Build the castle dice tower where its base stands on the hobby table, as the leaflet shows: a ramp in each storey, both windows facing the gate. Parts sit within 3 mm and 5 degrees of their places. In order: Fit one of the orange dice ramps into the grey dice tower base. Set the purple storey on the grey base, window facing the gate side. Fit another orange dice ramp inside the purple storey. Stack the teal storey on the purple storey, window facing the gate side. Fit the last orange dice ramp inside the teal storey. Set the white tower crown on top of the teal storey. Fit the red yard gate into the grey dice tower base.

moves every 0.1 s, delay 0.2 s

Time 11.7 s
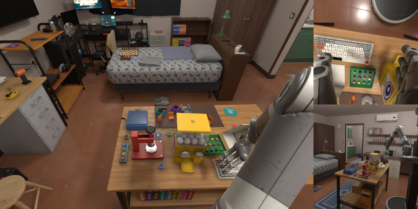C539 R609687356500600500401500488152t500408676i530590678m500590678r470590678e573542304 E492540

hold
E508501
E530505
E561511
E593517
E620521
E638524
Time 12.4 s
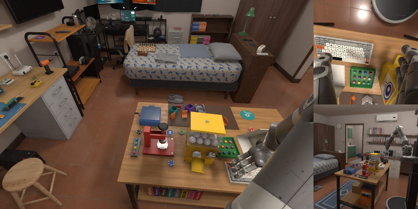C542 R634686330500600500400500509152t500408676i530590678m500590678r470590678e588541287 E505542

E646525
E642525
E627522
E602518
E568512
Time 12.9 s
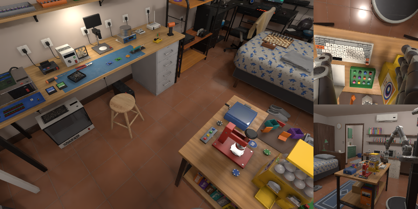C549 R666684212500600500434500575152t500408676i530590678m500590678r470590678e603538213 E548550

hold
hold
hold
hold
hold
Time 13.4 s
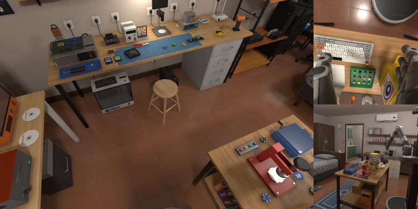C552 R657683174500600500454500589152t500408676i530590678m500590678r470590678e596537190 E562552

hold
hold
R495498507
R490495515
R482490527
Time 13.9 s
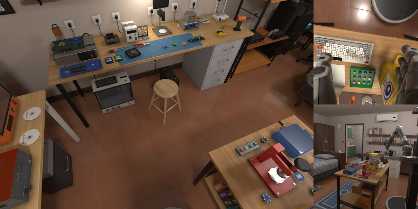C552 R656683175500600500454500589152t500408676i530590678m500590678r470590678e595537191 E562552

R475487537
R472485541
R472485542
R472486542
R472486542
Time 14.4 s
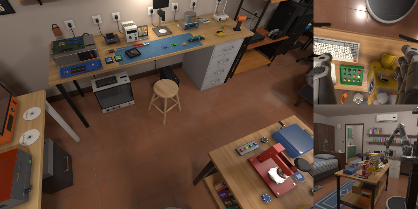C552 R642675197501600500454501589152t500408676i530590678m500590678r470590678e583528201 E562552

R474487539
R478488534
R484492524
R491495514
R496498506
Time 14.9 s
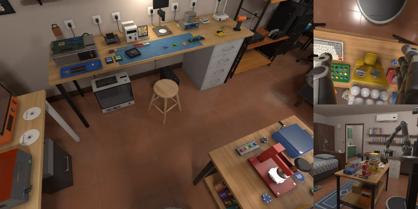C552 R631669214501600499454501589152t500408676i530590678m500590678r470590678e569523209 E562552

hold
hold
hold
E493500
E471501
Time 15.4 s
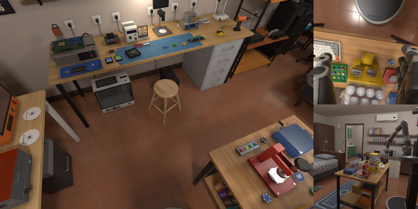C552 R630669216500600500454500589152t500408676i530590678m500590678r470590678e568523210 E562552

E438502
E405504
E380504
E368505
E371505
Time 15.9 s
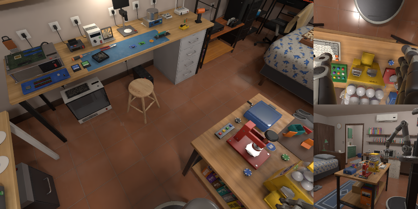C552 R627668262500600500426500567152t500408676i530590678m500590678r470590678e571523235 E542553

E388504
E417503
hold
hold
hold
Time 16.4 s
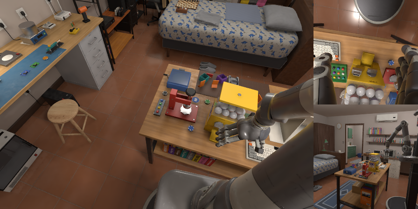C553 R592668325500600500402500517152t500408676i530590678m500590678r470590678e559522272 E509554

hold
hold
hold
hold
B500500501
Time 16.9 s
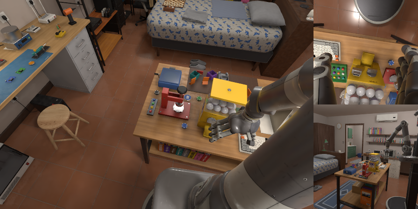C554 R590668327500600500401500515152t500408676i530590678m500590678r470590678e558522274 E508554

B500500505
B500500511
B500500518
B500500525
B500500532
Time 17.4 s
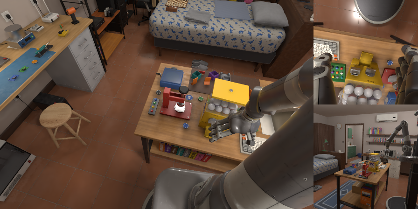C554 R590668327500600500401500515152t500408676i530590678m500590678r470590678e558522274 E508554

B500500539
R499500500 B500500545
B500500550
B500500556
B500500561
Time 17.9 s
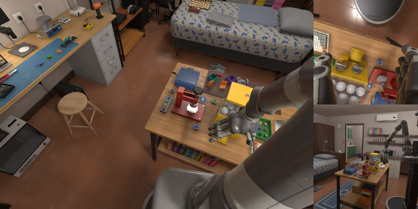C554 R589668327500600500401500515152t500408676i530590678m500590678r470590678e559522273 E508554

B500500565
B500500569
R500500501 B500500573
B500500576
B500500578
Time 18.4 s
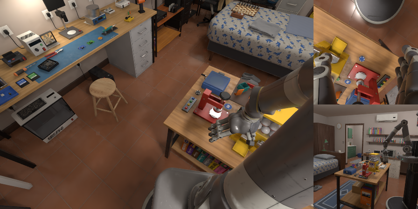C554 R590668328500600500401500515152t500408676i530590678m500590678r470590678e558522274 E508554

B500500581
B500500582
B500500582
B500500582
B500500582
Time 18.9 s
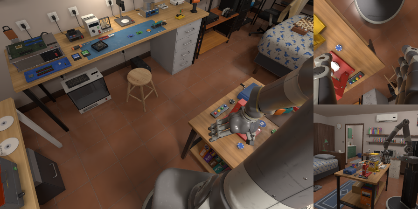C554 R590668328500600500401500515152t500408676i530590678m500590678r470590678e558522274 E508554

B500500581
B500500580
B500500578
B500500575
B500500571
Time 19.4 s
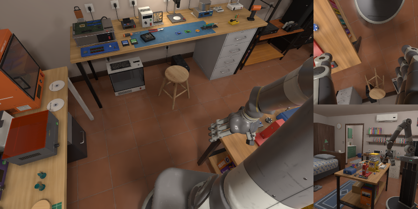C554 R590668328500600500401500515152t500408676i530590678m500590678r470590678e559522274 E508554

B500500567
B500500563
B500500558
B500500552
B500500547
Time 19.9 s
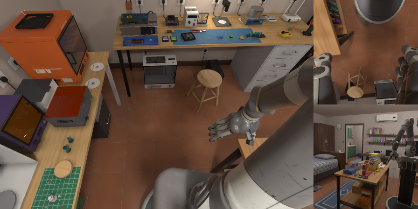C554 R590668328500600500401500515152t500408676i530590678m500590678r470590678e558522274 E508554

B500500541
R500500499 B500500535
B500500528
B500500522
B500500515
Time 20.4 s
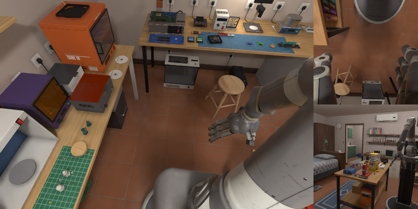C554 R589668328500600500401500515152t500408676i530590678m500590678r470590678e558522274 E508554

R501500500 B500500508
B502500502
B507500499
B514500499
B522500499
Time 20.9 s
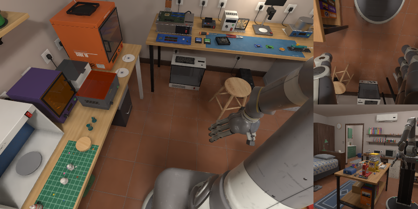C553 R590668328500600500401500515152t500408676i530590678m500590678r470590678e558522274 E508554

B529500500
B536500500
B543500500
B549500500
B553500500
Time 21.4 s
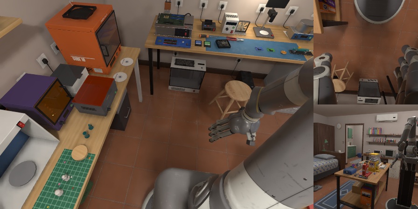C553 R590668328500600500401500515152t500408676i530590678m500590678r470590678e558522274 E508554

B558500500
B563500500
B565500500
B568500500
B570500500
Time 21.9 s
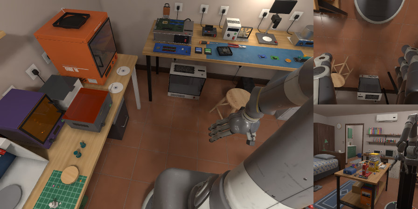C554 R590668327500600500401500515152t500408676i530590678m500590678r470590678e558522274 E508554

B570500500
B570500500
B569500500
B567500500
B565500500
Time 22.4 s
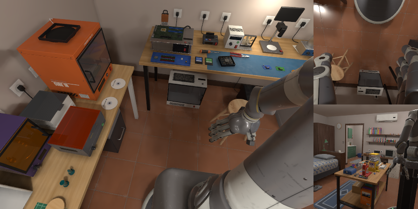C554 R590668328500600500401500515152t500408676i530590678m500590678r470590678e558522274 E508554

B562500500
B557500500
R500499499 B553500500
B547500500
B541500500
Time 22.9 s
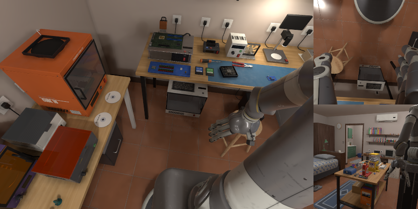C554 R590668327500600500401500515152t500408676i530590678m500590678r470590678e558522274 E508554

B534500500
B528500500
B520500500
B513500500
hold
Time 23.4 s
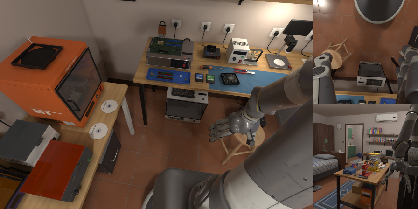C554 R590668327500600500401500515152t500408676i530590678m500590678r470590678e558522273 E508554

B502500497
B503500491
B505500484
B507500477
B510499471
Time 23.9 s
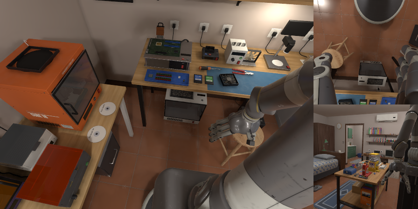C554 R590668327500600500401500515152t500408676i530590678m500590678r470590678e558522273 E508554

B512499465
B514499460
R501500500 B516499454
B518499448
B520499443
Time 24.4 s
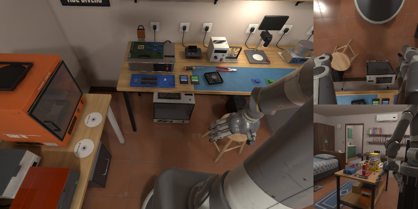C554 R590668327500600500401500515152t500408676i530590678m500590678r470590678e558522274 E508554

B521499438
B522498434
B524498430
B525498429
B526498425
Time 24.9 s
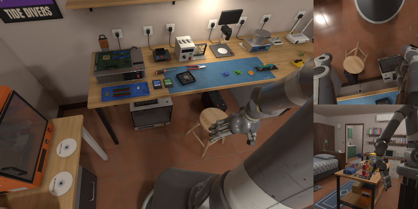C553 R590668327500600500401500515152t500408676i530590678m500590678r470590678e558522274 E508554

B527498422
R501500499 B528498420
B528498419
B528497418
B528497417
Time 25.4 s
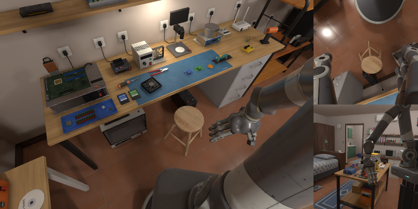C554 R590668327500600500401500515152t500408676i530590678m500590678r470590678e558522274 E508554

B528497420
B528497421
B527497422
B527498424
B526498427
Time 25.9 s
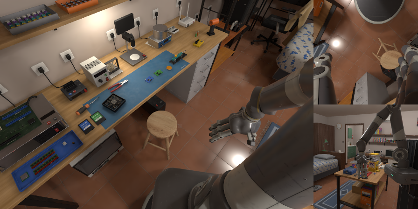C554 R590668327500600500401500515152t500408676i530590678m500590678r470590678e558522274 E508554

B525498427
B523498431
B522498436
B520498439
B519498444
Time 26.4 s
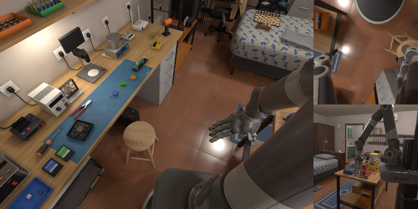C554 R590668327500600500401500515152t500408676i530590678m500590678r470590678e558522274 E508554

B517498450
R500500500 B515498456
R499500500 B513498461
B511498466
B509499473
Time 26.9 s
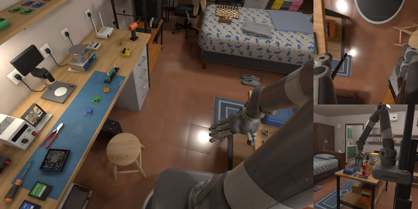C554 R590668327500600500401500515152t500408676i530590678m500590678r470590678e558522274 E508554

B507499479
B505499485
R499500500 B502499491
hold
hold
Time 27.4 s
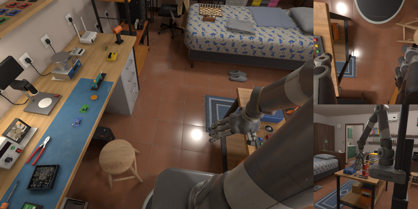C554 R590668327500600500401500515152t500408676i530590678m500590678r470590678e558522274 E508554

hold
hold
hold
hold
B501500500
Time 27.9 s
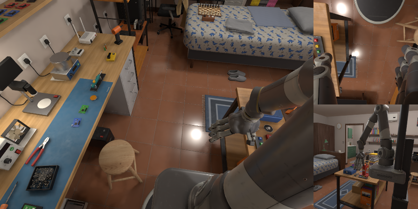C554 R590668327500600500401500515152t500408676i530590678m500590678r470590678e558522274 E508554

B509500496
B523500489
B538500486
B549500485
B552500482
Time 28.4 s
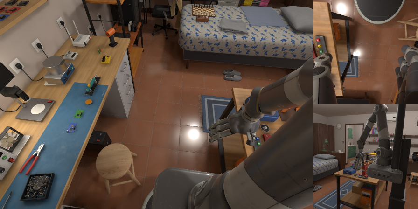C553 R590668328500600500401500515152t500408676i530590678m500590678r470590678e558522274 E508554

B549500482
B541501485
B527501490
B513501496
B511501503
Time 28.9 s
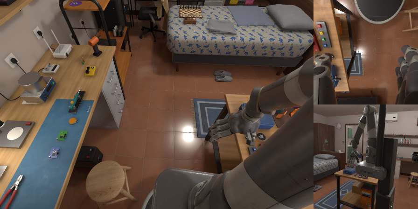C554 R590668327500600500401500515152t500408676i530590678m500590678r470590678e558522273 E508554

B522501510
B536502518
B547502525
B552502525
B550502524
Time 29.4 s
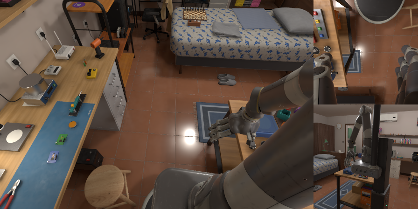C554 R590668327500600500401500515152t500408676i530590678m500590678r470590678e558522274 E508554

B542502521
B530502514
B515501505
B506501499
B508501498
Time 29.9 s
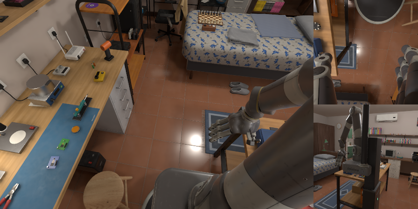C554 R590668327500600500401500515152t500408676i530590678m500590678r470590678e558522273 E508554

B515501499
B522501500
B529501500
B535501498
B541501498
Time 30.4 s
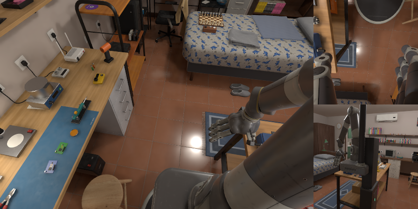C553 R590668328500600500401500515152t500408676i530590678m500590678r470590678e558522274 E508554

B547501499
B552501499
B556500499
B561500499
B564500500
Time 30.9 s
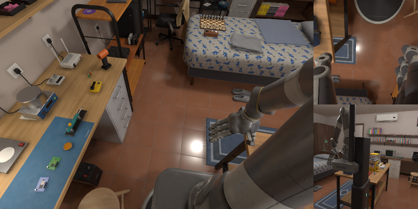C553 R590668328500600500401500515152t500408676i530590678m500590678r470590678e558522274 E508554

B567500500
B569500500
B570500501
B570500501
B570500501
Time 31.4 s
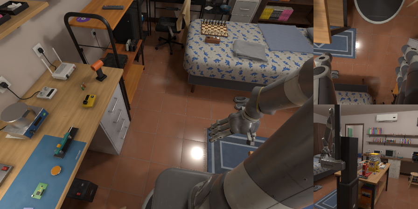C554 R590668327500600500401500515152t500408676i530590678m500590678r470590678e558522274 E508554

B570500502
B569500502
B567500502
B564500502
B560500502
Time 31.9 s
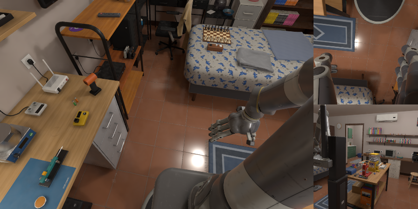C554 R590668327500600500401500515152t500408676i530590678m500590678r470590678e557522270 E508554

B556500501
B552500501
B547500502
B541500502
B535500501
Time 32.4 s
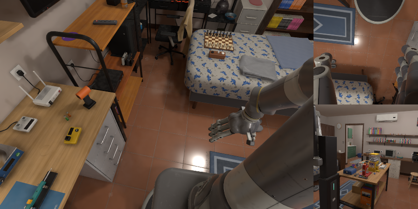C554 R590668327500600500401500515152t500408676i530590678m500590678r470590678e558522271 E508554

B529500501
B522500501
B515500501
B508500501
B504500500
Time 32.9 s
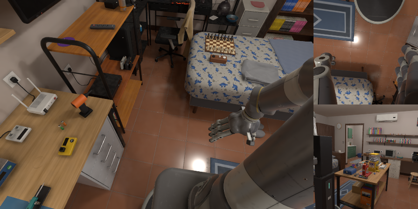C554 R590668327500600500401500515152t500408676i530590678m500590678r470590678e558522273 E508554

B504500497
B509500491
B515499483
B521499476
B526499472
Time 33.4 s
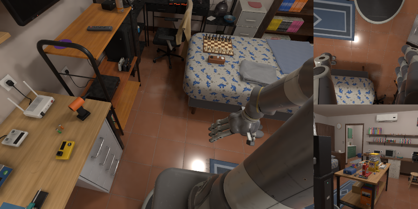C553 R590668328500600500401500515152t500408676i530590678m500590678r470590678e558522274 E508554

B531499466
B536498459
R501500500 B541498454
B545498452
B549497447
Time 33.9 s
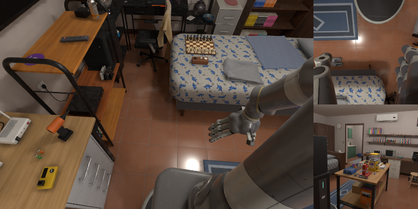C554 R590668327500600500401500515152t500408676i530590678m500590678r470590678e558522274 E508554

B553497441
B557496438
R501501501 B560496435
B563496433
R501500500 B565495429
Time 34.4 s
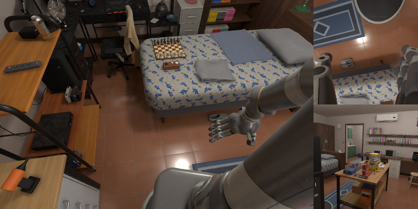C554 R590668327500600500401500515152t500408676i530590678m500590678r470590678e558522274 E508554

B567495425
B570494426
B572494425
B573493424
B573493424
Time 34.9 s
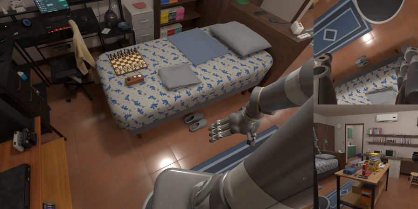C553 R593666330501600501401501515152t500408676i530590678m500590678r470590678e565523280 E508554

B573493424
B572494424
B570494426
B569494426
B568494429
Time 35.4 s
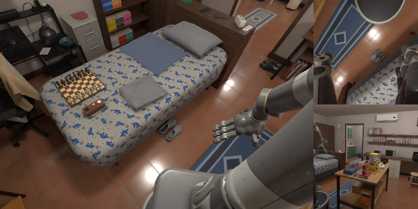C553 R599667326500600500401500515152t500408676i530590678m500590678r470590678e571523275 E508554

B567495432
B565495434
B562496436
B559496440
B556497444
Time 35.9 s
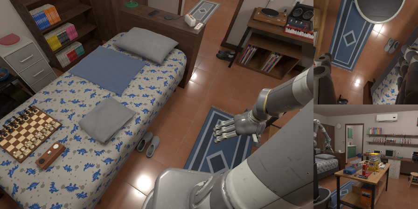C554 R600668325501600500401501515152t500408676i530590678m500590678r470590678e572523273 E508554

B552497448
B548498451
B544498456
B539498461
B535499466
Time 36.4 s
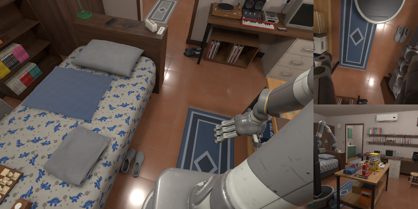C554 R599668325500600500401500515152t500408676i530590678m500590678r470590678e572523274 E508554

R500501501 B530499472
B525500476
B520500482
R501500500 B515500486
B509500491
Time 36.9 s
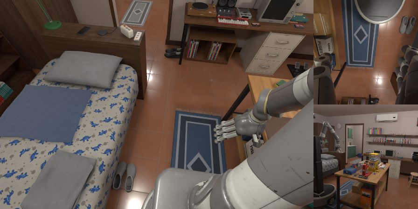C554 R599668326500600500401500515152t500408676i530590678m500590678r470590678e572523274 E508554

B504500495
B504500497
B509500498
B518500499
B527500501
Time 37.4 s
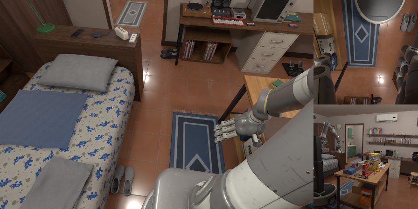C554 R599667326500600500401500515152t500408676i530590678m500590678r470590678e572523275 E508554

B534500503
R501501501 B541500504
B547501504
B553501504
B558501502
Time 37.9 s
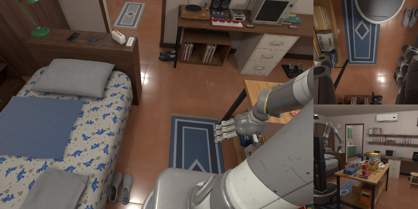C554 R599667326500600500401500515152t500408676i530590678m500590678r470590678e571523271 E508554

B563501501
B566501500
B568501499
B569500499
B569500499
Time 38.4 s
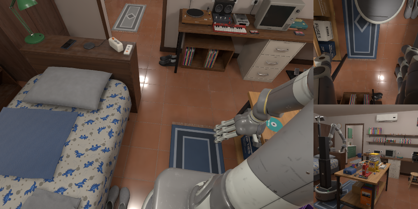C554 R599667326500600500401500515152t500408676i530590678m500590678r470590678e571523270 E508554

B569501501
B567501500
B564500498
B560500498
B555500500
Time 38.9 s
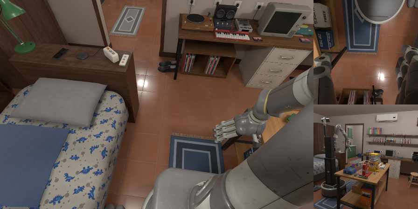C554 R599668326500600500401500515152t500408676i530590678m500590678r470590678e572523273 E508554

B550500500
B544500500
B537500500
B529500500
B521500500
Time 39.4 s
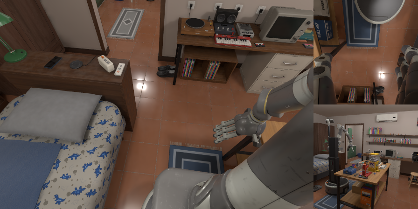C554 R599668326500600500401500515152t500408676i530590678m500590678r470590678e572523273 E508554

B513500500
hold
B501500496
B500500490
B500500483
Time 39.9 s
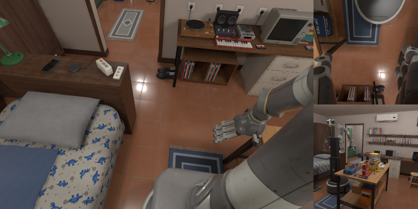C554 R599667326500600500401500515152t500408676i530590678m500590678r470590678e572523274 E508554

B499500477
R502501500 B500500471
B500500462
B500500454
B500500451
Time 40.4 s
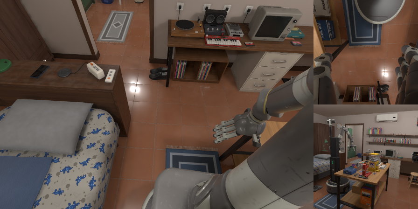C553 R598667328500600501401500515152t500408676i530590678m500590678r470590678e570524279 E508554

B500500448
B500500444
B500500439
B500500434
R502501503 B500500430
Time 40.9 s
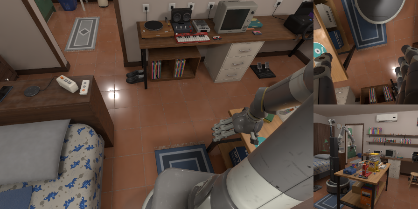C553 R599668331500600500401500515152t500408676i530590678m500590678r470590678e572525283 E508554

B500500427
R502500501 B500500424
B500500421
B500500419
B500501418
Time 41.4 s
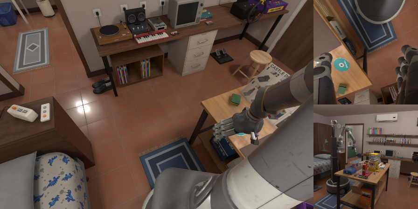C553 R598669330500600500401500515152t500408676i530590678m500590678r470590678e571525281 E508554

B500501418
B500501417
B500501417
B500501417
B500501419
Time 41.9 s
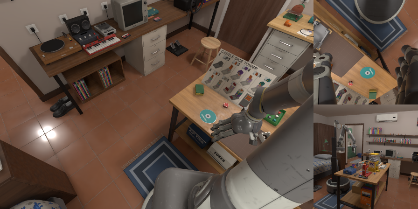C553 R594669329500600500401500515152t500408676i530590678m500590678r470590678e565524278 E508554

B500501422
B500501423
B502500423
B502500427
B500500432
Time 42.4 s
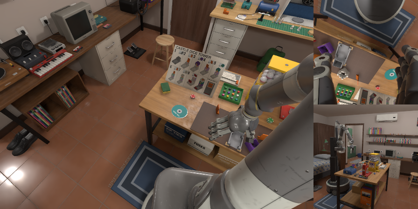C553 R591668333500600500401500515152t500408676i530590678m500590678r470590678e563524282 E508554

B499500437
B500500443
R499502503 B500500449
B500500454
B500500459
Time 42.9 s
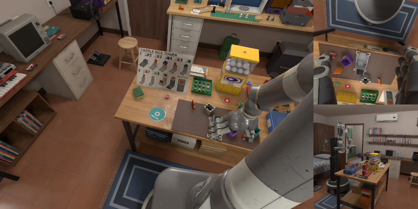C553 R591669333500600500401500515152t500408676i530590678m500590678r470590678e562524283 E508554

B500500465
B500500471
B500500478
R500501502 B500500484
B500500491
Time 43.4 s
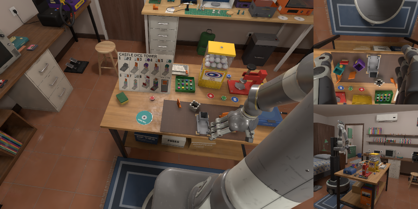C553 R591669333500600500401500515152t500408676i530590678m500590678r470590678e561524284 E508554

hold
hold
R500502502
Ri500504499r500504499
Ri500514494r500514494
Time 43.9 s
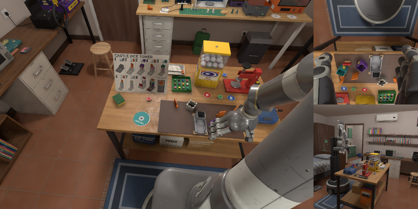C553 R590668333500600500401500515152t500408676i530590678m500590678r470590678e562524284 E508554

Ri500522488r500522488
Ri500522487r500522487
Ri500517489r500517489
Ri500514489r500514489
hold
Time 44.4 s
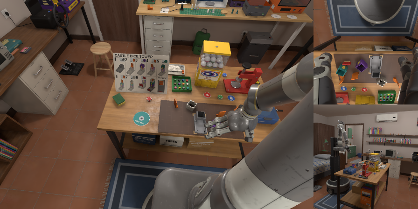C553 R590669333500600500401500515152t500407676i530615665m500590678r470615665e562524284 E508554

hold
R502496504500502500500t500502500i500505495m500499500r500505495
R503493508500504500500t500510500m500490500
R506501517500508501500t500512500m500488500
R510513526500513501500t500511500m500489500
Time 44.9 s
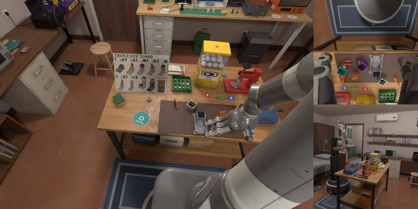C553 R591667335500600500402500518152t500410676i530620662m500588679r470620662e561524283 E508554

R515520535500518502500t500509499m500490499
R516523541501521502500t500507499m500489499
R516524543501522502500t500507500m500489500
R516524543501523501500t500506500m500488500
R517524543502523501500t500507500m500487500
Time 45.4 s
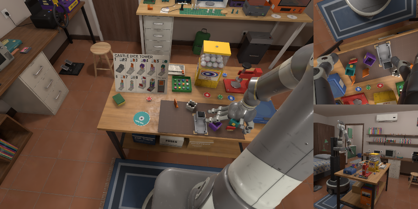C553 R598676353497600501414497551121t500425676i530619662m500569678r470619662e573533301 E508554

R516524543503522501500t500508500m500488500
R517523543503522501500t500508500m500488500
R517524543502523501500t500509500m500488500
R516524543502523501500t500509500m500488500
R517524543503522500500t500509500m500488500
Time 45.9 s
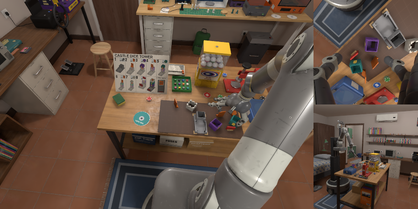C553 R607689376496600505444494583093t500434676i530619662m500551678r470619662e580548320 E508554

R516523542503522500500t500510500m500488500
R515524540503521500500t500510500m500488500
R513525534503517500500t500510500m500488500
R509526525502512500500t500511500m500488500
R506522514502507499500t500511500m500488500
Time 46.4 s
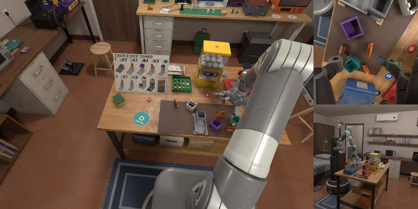C553 R615702396497600509480491598063t500447676i530619662m500534678r470619662e583565335 E508554

R503517506t500512500m500489500
R501509503t500512500m500495500
R500504502500500500500t500513500m500496500
R500502502t500513500
Rt500513499
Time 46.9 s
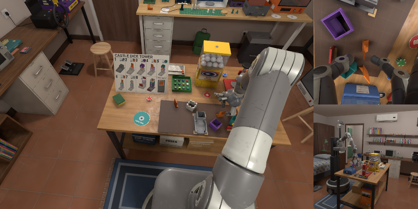C553 R617709400499599510486489599035t500463676i530619662m500521678r470619662e583571339 E508554

Rt500502499m500497499
Rt500504499i500504497m500493498r500504497
Rt500505500i500505495m500501500r500505495
Rt500505500m500502500
R501502503t500504500
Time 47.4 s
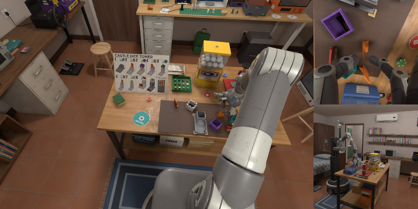C553 R617709400499599510486489599020t500473676i530621660m500516677r470621660e583571339 E508554

R502503503t500501500i500502499m500498500r500502499
Rt500503499i500497503m500492498r500497503
Rt500501500i500501500m500499500r500501500
Rt500502500m500503501
hold
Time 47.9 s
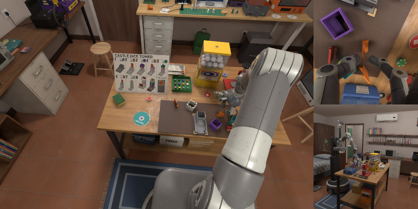C553 R617709400499599510486490599014t500477675i530623659m500514677r470623659e583572339 E508554

R500505502
R498514502
R498521502501499501500
R499522502
R501517502500500500500
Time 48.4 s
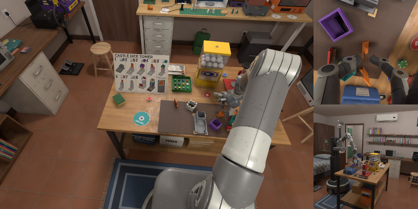C553 R616714400498599511486489598018t500478676i530625657m500519678r470625657e585575340 E508554

R501510502
hold
hold
Rt500504500m500495500
hold
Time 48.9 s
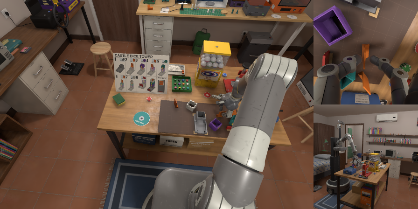C553 R616718400498599511486489598018t500478676i530625657m500519678r470625657e585578341 E508554

Rt500504500m500495500
Rt500504500m500495500
Rt500504500m500495500
Rt500504500m500495500
Rt500504501m500494500
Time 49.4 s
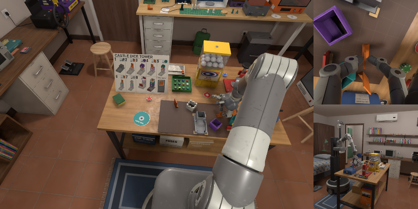C553 R616718400498599511486489598006t500484676i530625657m500513678r470625657e585577341 E508554

Rt500504501
Rt500502499i500499501m500496498r500499501
R501502502t500505497i500496503m500491495r500496503
Rt500508495i500493506m500485492r500493506
Ri500493506r500493506
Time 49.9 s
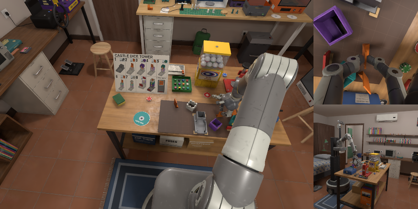C553 R616718400498599511486489598000t500486676i530624658m500509678r470624658e586577341 E508554

Rt500509496i500492506r500492506
Ri500492506m500486494r500492506
Ri500492506r500492506
Ri500492505r500492505
Ri500492505r500492505
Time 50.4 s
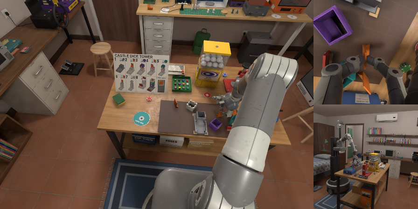C553 R616718400498599511486489598000t500487675i530612667m500509678r470612667e586577341 E508554

R501498502i500493505r500493505
R501489502i500492504r500492504
R499481501500504500500i500495503r500495503
R496476501500512499500i500500499r500500499
R492479502500522499500i500498501r500498501
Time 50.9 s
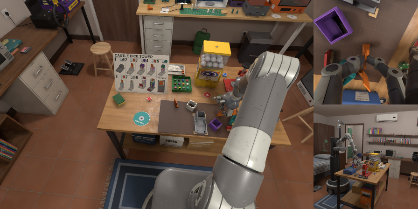C553 R616713400498599511488489599000t500487675i530600674m500508678r470600674e584574340 E508554

R488487503499533499500
R485495502499539499500i500495502r500495502
R484498503499542498500
R485498502498543498500
R485497502498543499500i500497501r500497501
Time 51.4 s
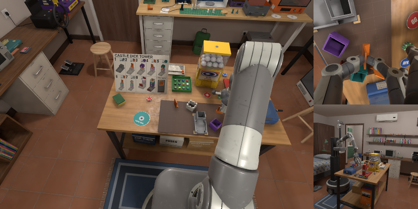C553 R609706400507599509549489587000t500487675i530597675m500508678r470597675e565568344 E508554

R485497503498543499500e453496503
R485497503498543499500
R484497504498543499500
R485498503497543499500
R486497503497543499500
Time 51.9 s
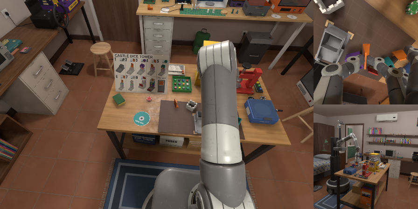C553 R600703400511599496598489514000t500487675i530594676m500508678r470594676e543574350 E508554

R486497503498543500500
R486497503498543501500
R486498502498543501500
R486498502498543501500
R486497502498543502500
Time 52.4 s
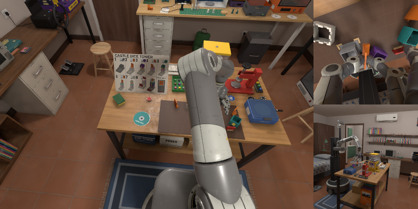C553 R592701400504599486581489443000t500487675i530594676m500508678r470594676e533583353 E508554

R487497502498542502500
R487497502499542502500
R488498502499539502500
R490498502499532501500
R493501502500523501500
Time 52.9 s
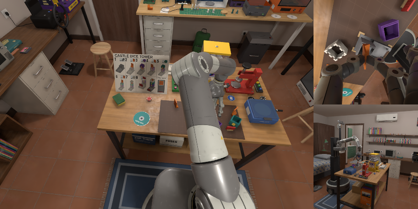C553 R584698400489599487515489402000t500487675i530594676m500508678r470594676e529587354 E508554

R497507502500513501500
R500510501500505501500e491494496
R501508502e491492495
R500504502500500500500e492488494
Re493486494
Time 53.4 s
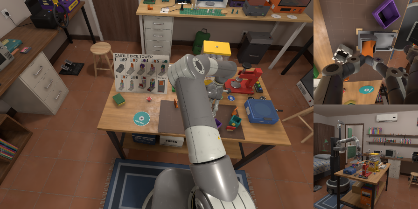C553 R582700400485598490491489401000t500488675i530594676m500506677r470594676e527589354 E508554

Rt500506498i500498501m500490496r500498501
Rt500499500i500496502m500499499r500496502
Ri500505498r500505498
R500501502501502499500t500499500i500508496m500500499r500508496
R496501501503505496500t500497500i500516491m500504500r500516491
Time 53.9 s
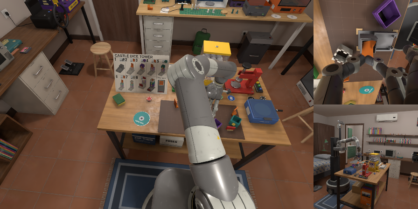C553 R581700400485598490491489401000t500487675i530593677m500507677r470593677e527589354 E508554

R491501499506508494500t500492500i500520488m500511501r500520488
R486501497509512491500t500491500i500521486m500513501r500521486
R484501496510514489500t500493501i500518487r500518487
R483501496509514487500
R483501496508514487500
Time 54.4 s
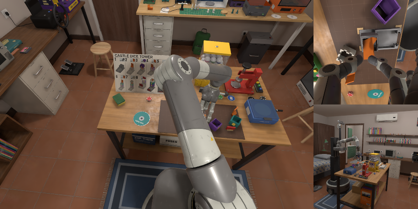C553 R576700399497600505473504404016t500479675i530619661m500519678r470619661e510586348 E508554

R483501497508513487500m500500501
R484502497508513486500m500499500
R484502497507513485500m500499500
R486503498505511486500
R491506500504510487500
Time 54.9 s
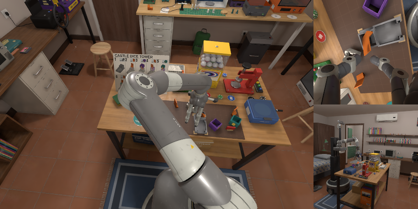C553 R567700396528594517452529417019t500477676i530624657m500520678r470624657e481595333 E508554

R497509502504509488500
R500510503503507489500
R501511503502506491500
R502509503501505493500
R502507503501503494500
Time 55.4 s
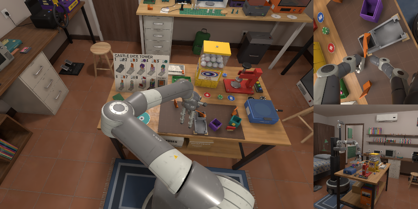C553 R566703396547587517447543426019t500477676i530624657m500520678r470624657e468614323 E508554

hold
hold
hold
R502508502499501500500t500501500
R504513503
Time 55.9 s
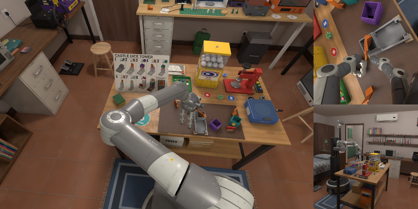C553 R567705396552584516448546428019t500477676i530624657m500520678r470624657e466620321 E508554

R506515504
R507515504
R506513504
R505510504
R503506503
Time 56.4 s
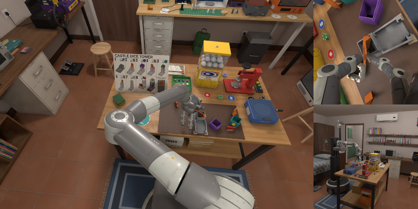C553 R570711397553584515447546428018t500478676i530624657m500520678r470624657e469624324 E508554

hold
hold
Rt500504500m500496500
Rt500505500m500495500
Rt500505500m500495500
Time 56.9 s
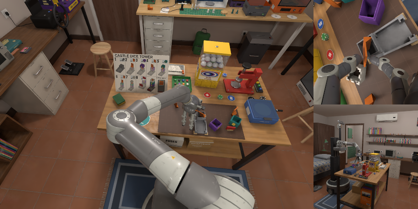C553 R570713397552584515447546428016t500480676i530624657m500519678r470624657e470625324 E508554

Rt500505500m500495500
Rt500505500m500495500
Rt500505500m500495500
Rt500502500m500495500
Rm500497500
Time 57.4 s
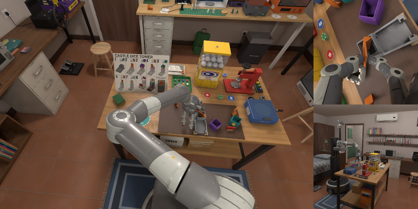C553 R570713397552584515447546428003t500485676i530624657m500512678r470624657e470625324 E508554

Rt500504498i500499501m500495497r500499501
Rt500507497i500493506m500490495r500493506
Rt500510495m500487493
Ri500492506r500492506
Ri500492506m500487494r500492506
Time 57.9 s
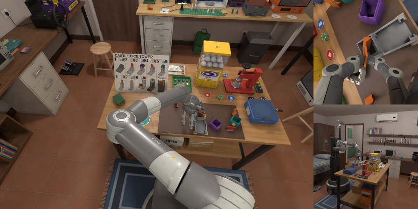C553 R570713397552584515447546428000t500487676i530620661m500509677r470620661e470625324 E508554

Rt500509497i500492506r500492506
Ri500492505r500492505
Ri500492505r500492505
R499502502i500492505r500492505
Ri500492505r500492505
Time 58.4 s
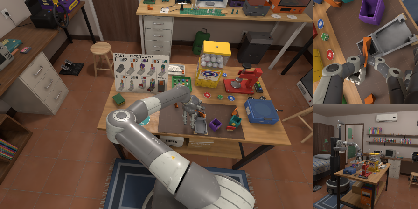C553 R570713397552584515447546429000t500487676i530607670m500509677r470607670e470625324 E508554

Ri500492505r500492505
hold
hold
R500500502498499500500
R500498502496498501500
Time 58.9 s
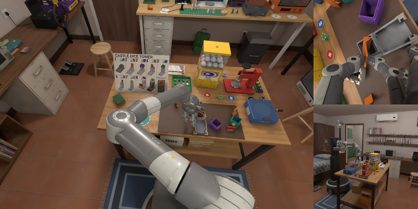C553 R570713397553584515447546428000t500487676i530599675m500509677r470599675e470625324 E508554

R500496503495497501500
R500496503495497500500
R500494503495497500500
R500492503495496501500
R501487503495496501500
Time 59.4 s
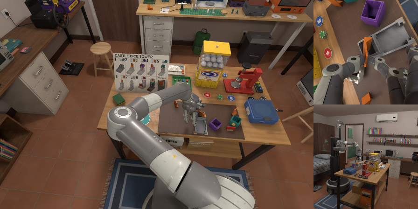C553 R570709398551585510452538421000t500487676i530598675m500509677r470598675e471621326 E508554

R501484502495496501500
R501485502495496504500
R503489502496495508500
R506493503497494512500
R507495503497493514500
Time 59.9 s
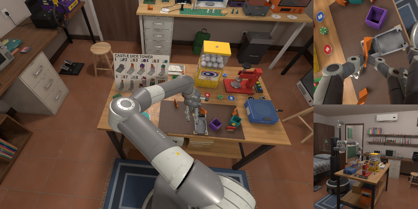C553 R571702398544589507456529415000t500487676i530598675m500509677r470598675e476609331 E508554

R507496503496492516500
R507497503496491516500
R507497503496491516500
R506497503495491516500
R506498504495491515500
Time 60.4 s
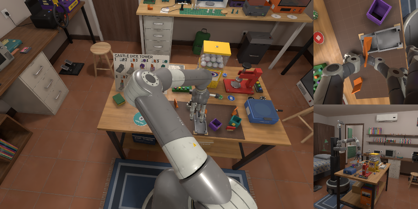C553 R573699398516599506464511407000t500487676i530598675m500509677r470598675e496589342 E508554

R507500505495492514500
R507501505496493512500
R507502504497494511500
R506503504498495511500
R507504504498495511500
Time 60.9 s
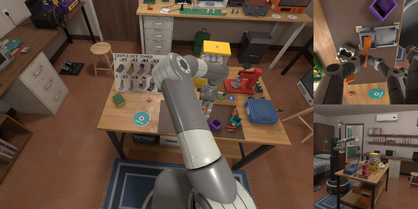C553 R576699399491600498478496403000t500487676i530598675m500509677r470598675e518583350 E508554

R507504504497494510500
R506505504497494510500
R505504504497495509500
R505503504498496507500
R503503503499498504500
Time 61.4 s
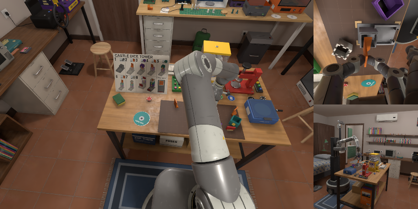C553 R578700400473596491490488401000t500487676i530598675m500509677r470598675e535586354 E508554

hold
hold
R501502502
hold
hold
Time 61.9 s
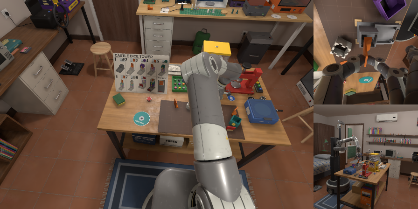C553 R579701400470595490492487401000t500487676i530598675m500509677r470598675e538587355 E508554

hold
hold
R502501502
hold
hold
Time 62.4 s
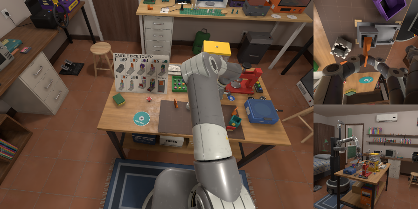C553 R579701400470595490492487401000t500487676i530598675m500509677r470598675e538587355 E508554

hold
R501508503502499500500
R500514503503499500500
R500511502
R499504502
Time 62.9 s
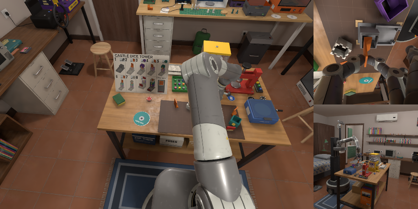C553 R579703400470595492493489401000t500487676i530598675m500509677r470598675e538588355 E508554

R498502502
R498502502500500501500
R501503502500500504500
R505504503501500506500
R508505503501500508500
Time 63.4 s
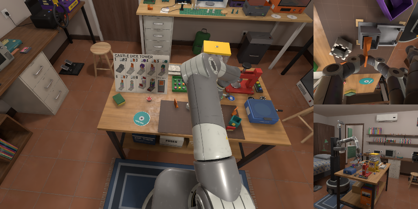C553 R579705400466594493493490401000t500487676i530598675m500509677r470598675e539588355 E508554

R508506503501500509500
R505508502502500506500
R504511502503500502500
R501515502
R501520502502500499500
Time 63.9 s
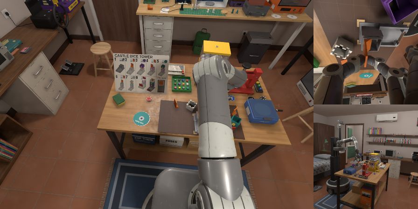C553 R580708401457590496494493400000t500487676i530598675m500509677r470598675e549591356 E508554

R502520503
R502517501t500509496m500488495r500499500e494496499
R501512502
R501509502
Rr500498501
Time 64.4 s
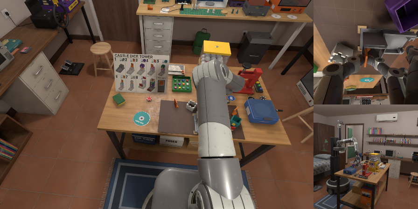C553 R581716401458591497494494400000t500488676i530598675m500510677r470597675e549597357 E508554

hold
R501502503
hold
R501502502t500507497m500491496r500499500
Rt500502499m500497499r500500499
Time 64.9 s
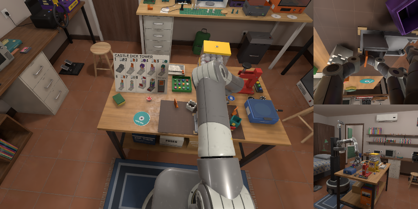C553 R581717401458591497494494400000t500488675i530598675m500510677r470595676e549597358 E508554

Rt500499500m500501500r500501500
Rt500498500m500502500r500501500
Rt500497500m500503500
Rt500496500m500504500
Rt500494500i500513492m500506500r500514492
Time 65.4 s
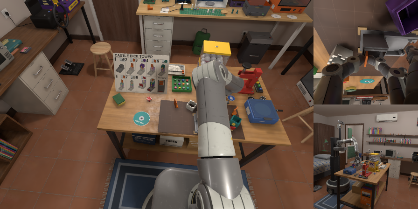C553 R581717401458591497494494400004t500485676i530598675m500513678r470596676e549597358 E508554

Ri500516490r500517490
Ri500516490r500517490
Ri500515489r500516489
R501500502i500511491r500513490
R501493502i500508493
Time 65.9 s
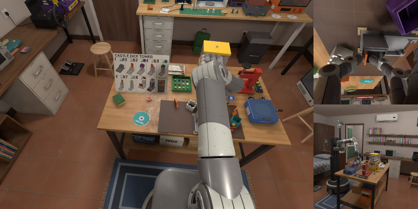C553 R581717401458591497494494400015t500480676i530616665m500518678r470615665e549597358 E508554

R501484502t500495500i500505496m500505500r500505496
R505476499499497498500t500487500m500513500r500503497
R509473494499492495500t500479500m500521500
R515484489501485492500t500476500m500524500
R520497483502480489500m500517500
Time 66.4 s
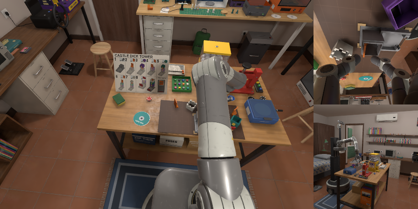C553 R583706399461592495500494400035t500470676i530625657m500528678r470624658e547589356 E508554

R524503480502477487500
R525504478504475485500
R525505477506475486500
R524506478506476487500
R521510482506481489500
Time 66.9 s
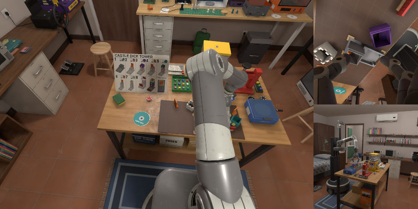C553 R596706387488599492541497409069t500453676i530625657m500545678r470624657e540581353 E508554

R515514487505486492500
R508516493502492495500
R504515499501497498500
R501511502
hold
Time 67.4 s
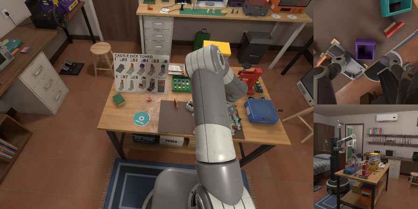C553 R603713380501600498561498421069t500453676i530625657m500545678r470624657e540578351 E508554

hold
hold
R501502502
hold
R501503502
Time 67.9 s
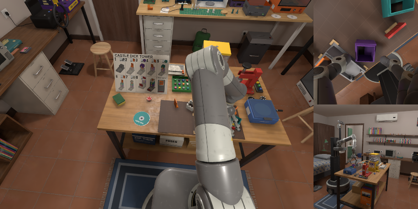C553 R602714380501600498561498421069t500453676i530625657m500545678r470624657e540579352 E508554

R501508502
R501514502500499499500e498496498
R502520502e499500500
R501522502
R501519502
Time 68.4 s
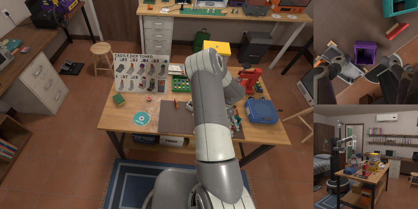C553 R603719380502600498561497421069t500453676i530625657m500545678r470624657e540583353 E508554

R501514501
R501508502
R501504502
hold
Rt500504500m500496500
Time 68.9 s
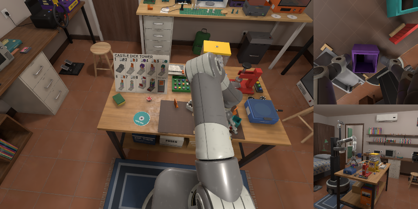C553 R603725380502600498561497421069t500453676i530625657m500545678r470624657e541587355 E508554

Rt500505500m500495500
hold
Rt500505500m500495500
Rt500505500m500495500
Rt500505500m500495500
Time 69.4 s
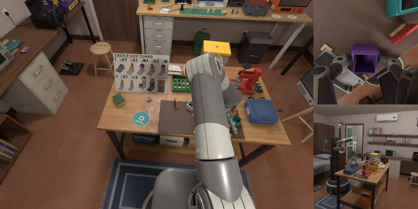C553 R603725380502600498561497421059t500457676i530625657m500540678r470624657e541587355 E508554

Rt500505500m500495500
Rt500502500m500497500
Rt500505499i500498502m500492498r500496503
Rt500509498i500494505m500486497r500493506
Rt500510498i500491508m500485496r500493506
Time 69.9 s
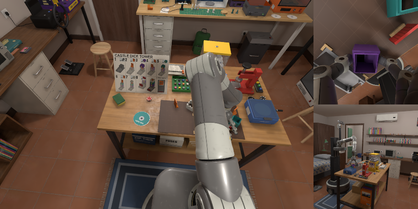C553 R603725380502600498561497421055t500459676i530624657m500537678r470624658e541587355 E508554

Rt500511498i500491507m500484497r500492506
Ri500492506r500492506
Ri500492506r500492506
Ri500492505r500492505
R500500502i500492505r500492505
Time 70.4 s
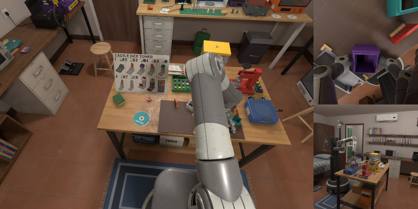C553 R603725380502600498561497421053t500460676i530613667m500536678r470612667e541587355 E508554

R500493502i500495503r500492505
R500485502500501500500i500494503m500484496r500492505
R498473504499503500500i500495503r500492504
R494464507499507501500
R487465513498514502500i500496502
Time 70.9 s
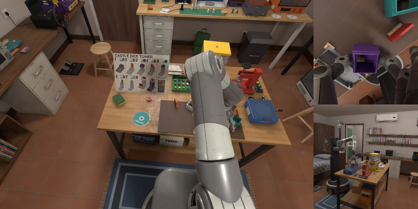C553 R602718381502600498560497420053t500460676i530602673m500536678r470600674e539582353 E508554

R481472517497521503500r500497501
R476480521497525503500
R474487523497527504500i500498501
R474490522497527504500
R477492520497525504500
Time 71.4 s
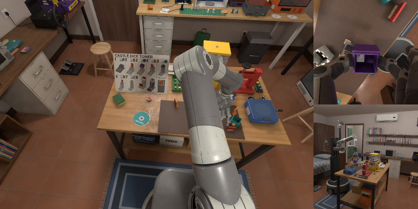C553 R591703389495600494524496403053t500460676i530598675m500536678r470595676e529580351 E508554

R481499517498520503500
R486507513499515503500
R493512508500508502500
R499513504
R501509503501500500500
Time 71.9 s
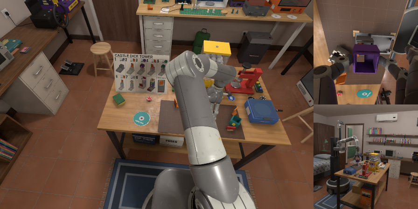C553 R581704396488599494490493401053t500460676i530597676m500536678r470595676e525585352 E508554

hold
R500502501500500500500
hold
hold
hold
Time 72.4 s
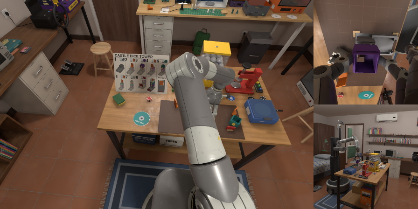C553 R581705396488599495490493401053t500460676i530597676m500536678r470595676e525586353 E508554

R501506503
R501510503500500501500
R501511503
R501508503
R500504502
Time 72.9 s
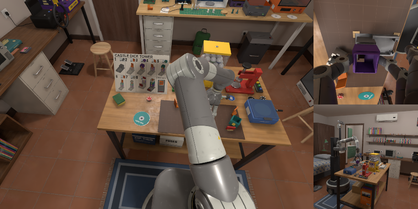C553 R581708396487599495490493401053t500460676i530597676m500536678r470595676e526588353 E508554

R499502502
R498502502499500499500
R497502502499500497500
R497502503498500494500
R497502503497500491500
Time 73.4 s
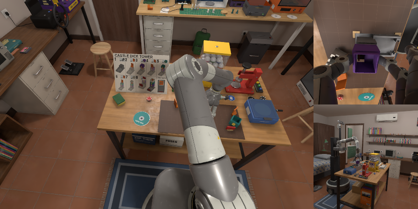C553 R580709397489599494490493401053t500460676i530597676m500536678r470595676e524589353 E508554

R496502503496500490500
R496502503497500490500
R498502502498500493500
R501502501
R503502500
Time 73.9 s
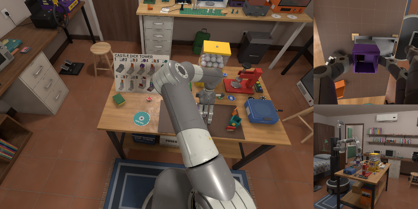C553 R579709397505599489488489401053t500460676i530597676m500536678r470595676e513594351 E508554

R503503499501499501500
R503504498505499504500
R503505498508500506500
R502505500
R500505502502500502500
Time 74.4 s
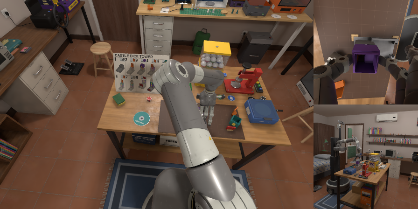C553 R580711395500600495489495401053t500460676i530597676m500536678r470595676e516590351 E508554

hold
R501501503
hold
hold
Rt500508499i500499500m500488498
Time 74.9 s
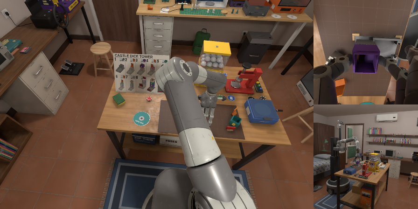C553 R580711396499600497490497401053t500460676i530597676m500536678r470595676e517590352 E508554

Rt500503499i500499500m500496499
Rt500499500i500501500m500501500
Rt500498500i500501500m500502500
Rt500497500m500503500
Rt500496500m500504500
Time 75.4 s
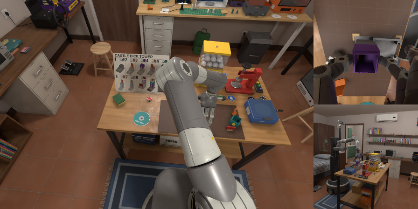C553 R580711396499600497489497401056t500459676i530598676m500538678r470595676e517590352 E508554

Rt500494500i500513492m500506500r500514493
Rt500496500i500516491m500504500r500520489
Ri500516490r500522486
Ri500514490r500515489
R500501502i500510492r500511491
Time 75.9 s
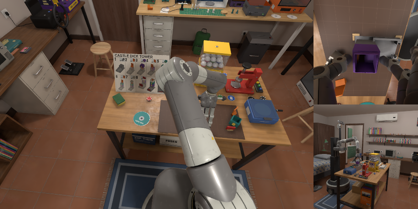C553 R580711396499600497489497401066t500454676i530612668m500544678r470613667e517590352 E508554

R500493502i500510492r500507494
R500483502e490478489
R499470503499498500500r500503498
R496462505499494500500t500504500i500501499m500496500
R489467510499484500500t500512500m500488500
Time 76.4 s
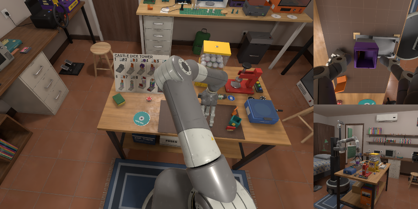C553 R579701396499600497492497400066t500454676i530624657m500544678r470625657e515585349 E508554

R482479515498475500500t500512500m500488500
R477492520498469499500t500512500m500488500
R474501521498466499500t500512500i500502498m500488500
R473505521499465500500t500512500m500488500
R474506521499465500500t500502500m500498500
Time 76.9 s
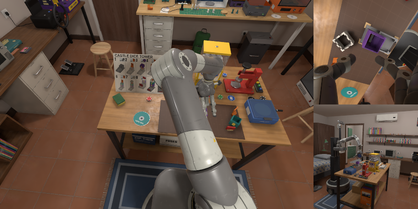C553 R569693403502600494538494408039t500467676i530623659m500529678r470625657e513578346 E508554

R474505521499465499500t500505499i500501499m500494498r500498501
R473505521499465499500t500504500i500502498m500496500r500499500
R473505520500465499500t500503499m500495499
R474506520500465499500t500506499i500500499m500492498r500497503
R473506521500465499500t500503500i500503497m500499500r500501499
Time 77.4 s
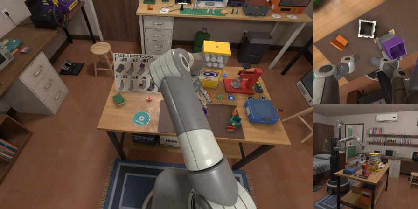C553 R553695415508600496591491459021t500475676i530621660m500520678r470623657e512578345 E508554

R473506520500466499500t500502500m500498500r500501500
R475509519500468499500t500505499i500502498m500494499r500496503
R478513517500471499500t500501500i500505495m500499500r500501499
R485522514501479500500m500503501
R491528510501488500500t500498501i500508493r500503497
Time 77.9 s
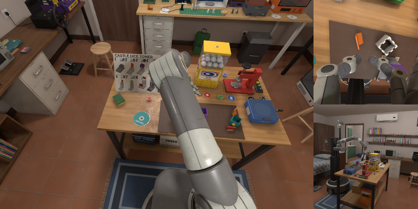C553 R540699423511599501598489515011t500480675i530618663m500514676r470620661e511581347 E508554

R496526505500495500500i500508493r500503497
R499518503i500505496
R501510502r500503497
R501504503r500504497
hold
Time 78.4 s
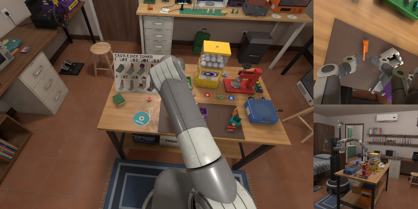C553 R538710425511599502596489527017t500478676i530624657m500519678r470617664e512588349 E508554

R500502502
Rr500505496
Rr500505496
R500503503r500504496
R500511503501500500500
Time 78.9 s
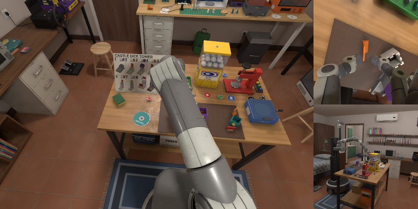C553 R538710425511599502596489526017t500478676i530624657m500519678r470622659e512587349 E508554

R500520503r500503497
R500522503r500503497e492498496
R500519504
R500511503
R501504502
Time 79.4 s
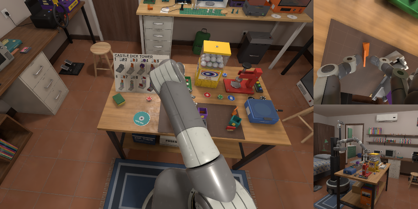C553 R538719425511599503596489526018t500478676i530624657m500519678r470621660e511593351 E508554

Rr500503497
Rt500504500m500496500r500504496
Rt500505500
R500502503m500495500
Rt500505500m500495500
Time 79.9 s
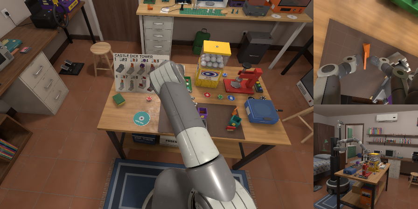C553 R538719425511599503596489526013t500480676i530624657m500517678r470620661e511593351 E508554

Rt500505500m500495500
Rt500505500m500495500
Rt500505500m500495500
Rt500502500m500495500
Rt500503499i500499500m500495498r500504496
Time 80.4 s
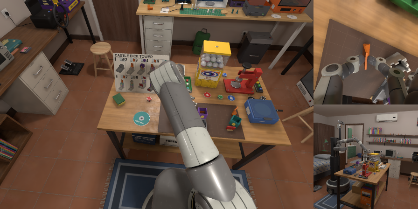C553 R538719425511599503596489526001t500486676i530624657m500511678r470620661e511594351 E508554

Rt500506497i500496503m500490495r500501499
Rt500509495i500493506m500486492r500496503
Ri500492506m500487493r500494505
Rt500510496i500492506m500486494r500494505
Ri500492506r500496503
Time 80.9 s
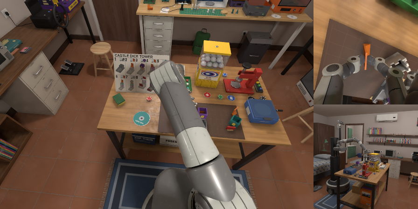C553 R538719425511599503596489526000t500487675i530617663m500509677r470613667e511594351 E508554

Ri500492505r500496502
Ri500492505r500497502
Ri500492505
Ri500492505r500495503
R499501503i500492505r500496502
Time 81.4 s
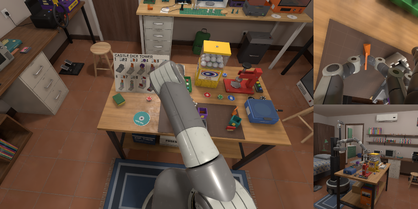C553 R538719425511599503596489526000t500488675i530606670m500510678r470609670e511594351 E508554

Ri500492504
R500502503r500497502
Ri500496502r500495502
hold
R500497502
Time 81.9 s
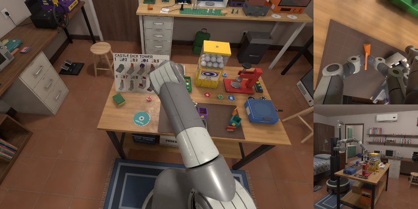C553 R537719426511599503596489526000t500488675i530597675m500510678r470603673e511594351 E508554

R500488502i500498500r500496502
R503476501500498500500r500495502
R507464498499495500500
R513462491498489499500
R521468484498482499500
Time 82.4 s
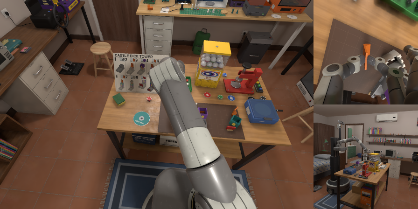C553 R539706424511599504594489532000t500488675i530594676m500510678r470594676e512585348 E508554

R527477479497477499500
R531483476497474498500
R532486475497473497500
R531487475497473497500
R532487475497473497500
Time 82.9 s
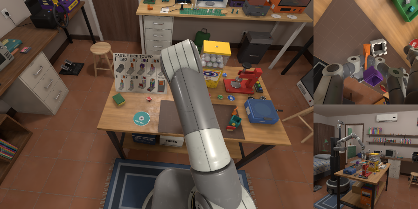C553 R553694412512599505572488568000t500488675i530594676m500510678r470594676e521565341 E508554

R533487475497473497500
R531487475498474497500
R530487476498475497500
R527492479498478497500
R522500483499482498500
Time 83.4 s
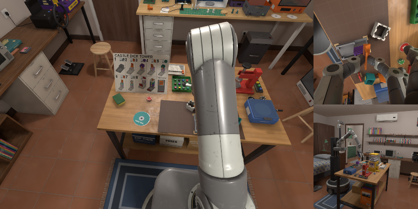C553 R572686396514599509524487596000t500488675i530594676m500510678r470594676e535550332 E508554

R515508490499488499500
R507513497499495499500
R502512501
R501507502
R501503501
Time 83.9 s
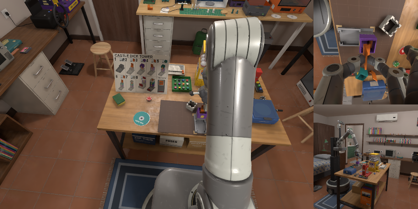C553 R577689391515598510509488599000t500488675i530594676m500510678r470594676e542548331 E508554

hold
hold
hold
R500507502
R500512501
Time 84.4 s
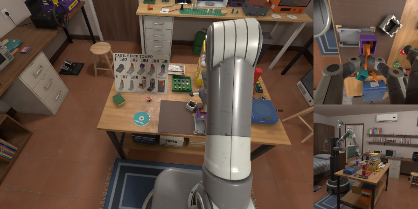C553 R577690391515598510509488599000t500488675i530594676m500510678r470594676e542548331 E508554

R499510502
R498504502
R498502502
R499502502500500501500
R501503501500500504500
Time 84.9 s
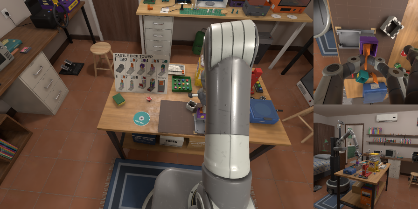C553 R576693391515598510509488599000t500488675i530594676m500510678r470594676e542550333 E508554

R504503500500500507500
R507504500500500509500
R507505501501500509500
R505507501500500506500
R503510501498500503500
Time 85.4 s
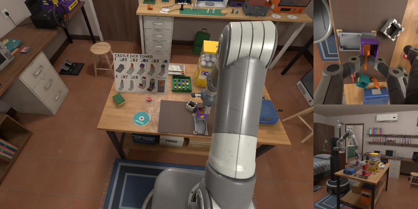C553 R578695390502599511511489599000t500488675i530594676m500510678r470594676e553550332 E508554

R501516502497500501500
R501520502497500500500
R501516502499500500500
R500510501
R500505501501500500500
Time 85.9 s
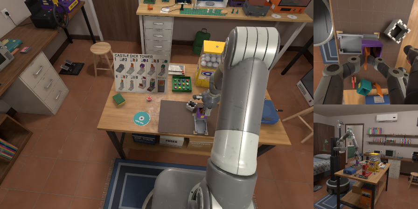C553 R579702390500600507511493599000t500488675i530594676m500510678r470594676e556555336 E508554

hold
hold
hold
hold
Rt500507497m500489495
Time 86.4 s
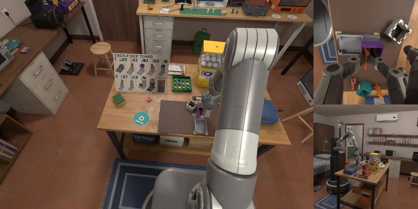C553 R578703390500600508511492599000t500488675i530594676m500510678r470594676e557556337 E508554

Rt500502499m500496499
Rt500499500m500501500
Rt500498500m500502500
Rt500497500m500503500
Rt500496500m500504500
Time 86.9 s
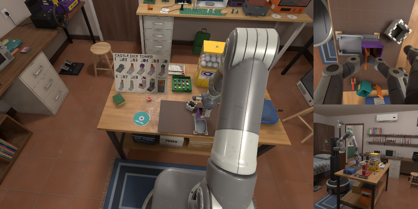C553 R578703390500600508511492599002t500486676i530594676m500512678r470594676e557556337 E508554

Rt500494500i500514493m500506500r500514493
Ri500517491r500517491
Ri500521488r500521488
Ri500515490r500518488
R500501501i500512491r500514490
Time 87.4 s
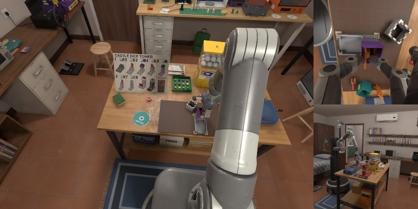C553 R578703390500600508511492599014t500480676i530610668m500518678r470610668e557556337 E508554

R500493501i500509493r500508493
R502484502t500496500i500507495m500504500r500504496
R508477501499497500500t500487500m500513500r500504497
R516477501499492500500t500480500m500520500r500503497
R528490501499486500500t500476500m500524500r500504496
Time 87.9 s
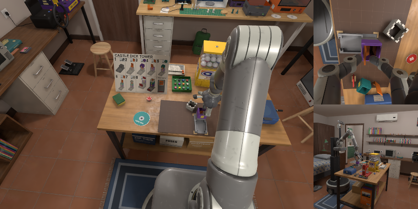C553 R580696390500600508509492599022t500477676i530625657m500522678r470621660e557552333 E508554

R538505501499482500500i500501499r500502498
R545513500498479500500e533501492
R547514500498478500500i500502498e534503492
R547515500499477500500e536505490
R548515500499477500500e536506489
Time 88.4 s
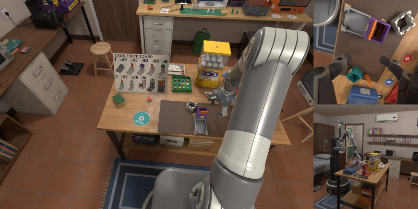C553 R603697389498600505469495595068t500453676i530623659m500545678r470625657e572556332 E508554

R549515500499477500500t500499500e535507488
R548515500500477499500
R547515499500478499500i500503497
R544515500500479499500
R537518500500483499500
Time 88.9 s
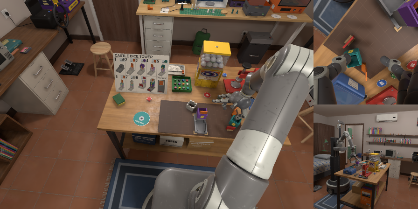C553 R629705388497600502431496573069t500453676i530623659m500545678r470625657e592568331 E508554

R527521501500488499500
R515520502500493499500
R506516502
R502509502
R501505501
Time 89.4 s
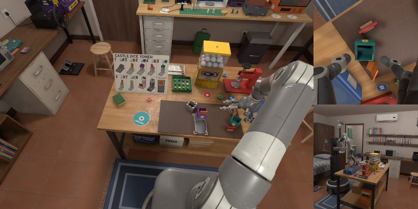C553 R638713387498600501420497560069t500453676i530622659m500545678r470625657e601578331 E508554

R500503502500500500500
R500502502
hold
hold
hold
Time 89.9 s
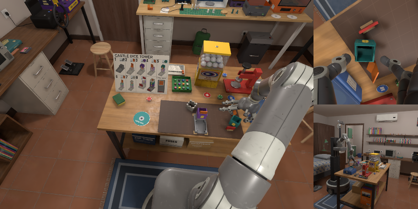C553 R638714387498600502420497560069t500453676i530622659m500545678r470625657e601579331 E508554

hold
R501502501
R502502501
hold
hold
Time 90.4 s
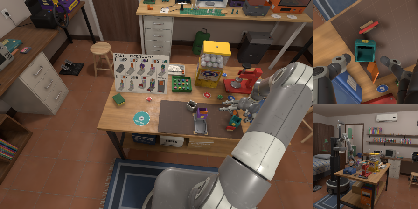C553 R639714387498600502420497560069t500453676i530622659m500545678r470625657e601579331 E508554

hold
R500508502
R500515502
R500521502
R500523501
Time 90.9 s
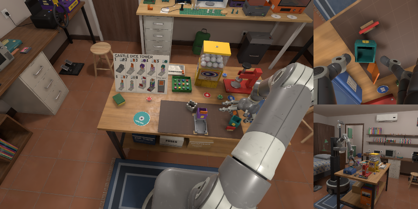C553 R638718387498600501420497560069t500453676i530622659m500545678r470625657e602581332 E508554

R501520501
R501514502
R501508502
hold
hold
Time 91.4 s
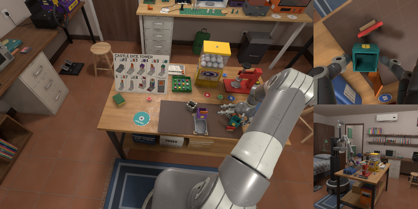C553 R638725387498600501420497560069t500453676i530622659m500545678r470625657e603587334 E508554

Rt500504500i500502498m500496500
Rt500505500m500495500
Rm500495500
Rt500505500m500495500
Rt500505500m500495500
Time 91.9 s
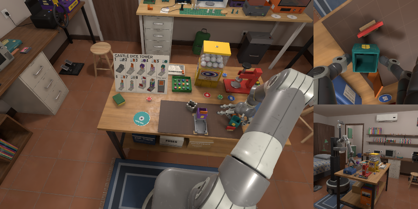C553 R638725387498600502420497560062t500456676i530621660m500541678r470625657e603586334 E508554

Rt500505500m500495500
Rt500500499m500495500
Rt500502499m500497499r500499501
Rt500506499i500501499m500491498r500495504
Rt500510499i500496503m500486497r500493506
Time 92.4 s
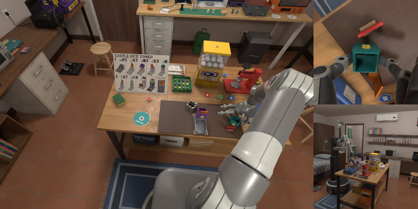C553 R638725387498600502420497560055t500459676i530621660m500537678r470625657e603586334 E508554

Rt500511498i500493506m500486496r500493506
Rt500511498i500492506m500485497r500492506
Ri500494504r500492506
Ri500495503m500485497r500492506
Ri500494504r500492505
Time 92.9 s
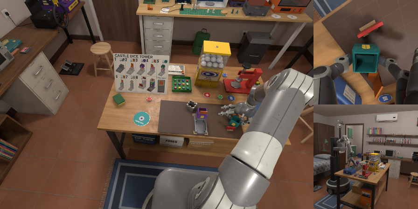C553 R638725387498600502420497560053t500460676i530611668m500536678r470614665e603587334 E508554

R501500502i500493504r500492505
R500492502i500493504r500492505
R499481502i500496502r500492505
R493467502500498500500i500496502r500492504
R484457504501495500500i500496502r500495502
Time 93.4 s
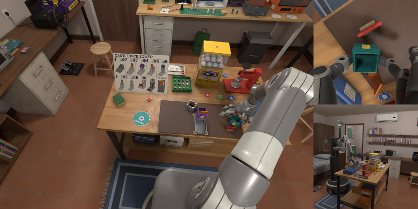C553 R637719387498600502420497560053t500460676i530603673m500536678r470602673e602583333 E508554

R470460506502492501500
R458468506502489502500i500496502r500496501
R451474507502487503500
R448476508502486504500
R447478508501485504500
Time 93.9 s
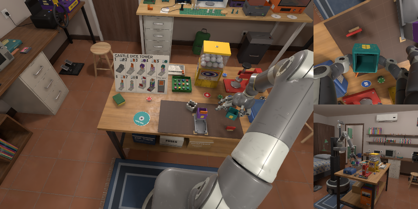C553 R619700389495600506411493546053t500460676i530598675m500536678r470595676e594564327 E508554

R448479508501486503500
R448479508502486504500
R450480508502486504500e482473482
R459488507501489503500
R467497506500491503500
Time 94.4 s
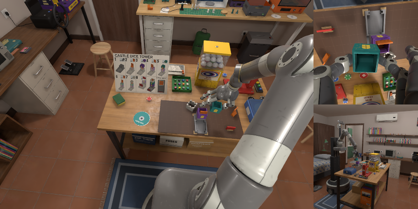C553 R588686393487599507402486517053t500460676i530597676m500536678r470594676e584553323 E508554

R481507505500495503500
R494513503
R499511502
hold
hold
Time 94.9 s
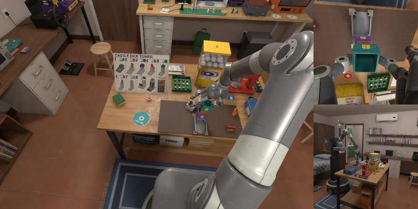C553 R581689394484599507402484511053t500460676i530597676m500536678r470594676e583554325 E508554

hold
hold
hold
R501507502501499500500
R501512501
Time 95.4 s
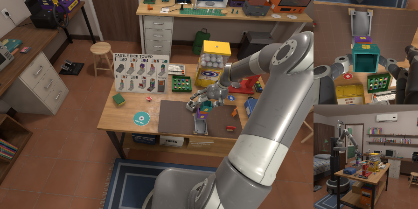C553 R581689394484599507402484511053t500460676i530597676m500536678r470594676e583554325 E508554

R501512501
R501509502
R500505502
R498503502
R497502502500500499500
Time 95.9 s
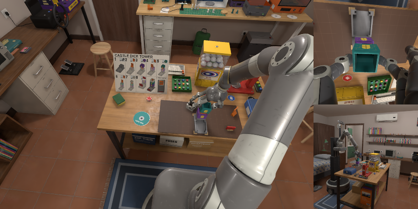C553 R581694394484598507402484510053t500460676i530597676m500536678r470594676e585556326 E508554

R497503502500500498500
R496504502500500494500
R496505502500501490500
R495506502501500488500
R496508502500500489500
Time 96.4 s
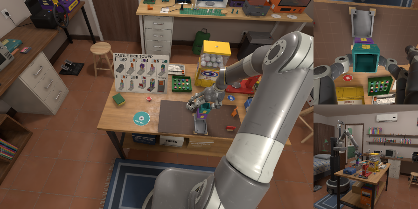C553 R579695394493599508401492511053t500460676i530597676m500536678r470594676e577555329 E508554

R498509502500500492500
R499508502500500496500
R500505502
R501502503
R502502504
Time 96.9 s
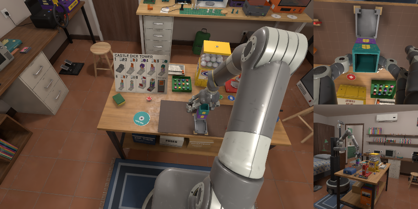C553 R578698394505600508401504511053t500460676i530597676m500536678r470594676e568554333 E508554

R503503504499500501500
R504505505495500504500
R505506505493500507500
R503506504495500505500
R500504502
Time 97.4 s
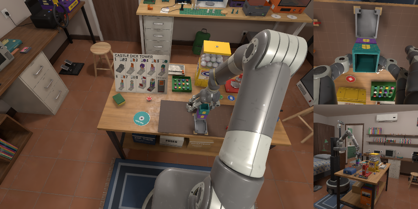C553 R580700395498600501401498511053t500460676i530597676m500536678r470594676e573559334 E508554

hold
hold
R501502502
hold
Rt500508499i500499500m500488498
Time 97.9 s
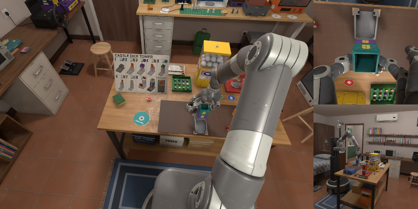C553 R579700396498600501401498511053t500460676i530597676m500536678r470594676e574560335 E508554

Rt500503500m500496500
Rt500499500i500501500m500501500
Rt500498500i500501500m500502500
Rt500497500m500503500
Rt500496500m500504500
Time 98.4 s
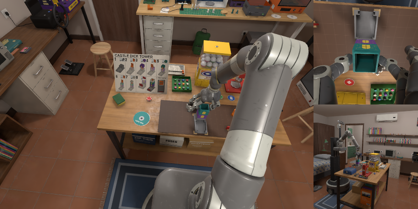C553 R579700396498600501401498511057t500459676i530598676m500539678r470594676e574560335 E508554

Rt500494500i500513492m500505500r500514493
Rt500496500i500520487r500517491
Ri500520487r500521488
Ri500515489r500515490
R500500502i500510492r500512491
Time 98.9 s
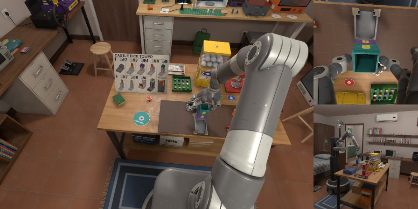C553 R579700396498600501401498511066t500454676i530616664m500543678r470612666e574560335 E508554

R500492502r500509493
R501481502i500504497r500507495
R504467502500501500500i500502498
R509458503500503501500t500504500m500496500
R523465506500508501500t500512500m500488500
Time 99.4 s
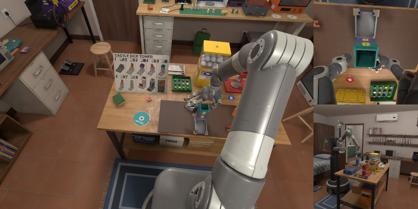C553 R580689396498600501401497512066t500454676i530624657m500543678r470625657e573554331 E508554

R538480509499514502500m500488500
R548500511499517503500t500512500m500488500
R551516512500518502500t500512500m500488500
R552524511501518502500t500512500m500488500
R552525511501518502500t500502500m500498500
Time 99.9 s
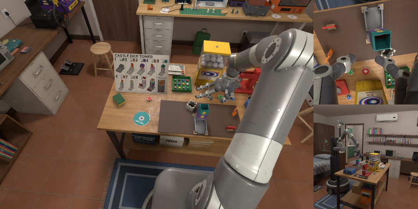C553 R600684399495600502407495536039t500467676i530619662m500529678r470625657e580556329 E508554

R553525511501518501500t500505499i500504497m500494498r500499501
R552526511501518501500t500504500i500505495m500496500r500500499
R551526511502518501500t500503499i500505496m500495499r500499500
R550525511502517501500t500505499i500500499m500492498r500497502
R542526510502514501500t500503500i500502498m500499500r500503497
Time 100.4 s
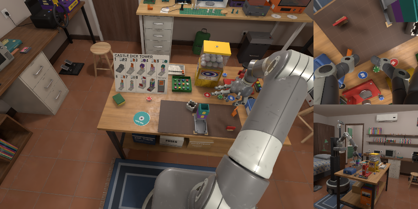C553 R628697404493600505425491566022t500475676i530623658m500520678r470622660e594574334 E508554

R532527508502511500500t500502500i500501500m500498500r500505496
R518524506501506500500t500505499i500496503m500494499r500503497
R507519504501502499500t500500501i500501500m500500501r500505495
R502512503t500500501m500503501
Rt500499501
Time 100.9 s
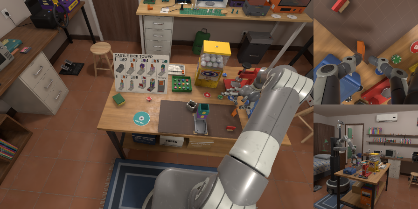C553 R642709406493599508437489577011t500479675i530620661m500514677r470621660e601589336 E508554

Ri500504496
hold
hold
R502511504i500504496
R502520504
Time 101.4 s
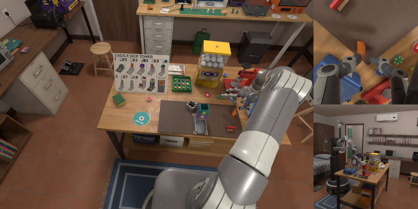C553 R642710406493599509437489577018t500478676i530621660m500519678r470624657e601589336 E508554

R502524503
R502519503
R501512502500500500500
hold
R502502503
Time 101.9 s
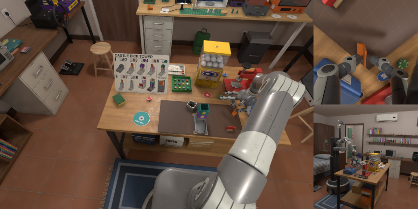C553 R642719407493599508437489577018t500478676i530622660m500519678r470624657e602596338 E508554

Rt500504500i500503497m500496500
Rt500505500m500495500
Rt500505500
Rt500505500m500495500
Rt500505500m500495500
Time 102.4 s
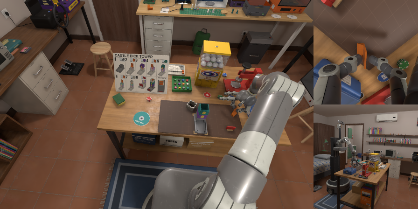C553 R642719407493599509437489577010t500482676i530621660m500515678r470624657e602596338 E508554

Rt500505500m500495500
Rt500505500m500495500
Rt500501500m500499500
Rt500503498i500503498m500494497r500499502
Rt500507496i500499501m500488494r500495504
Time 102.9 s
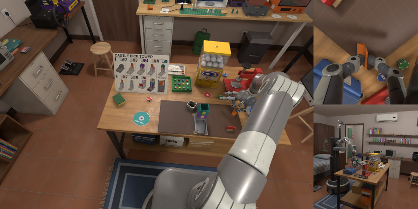C553 R642719407493599509437489577001t500487676i530621660m500511679r470624657e602596338 E508554

Rt500509496i500494504m500485493r500493506
Rt500509496i500492506r500492506
Ri500492506r500492506
Ri500492505r500492506
Ri500492505r500492505
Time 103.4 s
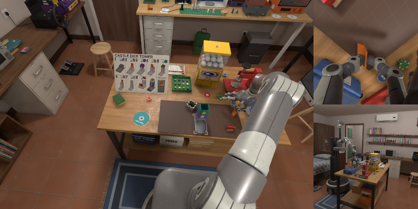C553 R642719407493599509437489577000t500487675i530614666m500509677r470615664e602596338 E508554

R501500502i500492505r500492505
R501493502i500492505r500492505
R500483502i500492505r500492505
R495469502499502501500i500492504r500492504
R488459501499505501500i500494503r500491504
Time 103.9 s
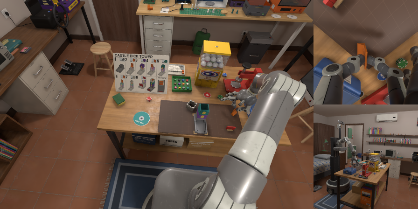C553 R642715407493599509437489577000t500487675i530603672m500509677r470604671e602593337 E508554

R476460499498510502500i500495502r500493504e479442487
R465467497498514502500
R458473497498516503500i500497501
R454476496497517504500
R454478495497518503500
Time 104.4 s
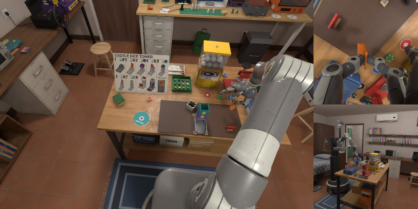C553 R627694405492599509455488588000t500487675i530596676m500509677r470596676e591571334 E508554

R452478495498518503500
R452478496498518504500
R454478495498518504500
R455479496499517504500
R457481496499516504500
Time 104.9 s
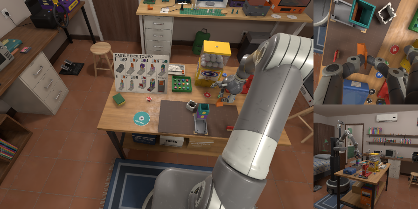C553 R600681402489599510489489599000t500487675i530595676m500509677r470595676e574554330 E508554

R464489497499513503500
R472498498499510503500
R484508500499506502500
R494512502
R500510502
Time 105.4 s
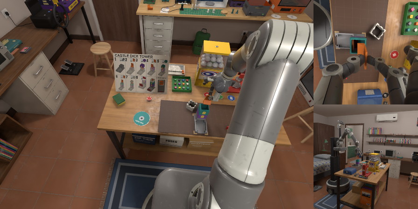C553 R582676400487598512512490599000t500487675i530595676m500509677r470595677e564547326 E508554

R501505502
hold
hold
hold
R500508502
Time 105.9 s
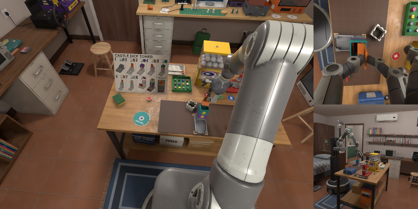C553 R582679400487598512512490599000t500487675i530595676m500509677r470595677e565548327 E508554

R500513502
R501511502
R502504502
R503501502
R502501502500500499500
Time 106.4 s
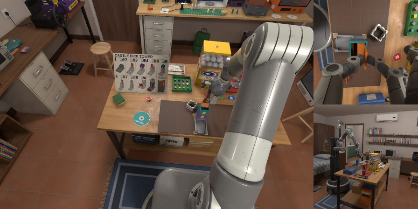C553 R582682400487598512512490599000t500487675i530595676m500509677r470595677e566549329 E508554

R499503502499500496500
R496503503499500493500
R495504503499500491500
R495505503500500492500
R496507503501500495500
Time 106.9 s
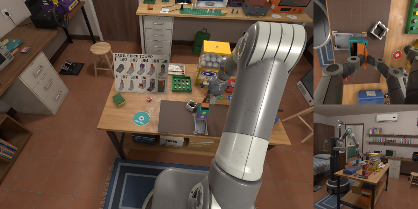C553 R581683400496599511511490599000t500487675i530595676m500509677r470595677e560549330 E508554

R498510503502500497500
R500516502503500499500
R500520502
R500517502
R500511502
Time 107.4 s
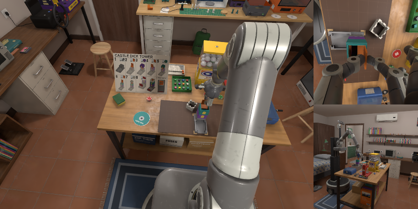C553 R580689400501599514511486598000t500487675i530595676m500509677r470595677e557551333 E508554

hold
hold
hold
hold
R500502502t500505498m500493497
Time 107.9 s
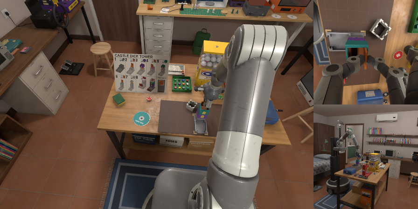C553 R580692400501599514511486598000t500487675i530595676m500509677r470595677e558552333 E508554

Rt500499500m500499500
Rt500498500m500501500
Rt500497500m500503500
Rt500496500m500504500
Rt500494500i500509496m500506500r500508496
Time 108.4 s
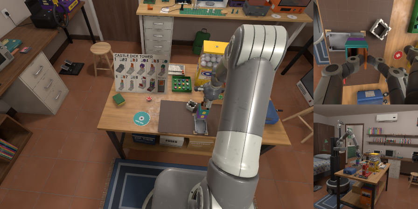C553 R580692401501599514511486598003t500485676i530595676m500511678r470595677e558552334 E508554

Rt500496500i500519490r500517491
Rt500497500i500520489m500504500r500521487
Ri500517489r500519487
Ri500512491r500514489
R501496502i500509493
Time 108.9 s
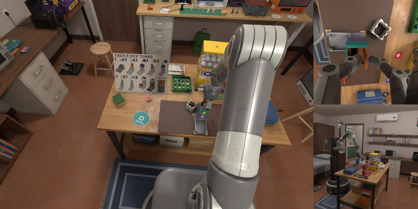C553 R580692401500599514511486598014t500480676i530616664m500518678r470617663e558552334 E508554

R501487502i500506494r500505495
R499478505499496500500t500491500m500509500
R496473510498490500500t500483500i500504496m500517500
R492479516497482500500t500475500i500505496m500524500
R489492523496473499500t500478500m500521500
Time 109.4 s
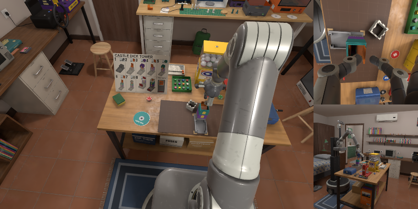C553 R579683402500599513503487599027t500474676i530620661m500524678r470624657e557549330 E508554

R487504528496466499500r500501500
R484509531496463499500
R485515529496465498500
R486526526497469498500
R489538522498475498500
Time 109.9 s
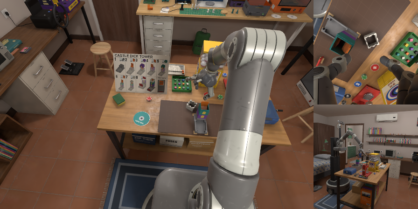C553 R571683415497600504444495583068t500453676i530625657m500545678r470625656e560559339 E508554

R493548516499483499500e497517512
R496551509500491499500
R499550504501497499500
R500542502
R501529503
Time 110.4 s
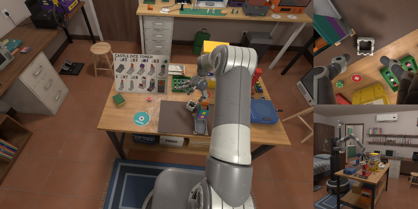C553 R568710421499600500423499563069t500453676i530625657m500545678r470625657e560579350 E508554

R501516503
R501507502
hold
hold
hold
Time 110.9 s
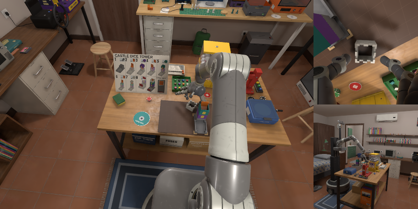C553 R568716422498600501423498564069t500453676i530625657m500545678r470625657e561583352 E508554

R500509502500500501500
R499517502
R500522503
R500523504501499500500
R500520502
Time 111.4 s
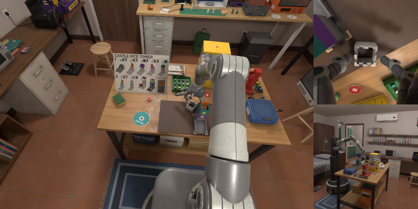C553 R567721422498600501423498564069t500453676i530625657m500545678r470625657e561587353 E508554

R500515502
R500509502
hold
hold
Rt500504500m500496500
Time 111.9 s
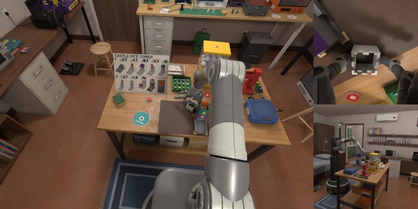C553 R567727422498600502423497563069t500453676i530625657m500545678r470625657e562592355 E508554

R501502503t500505500m500495500
hold
Rt500505500m500495500
Rt500505500m500495500
Rt500505500m500495500
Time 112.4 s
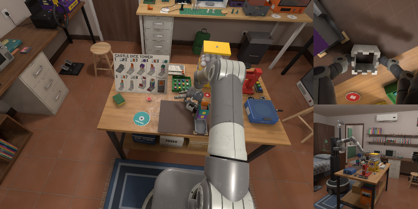C553 R567727422498600502423497563060t500457676i530625657m500540678r470625657e562592355 E508554

Rt500505500m500495500
Rt500502500i500499501m500497500
Rt500505499i500497503m500491498r500497502
Rt500509498i500493506m500486497r500493506
Rt500510498i500492507m500485496r500493506
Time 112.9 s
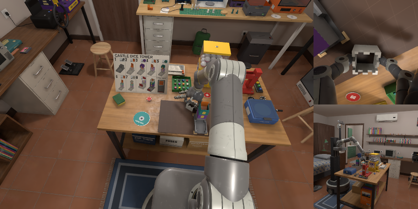C553 R567727422498600502423497563054t500460676i530624658m500537678r470623658e562592355 E508554

Rt500511498i500492507m500484497r500492506
Ri500492506r500492506
Ri500492506r500492506
Ri500493505r500492505
R500500502i500493504r500492505
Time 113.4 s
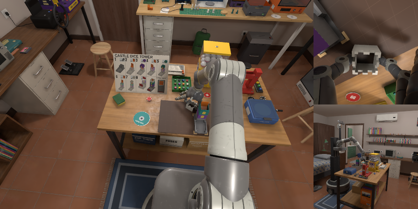C553 R567727422498600502423497563053t500460676i530613667m500536678r470613666e562592355 E508554

R500493502i500496502r500492505
R501483503i500497502m500484496r500492505
R501469503i500494503r500492504
R501458502r500495502
R501453502i500497502
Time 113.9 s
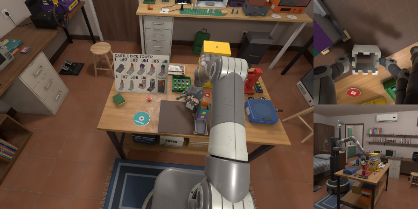C553 R567716422498600502423497563053t500461676i530603673m500536678r470599675e562585353 E508554

R501453501i500496502r500497501
R502453500499499501500
R504453497499496501500i500499500r500497501
R508455490500492502500i500499500r500498501
R512459483500487504500i500498500
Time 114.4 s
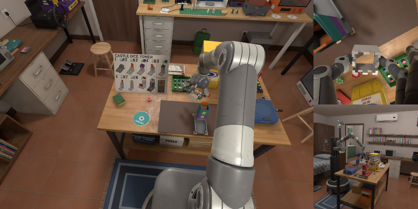C553 R568692420497600503421496561053t500461676i530598675m500536678r470596676e562567344 E508554

R517466475500482505500
R520473470499478506500i500496501
R520480468499476506500
R519488470499477506500
R515506476498482505500
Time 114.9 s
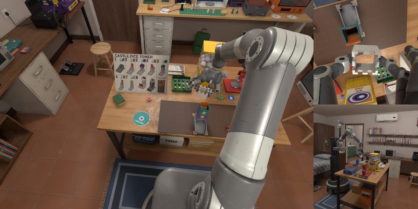C553 R577673405488599501405488530053t500461676i530595676m500536678r470595676e573552329 E508554

R511521484498487504500
R506524493
R502518499499498501500
R501510501
R501505502
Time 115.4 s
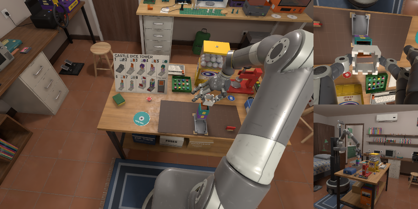C553 R581680397482598497402483510052t500461676i530594676m500536678r470595676e581554327 E508554

hold
hold
hold
hold
R500506502
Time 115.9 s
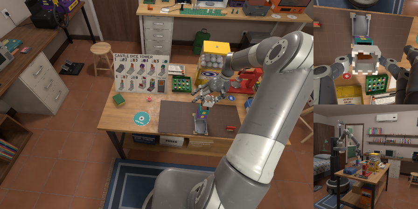C553 R581681397482598496402483510052t500461676i530594676m500536678r470595676e581555327 E508554

R499510501
R499511501
R500508502
R500505503
R499503503
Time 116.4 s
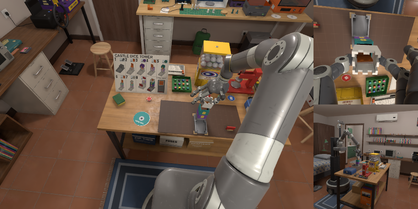C553 R581685396482598496402483510052t500461676i530594676m500536678r470595676e581556329 E508554

R498502502500500499500
R497502501500500497500
R496503502498500494500
R496505503497500491500
R497507504497500489500
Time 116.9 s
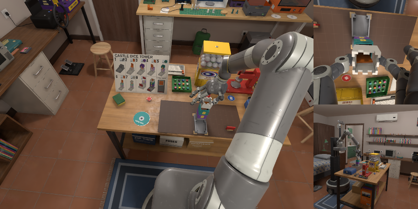C553 R579686397489599495401489510052t500461676i530594676m500536678r470595676e578556330 E508554

R497509503498500489500
R498509503499500492500
R499507502499500496500
R501505501
R501503500
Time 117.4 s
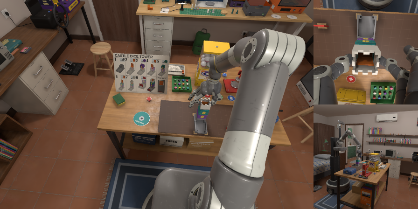C553 R579689397502600492401503510052t500461676i530594676m500536678r470595676e569557334 E508554

R502502499
R502502499501500501500
R503504499505500503500
R503506499508500505500
R502505500506500504500
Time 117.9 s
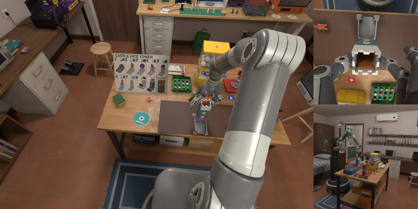C553 R579690396500600495401501510053t500461676i530594676m500536678r470595676e571556333 E508554

R500504502
R499503504
hold
hold
hold
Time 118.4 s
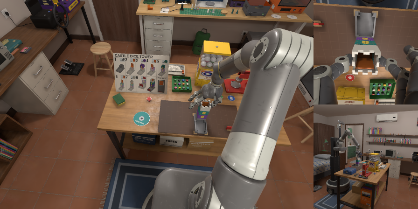C553 R579692396497600500401497510053t500461676i530594676m500536678r470595676e573555331 E508554

Rt500508499m500488498
Rt500503499m500496499
Rt500499500m500501500
Rt500498500m500502500
Rt500497500m500503500
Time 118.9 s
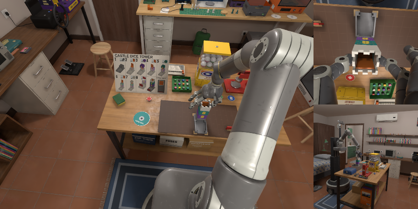C553 R579692396497600500401497510055t500459676i530594676m500538678r470595676e573555331 E508554

Rt500496500m500504500
Rt500494500i500514493m500506500r500515492
Rt500496500i500517491m500504500r500517491
Ri500521488r500520488
Ri500515490r500516489
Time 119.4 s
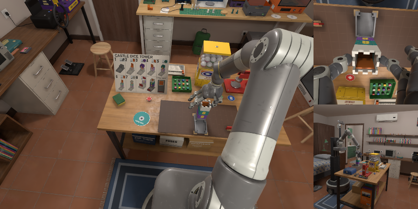C553 R579692396497600500401497510065t500455676i530604671m500543678r470605671e573555331 E508554

R501500502i500512492r500513490
R501492502i500509493r500509493
R501481501i500506495
R505468499i500503497r500503498e492470471
R513460497i500504496e494467465
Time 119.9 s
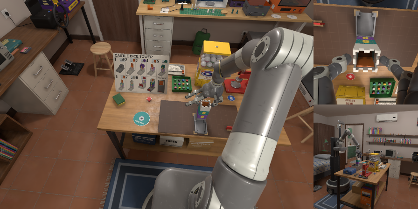C553 R579687395497600501401497510066t500454676i530622660m500544678r470624658e573552329 E508554

R529468490e503471465
R545483483r500501499e511478467
R554497479
R556505477r500502498
R555513478
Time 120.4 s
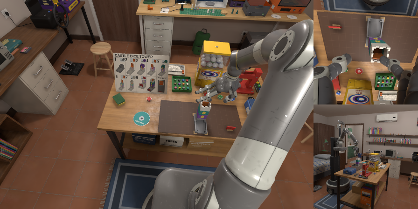C553 R601673386497600501401497510066t500454676i530621660m500544678r470623658e577545318 E508554

R552521479
R545533482
R537544486
R525553492
R514558496
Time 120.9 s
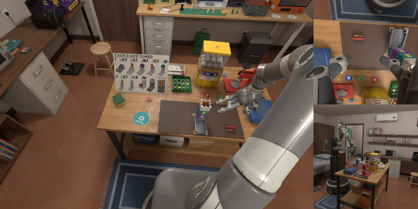C553 R623687376496600500401496510066t500454676i530621660m500544678r470623659e592553317 E508554

R505557499
R501550501
R500536502
R500522503
R500511502
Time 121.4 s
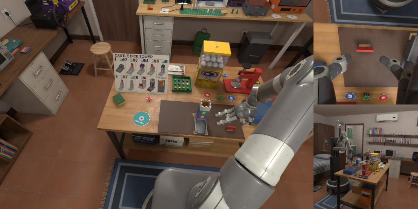C553 R627715374497600500401497510066t500454676i530621660m500544678r470623659e601569325 E508554

hold
R500502502
hold
hold
hold
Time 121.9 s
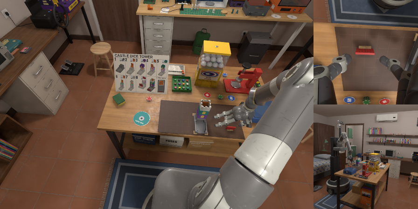C553 R627717374497600500401497510066t500454676i530621660m500544678r470623659e601571326 E508554

R501511501
R501520500
R500523500
R500519501
R500512501
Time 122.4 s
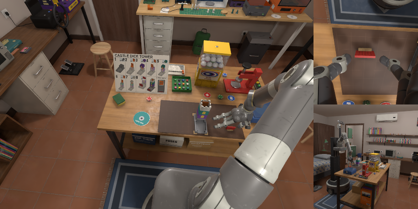C553 R627723374497600500401497510066t500454676i530621660m500544678r470623659e603575328 E508554

R501505502
hold
Rt500504500i500504497m500496500r500502498
Rt500505500m500495500
Rt500505500m500495500
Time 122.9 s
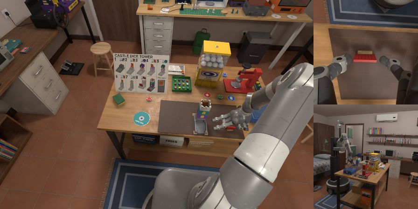C553 R627726374497600500401497510066t500454676i530622660m500543678r470623659e603577329 E508554

Rt500505500m500495500
Rt500505500m500495500
Rt500505500m500495500
Rt500505500m500495500
Rt500501500m500498500
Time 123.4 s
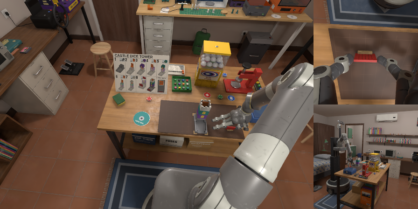C553 R627726374497600500401497510052t500461676i530625657m500536678r470622660e603577329 E508554

Rt500504499i500497502m500493498r500501499
Rt500508498i500493506m500487497r500497502
Rt500510498i500493506m500484496r500493505
Ri500492506r500492506
Rt500511498i500492506m500484496r500495504
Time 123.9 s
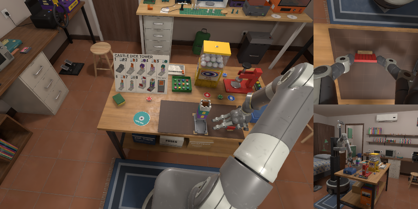C553 R627726374497600500401497510049t500462676i530619662m500534678r470613666e603577329 E508554

Ri500492506r500498501
Ri500492505
R501500502i500492505r500499500
R501492502i500492505r500495503
R501481501i500492505r500493504
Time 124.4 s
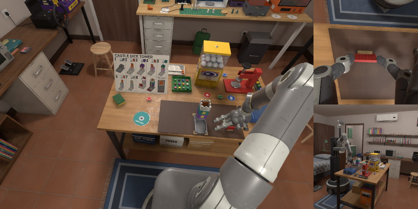C553 R627725374497600500401497510049t500463676i530608670m500534678r470609669e603577329 E508554

R501466501i500492505r500493504
R500456501499500500500e486456478
R499452502i500497501r500496502e483454476
R495452502e483456473
R488453500499500501500r500497501e480456471
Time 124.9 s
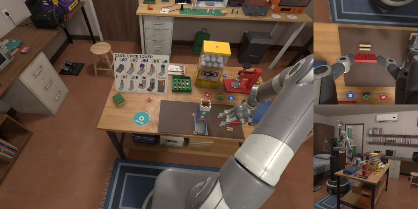C553 R627705374498600500401498510048t500463676i530598675m500534678r470601674e598563323 E508554

R477457498499500502500i500497501r500497501
R462470498500500503500
R450485496500500503500r500497501
R444500495499500504500
R442511495499500504500
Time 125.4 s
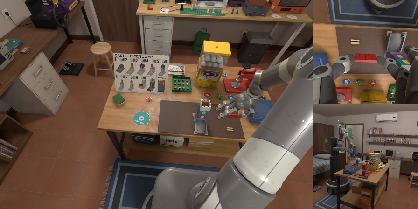C553 R610686372495600501401495510048t500463676i530595676m500534678r470596675e587547314 E508554

R447522495500500504500
R452529496500500504500
R462537497
R472543498500500502500
R483545499
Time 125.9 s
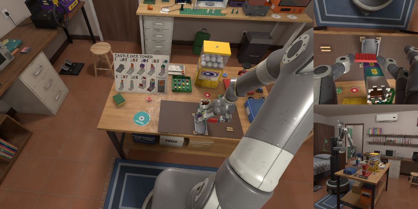C553 R582698369489599501401489510048t500463676i530595676m500534678r470595676e581548321 E508554

R492542500
R496532501
R499521501
R501511501
hold
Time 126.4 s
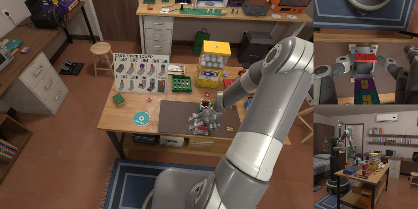C553 R577717368488599501401488511048t500463676i530595676m500534678r470595676e584561331 E508554

R501502502
hold
hold
hold
R500506501
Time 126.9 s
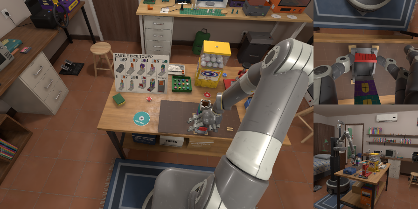C553 R577718368488599501401488510048t500463676i530595676m500534678r470595676e584561331 E508554

R499511501
R500509501
R502504501
R503502501
R502502502500500499500
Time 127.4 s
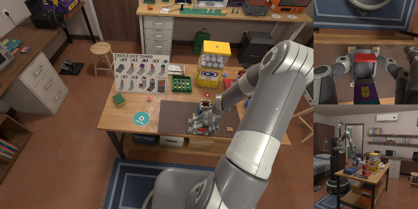C553 R577720368488599501401488510048t500463676i530595676m500534678r470595676e585563333 E508554

R499504502500500495500
R497506502499500492500
R496509502499500493500
R497511502
R500509501
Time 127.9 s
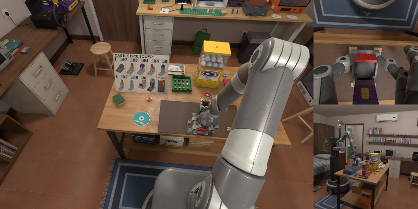C553 R577723368497600500401497511048t500463676i530595676m500535678r470595676e576563337 E508554

R501506501
hold
hold
hold
Rt500507498m500488497
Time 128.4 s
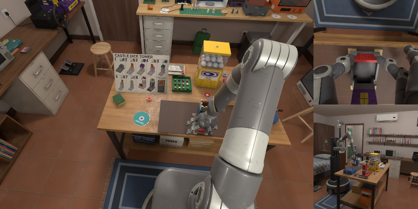C553 R576725368497600500401497510048t500463676i530595676m500535678r470595676e574565339 E508554

Rt500502499m500496499
Rt500499500m500501500
Rt500498500m500502500
Rt500497500m500503500
Rt500495500m500504500
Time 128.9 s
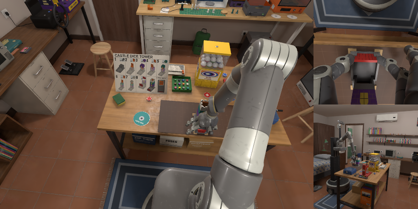C553 R576725368497600500401497510052t500462676i530595676m500537678r470595676e574565339 E508554

Rt500494500i500515492m500505500r500514493
Ri500517491r500520489
Rt500497500i500520488r500522486
Rt500499500i500516489m500501500r500516489
R500500502i500513490r500511491
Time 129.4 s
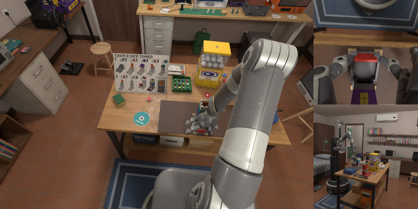C553 R576725368497600500401497510062t500456676i530610668m500542678r470612667e574565339 E508554

R500493502i500509493r500507494
R500484501i500505496r500503497
R500473499r500505496
R500464496i500501499r500505496e491459469
R499461490r500505496e489456463
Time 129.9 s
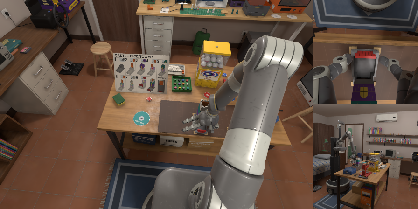C553 R576717368497600500401497510063t500456676i530624657m500542678r470621661e573559334 E508554

R497462484
R497465480
R497470480i500502498
R498479485
R499488492
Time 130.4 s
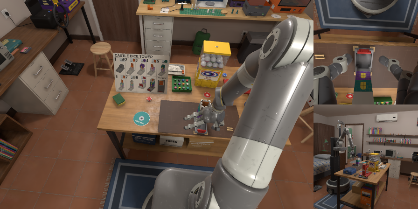C553 R575695358497600501401497510063t500456676i530623659m500542678r470625657e569541318 E508554

R500496498
R500500500
hold
hold
hold
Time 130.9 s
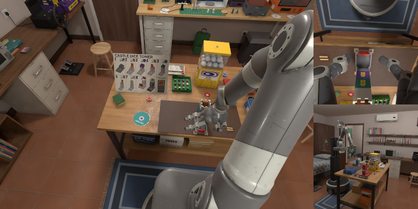C553 R574692356497600500401497510063t500456676i530623659m500542678r470625656e568538314 E508554

hold
hold
hold
hold
hold
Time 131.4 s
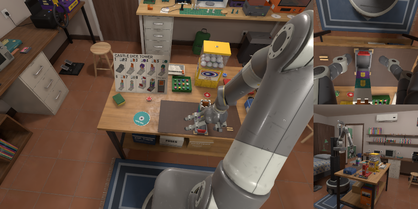C553 R574692356497600500401497510063t500456676i530623659m500542678r470625656e568539314 E508554

hold
hold
hold
hold
hold
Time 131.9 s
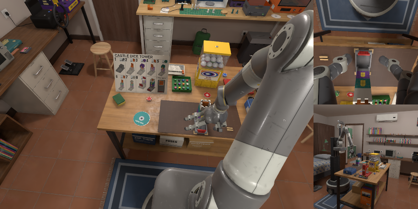C553 R574692356497600500401497510063t500456676i530623659m500542678r470625656e568539314 E508554

hold
hold
hold
hold
hold
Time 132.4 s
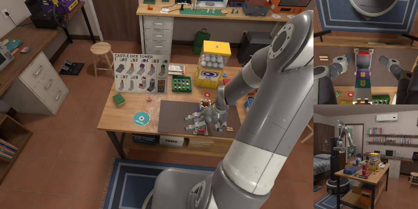C553 R574692356497600500401497510063t500456676i530623659m500542678r470625656e568539314 E508554

done
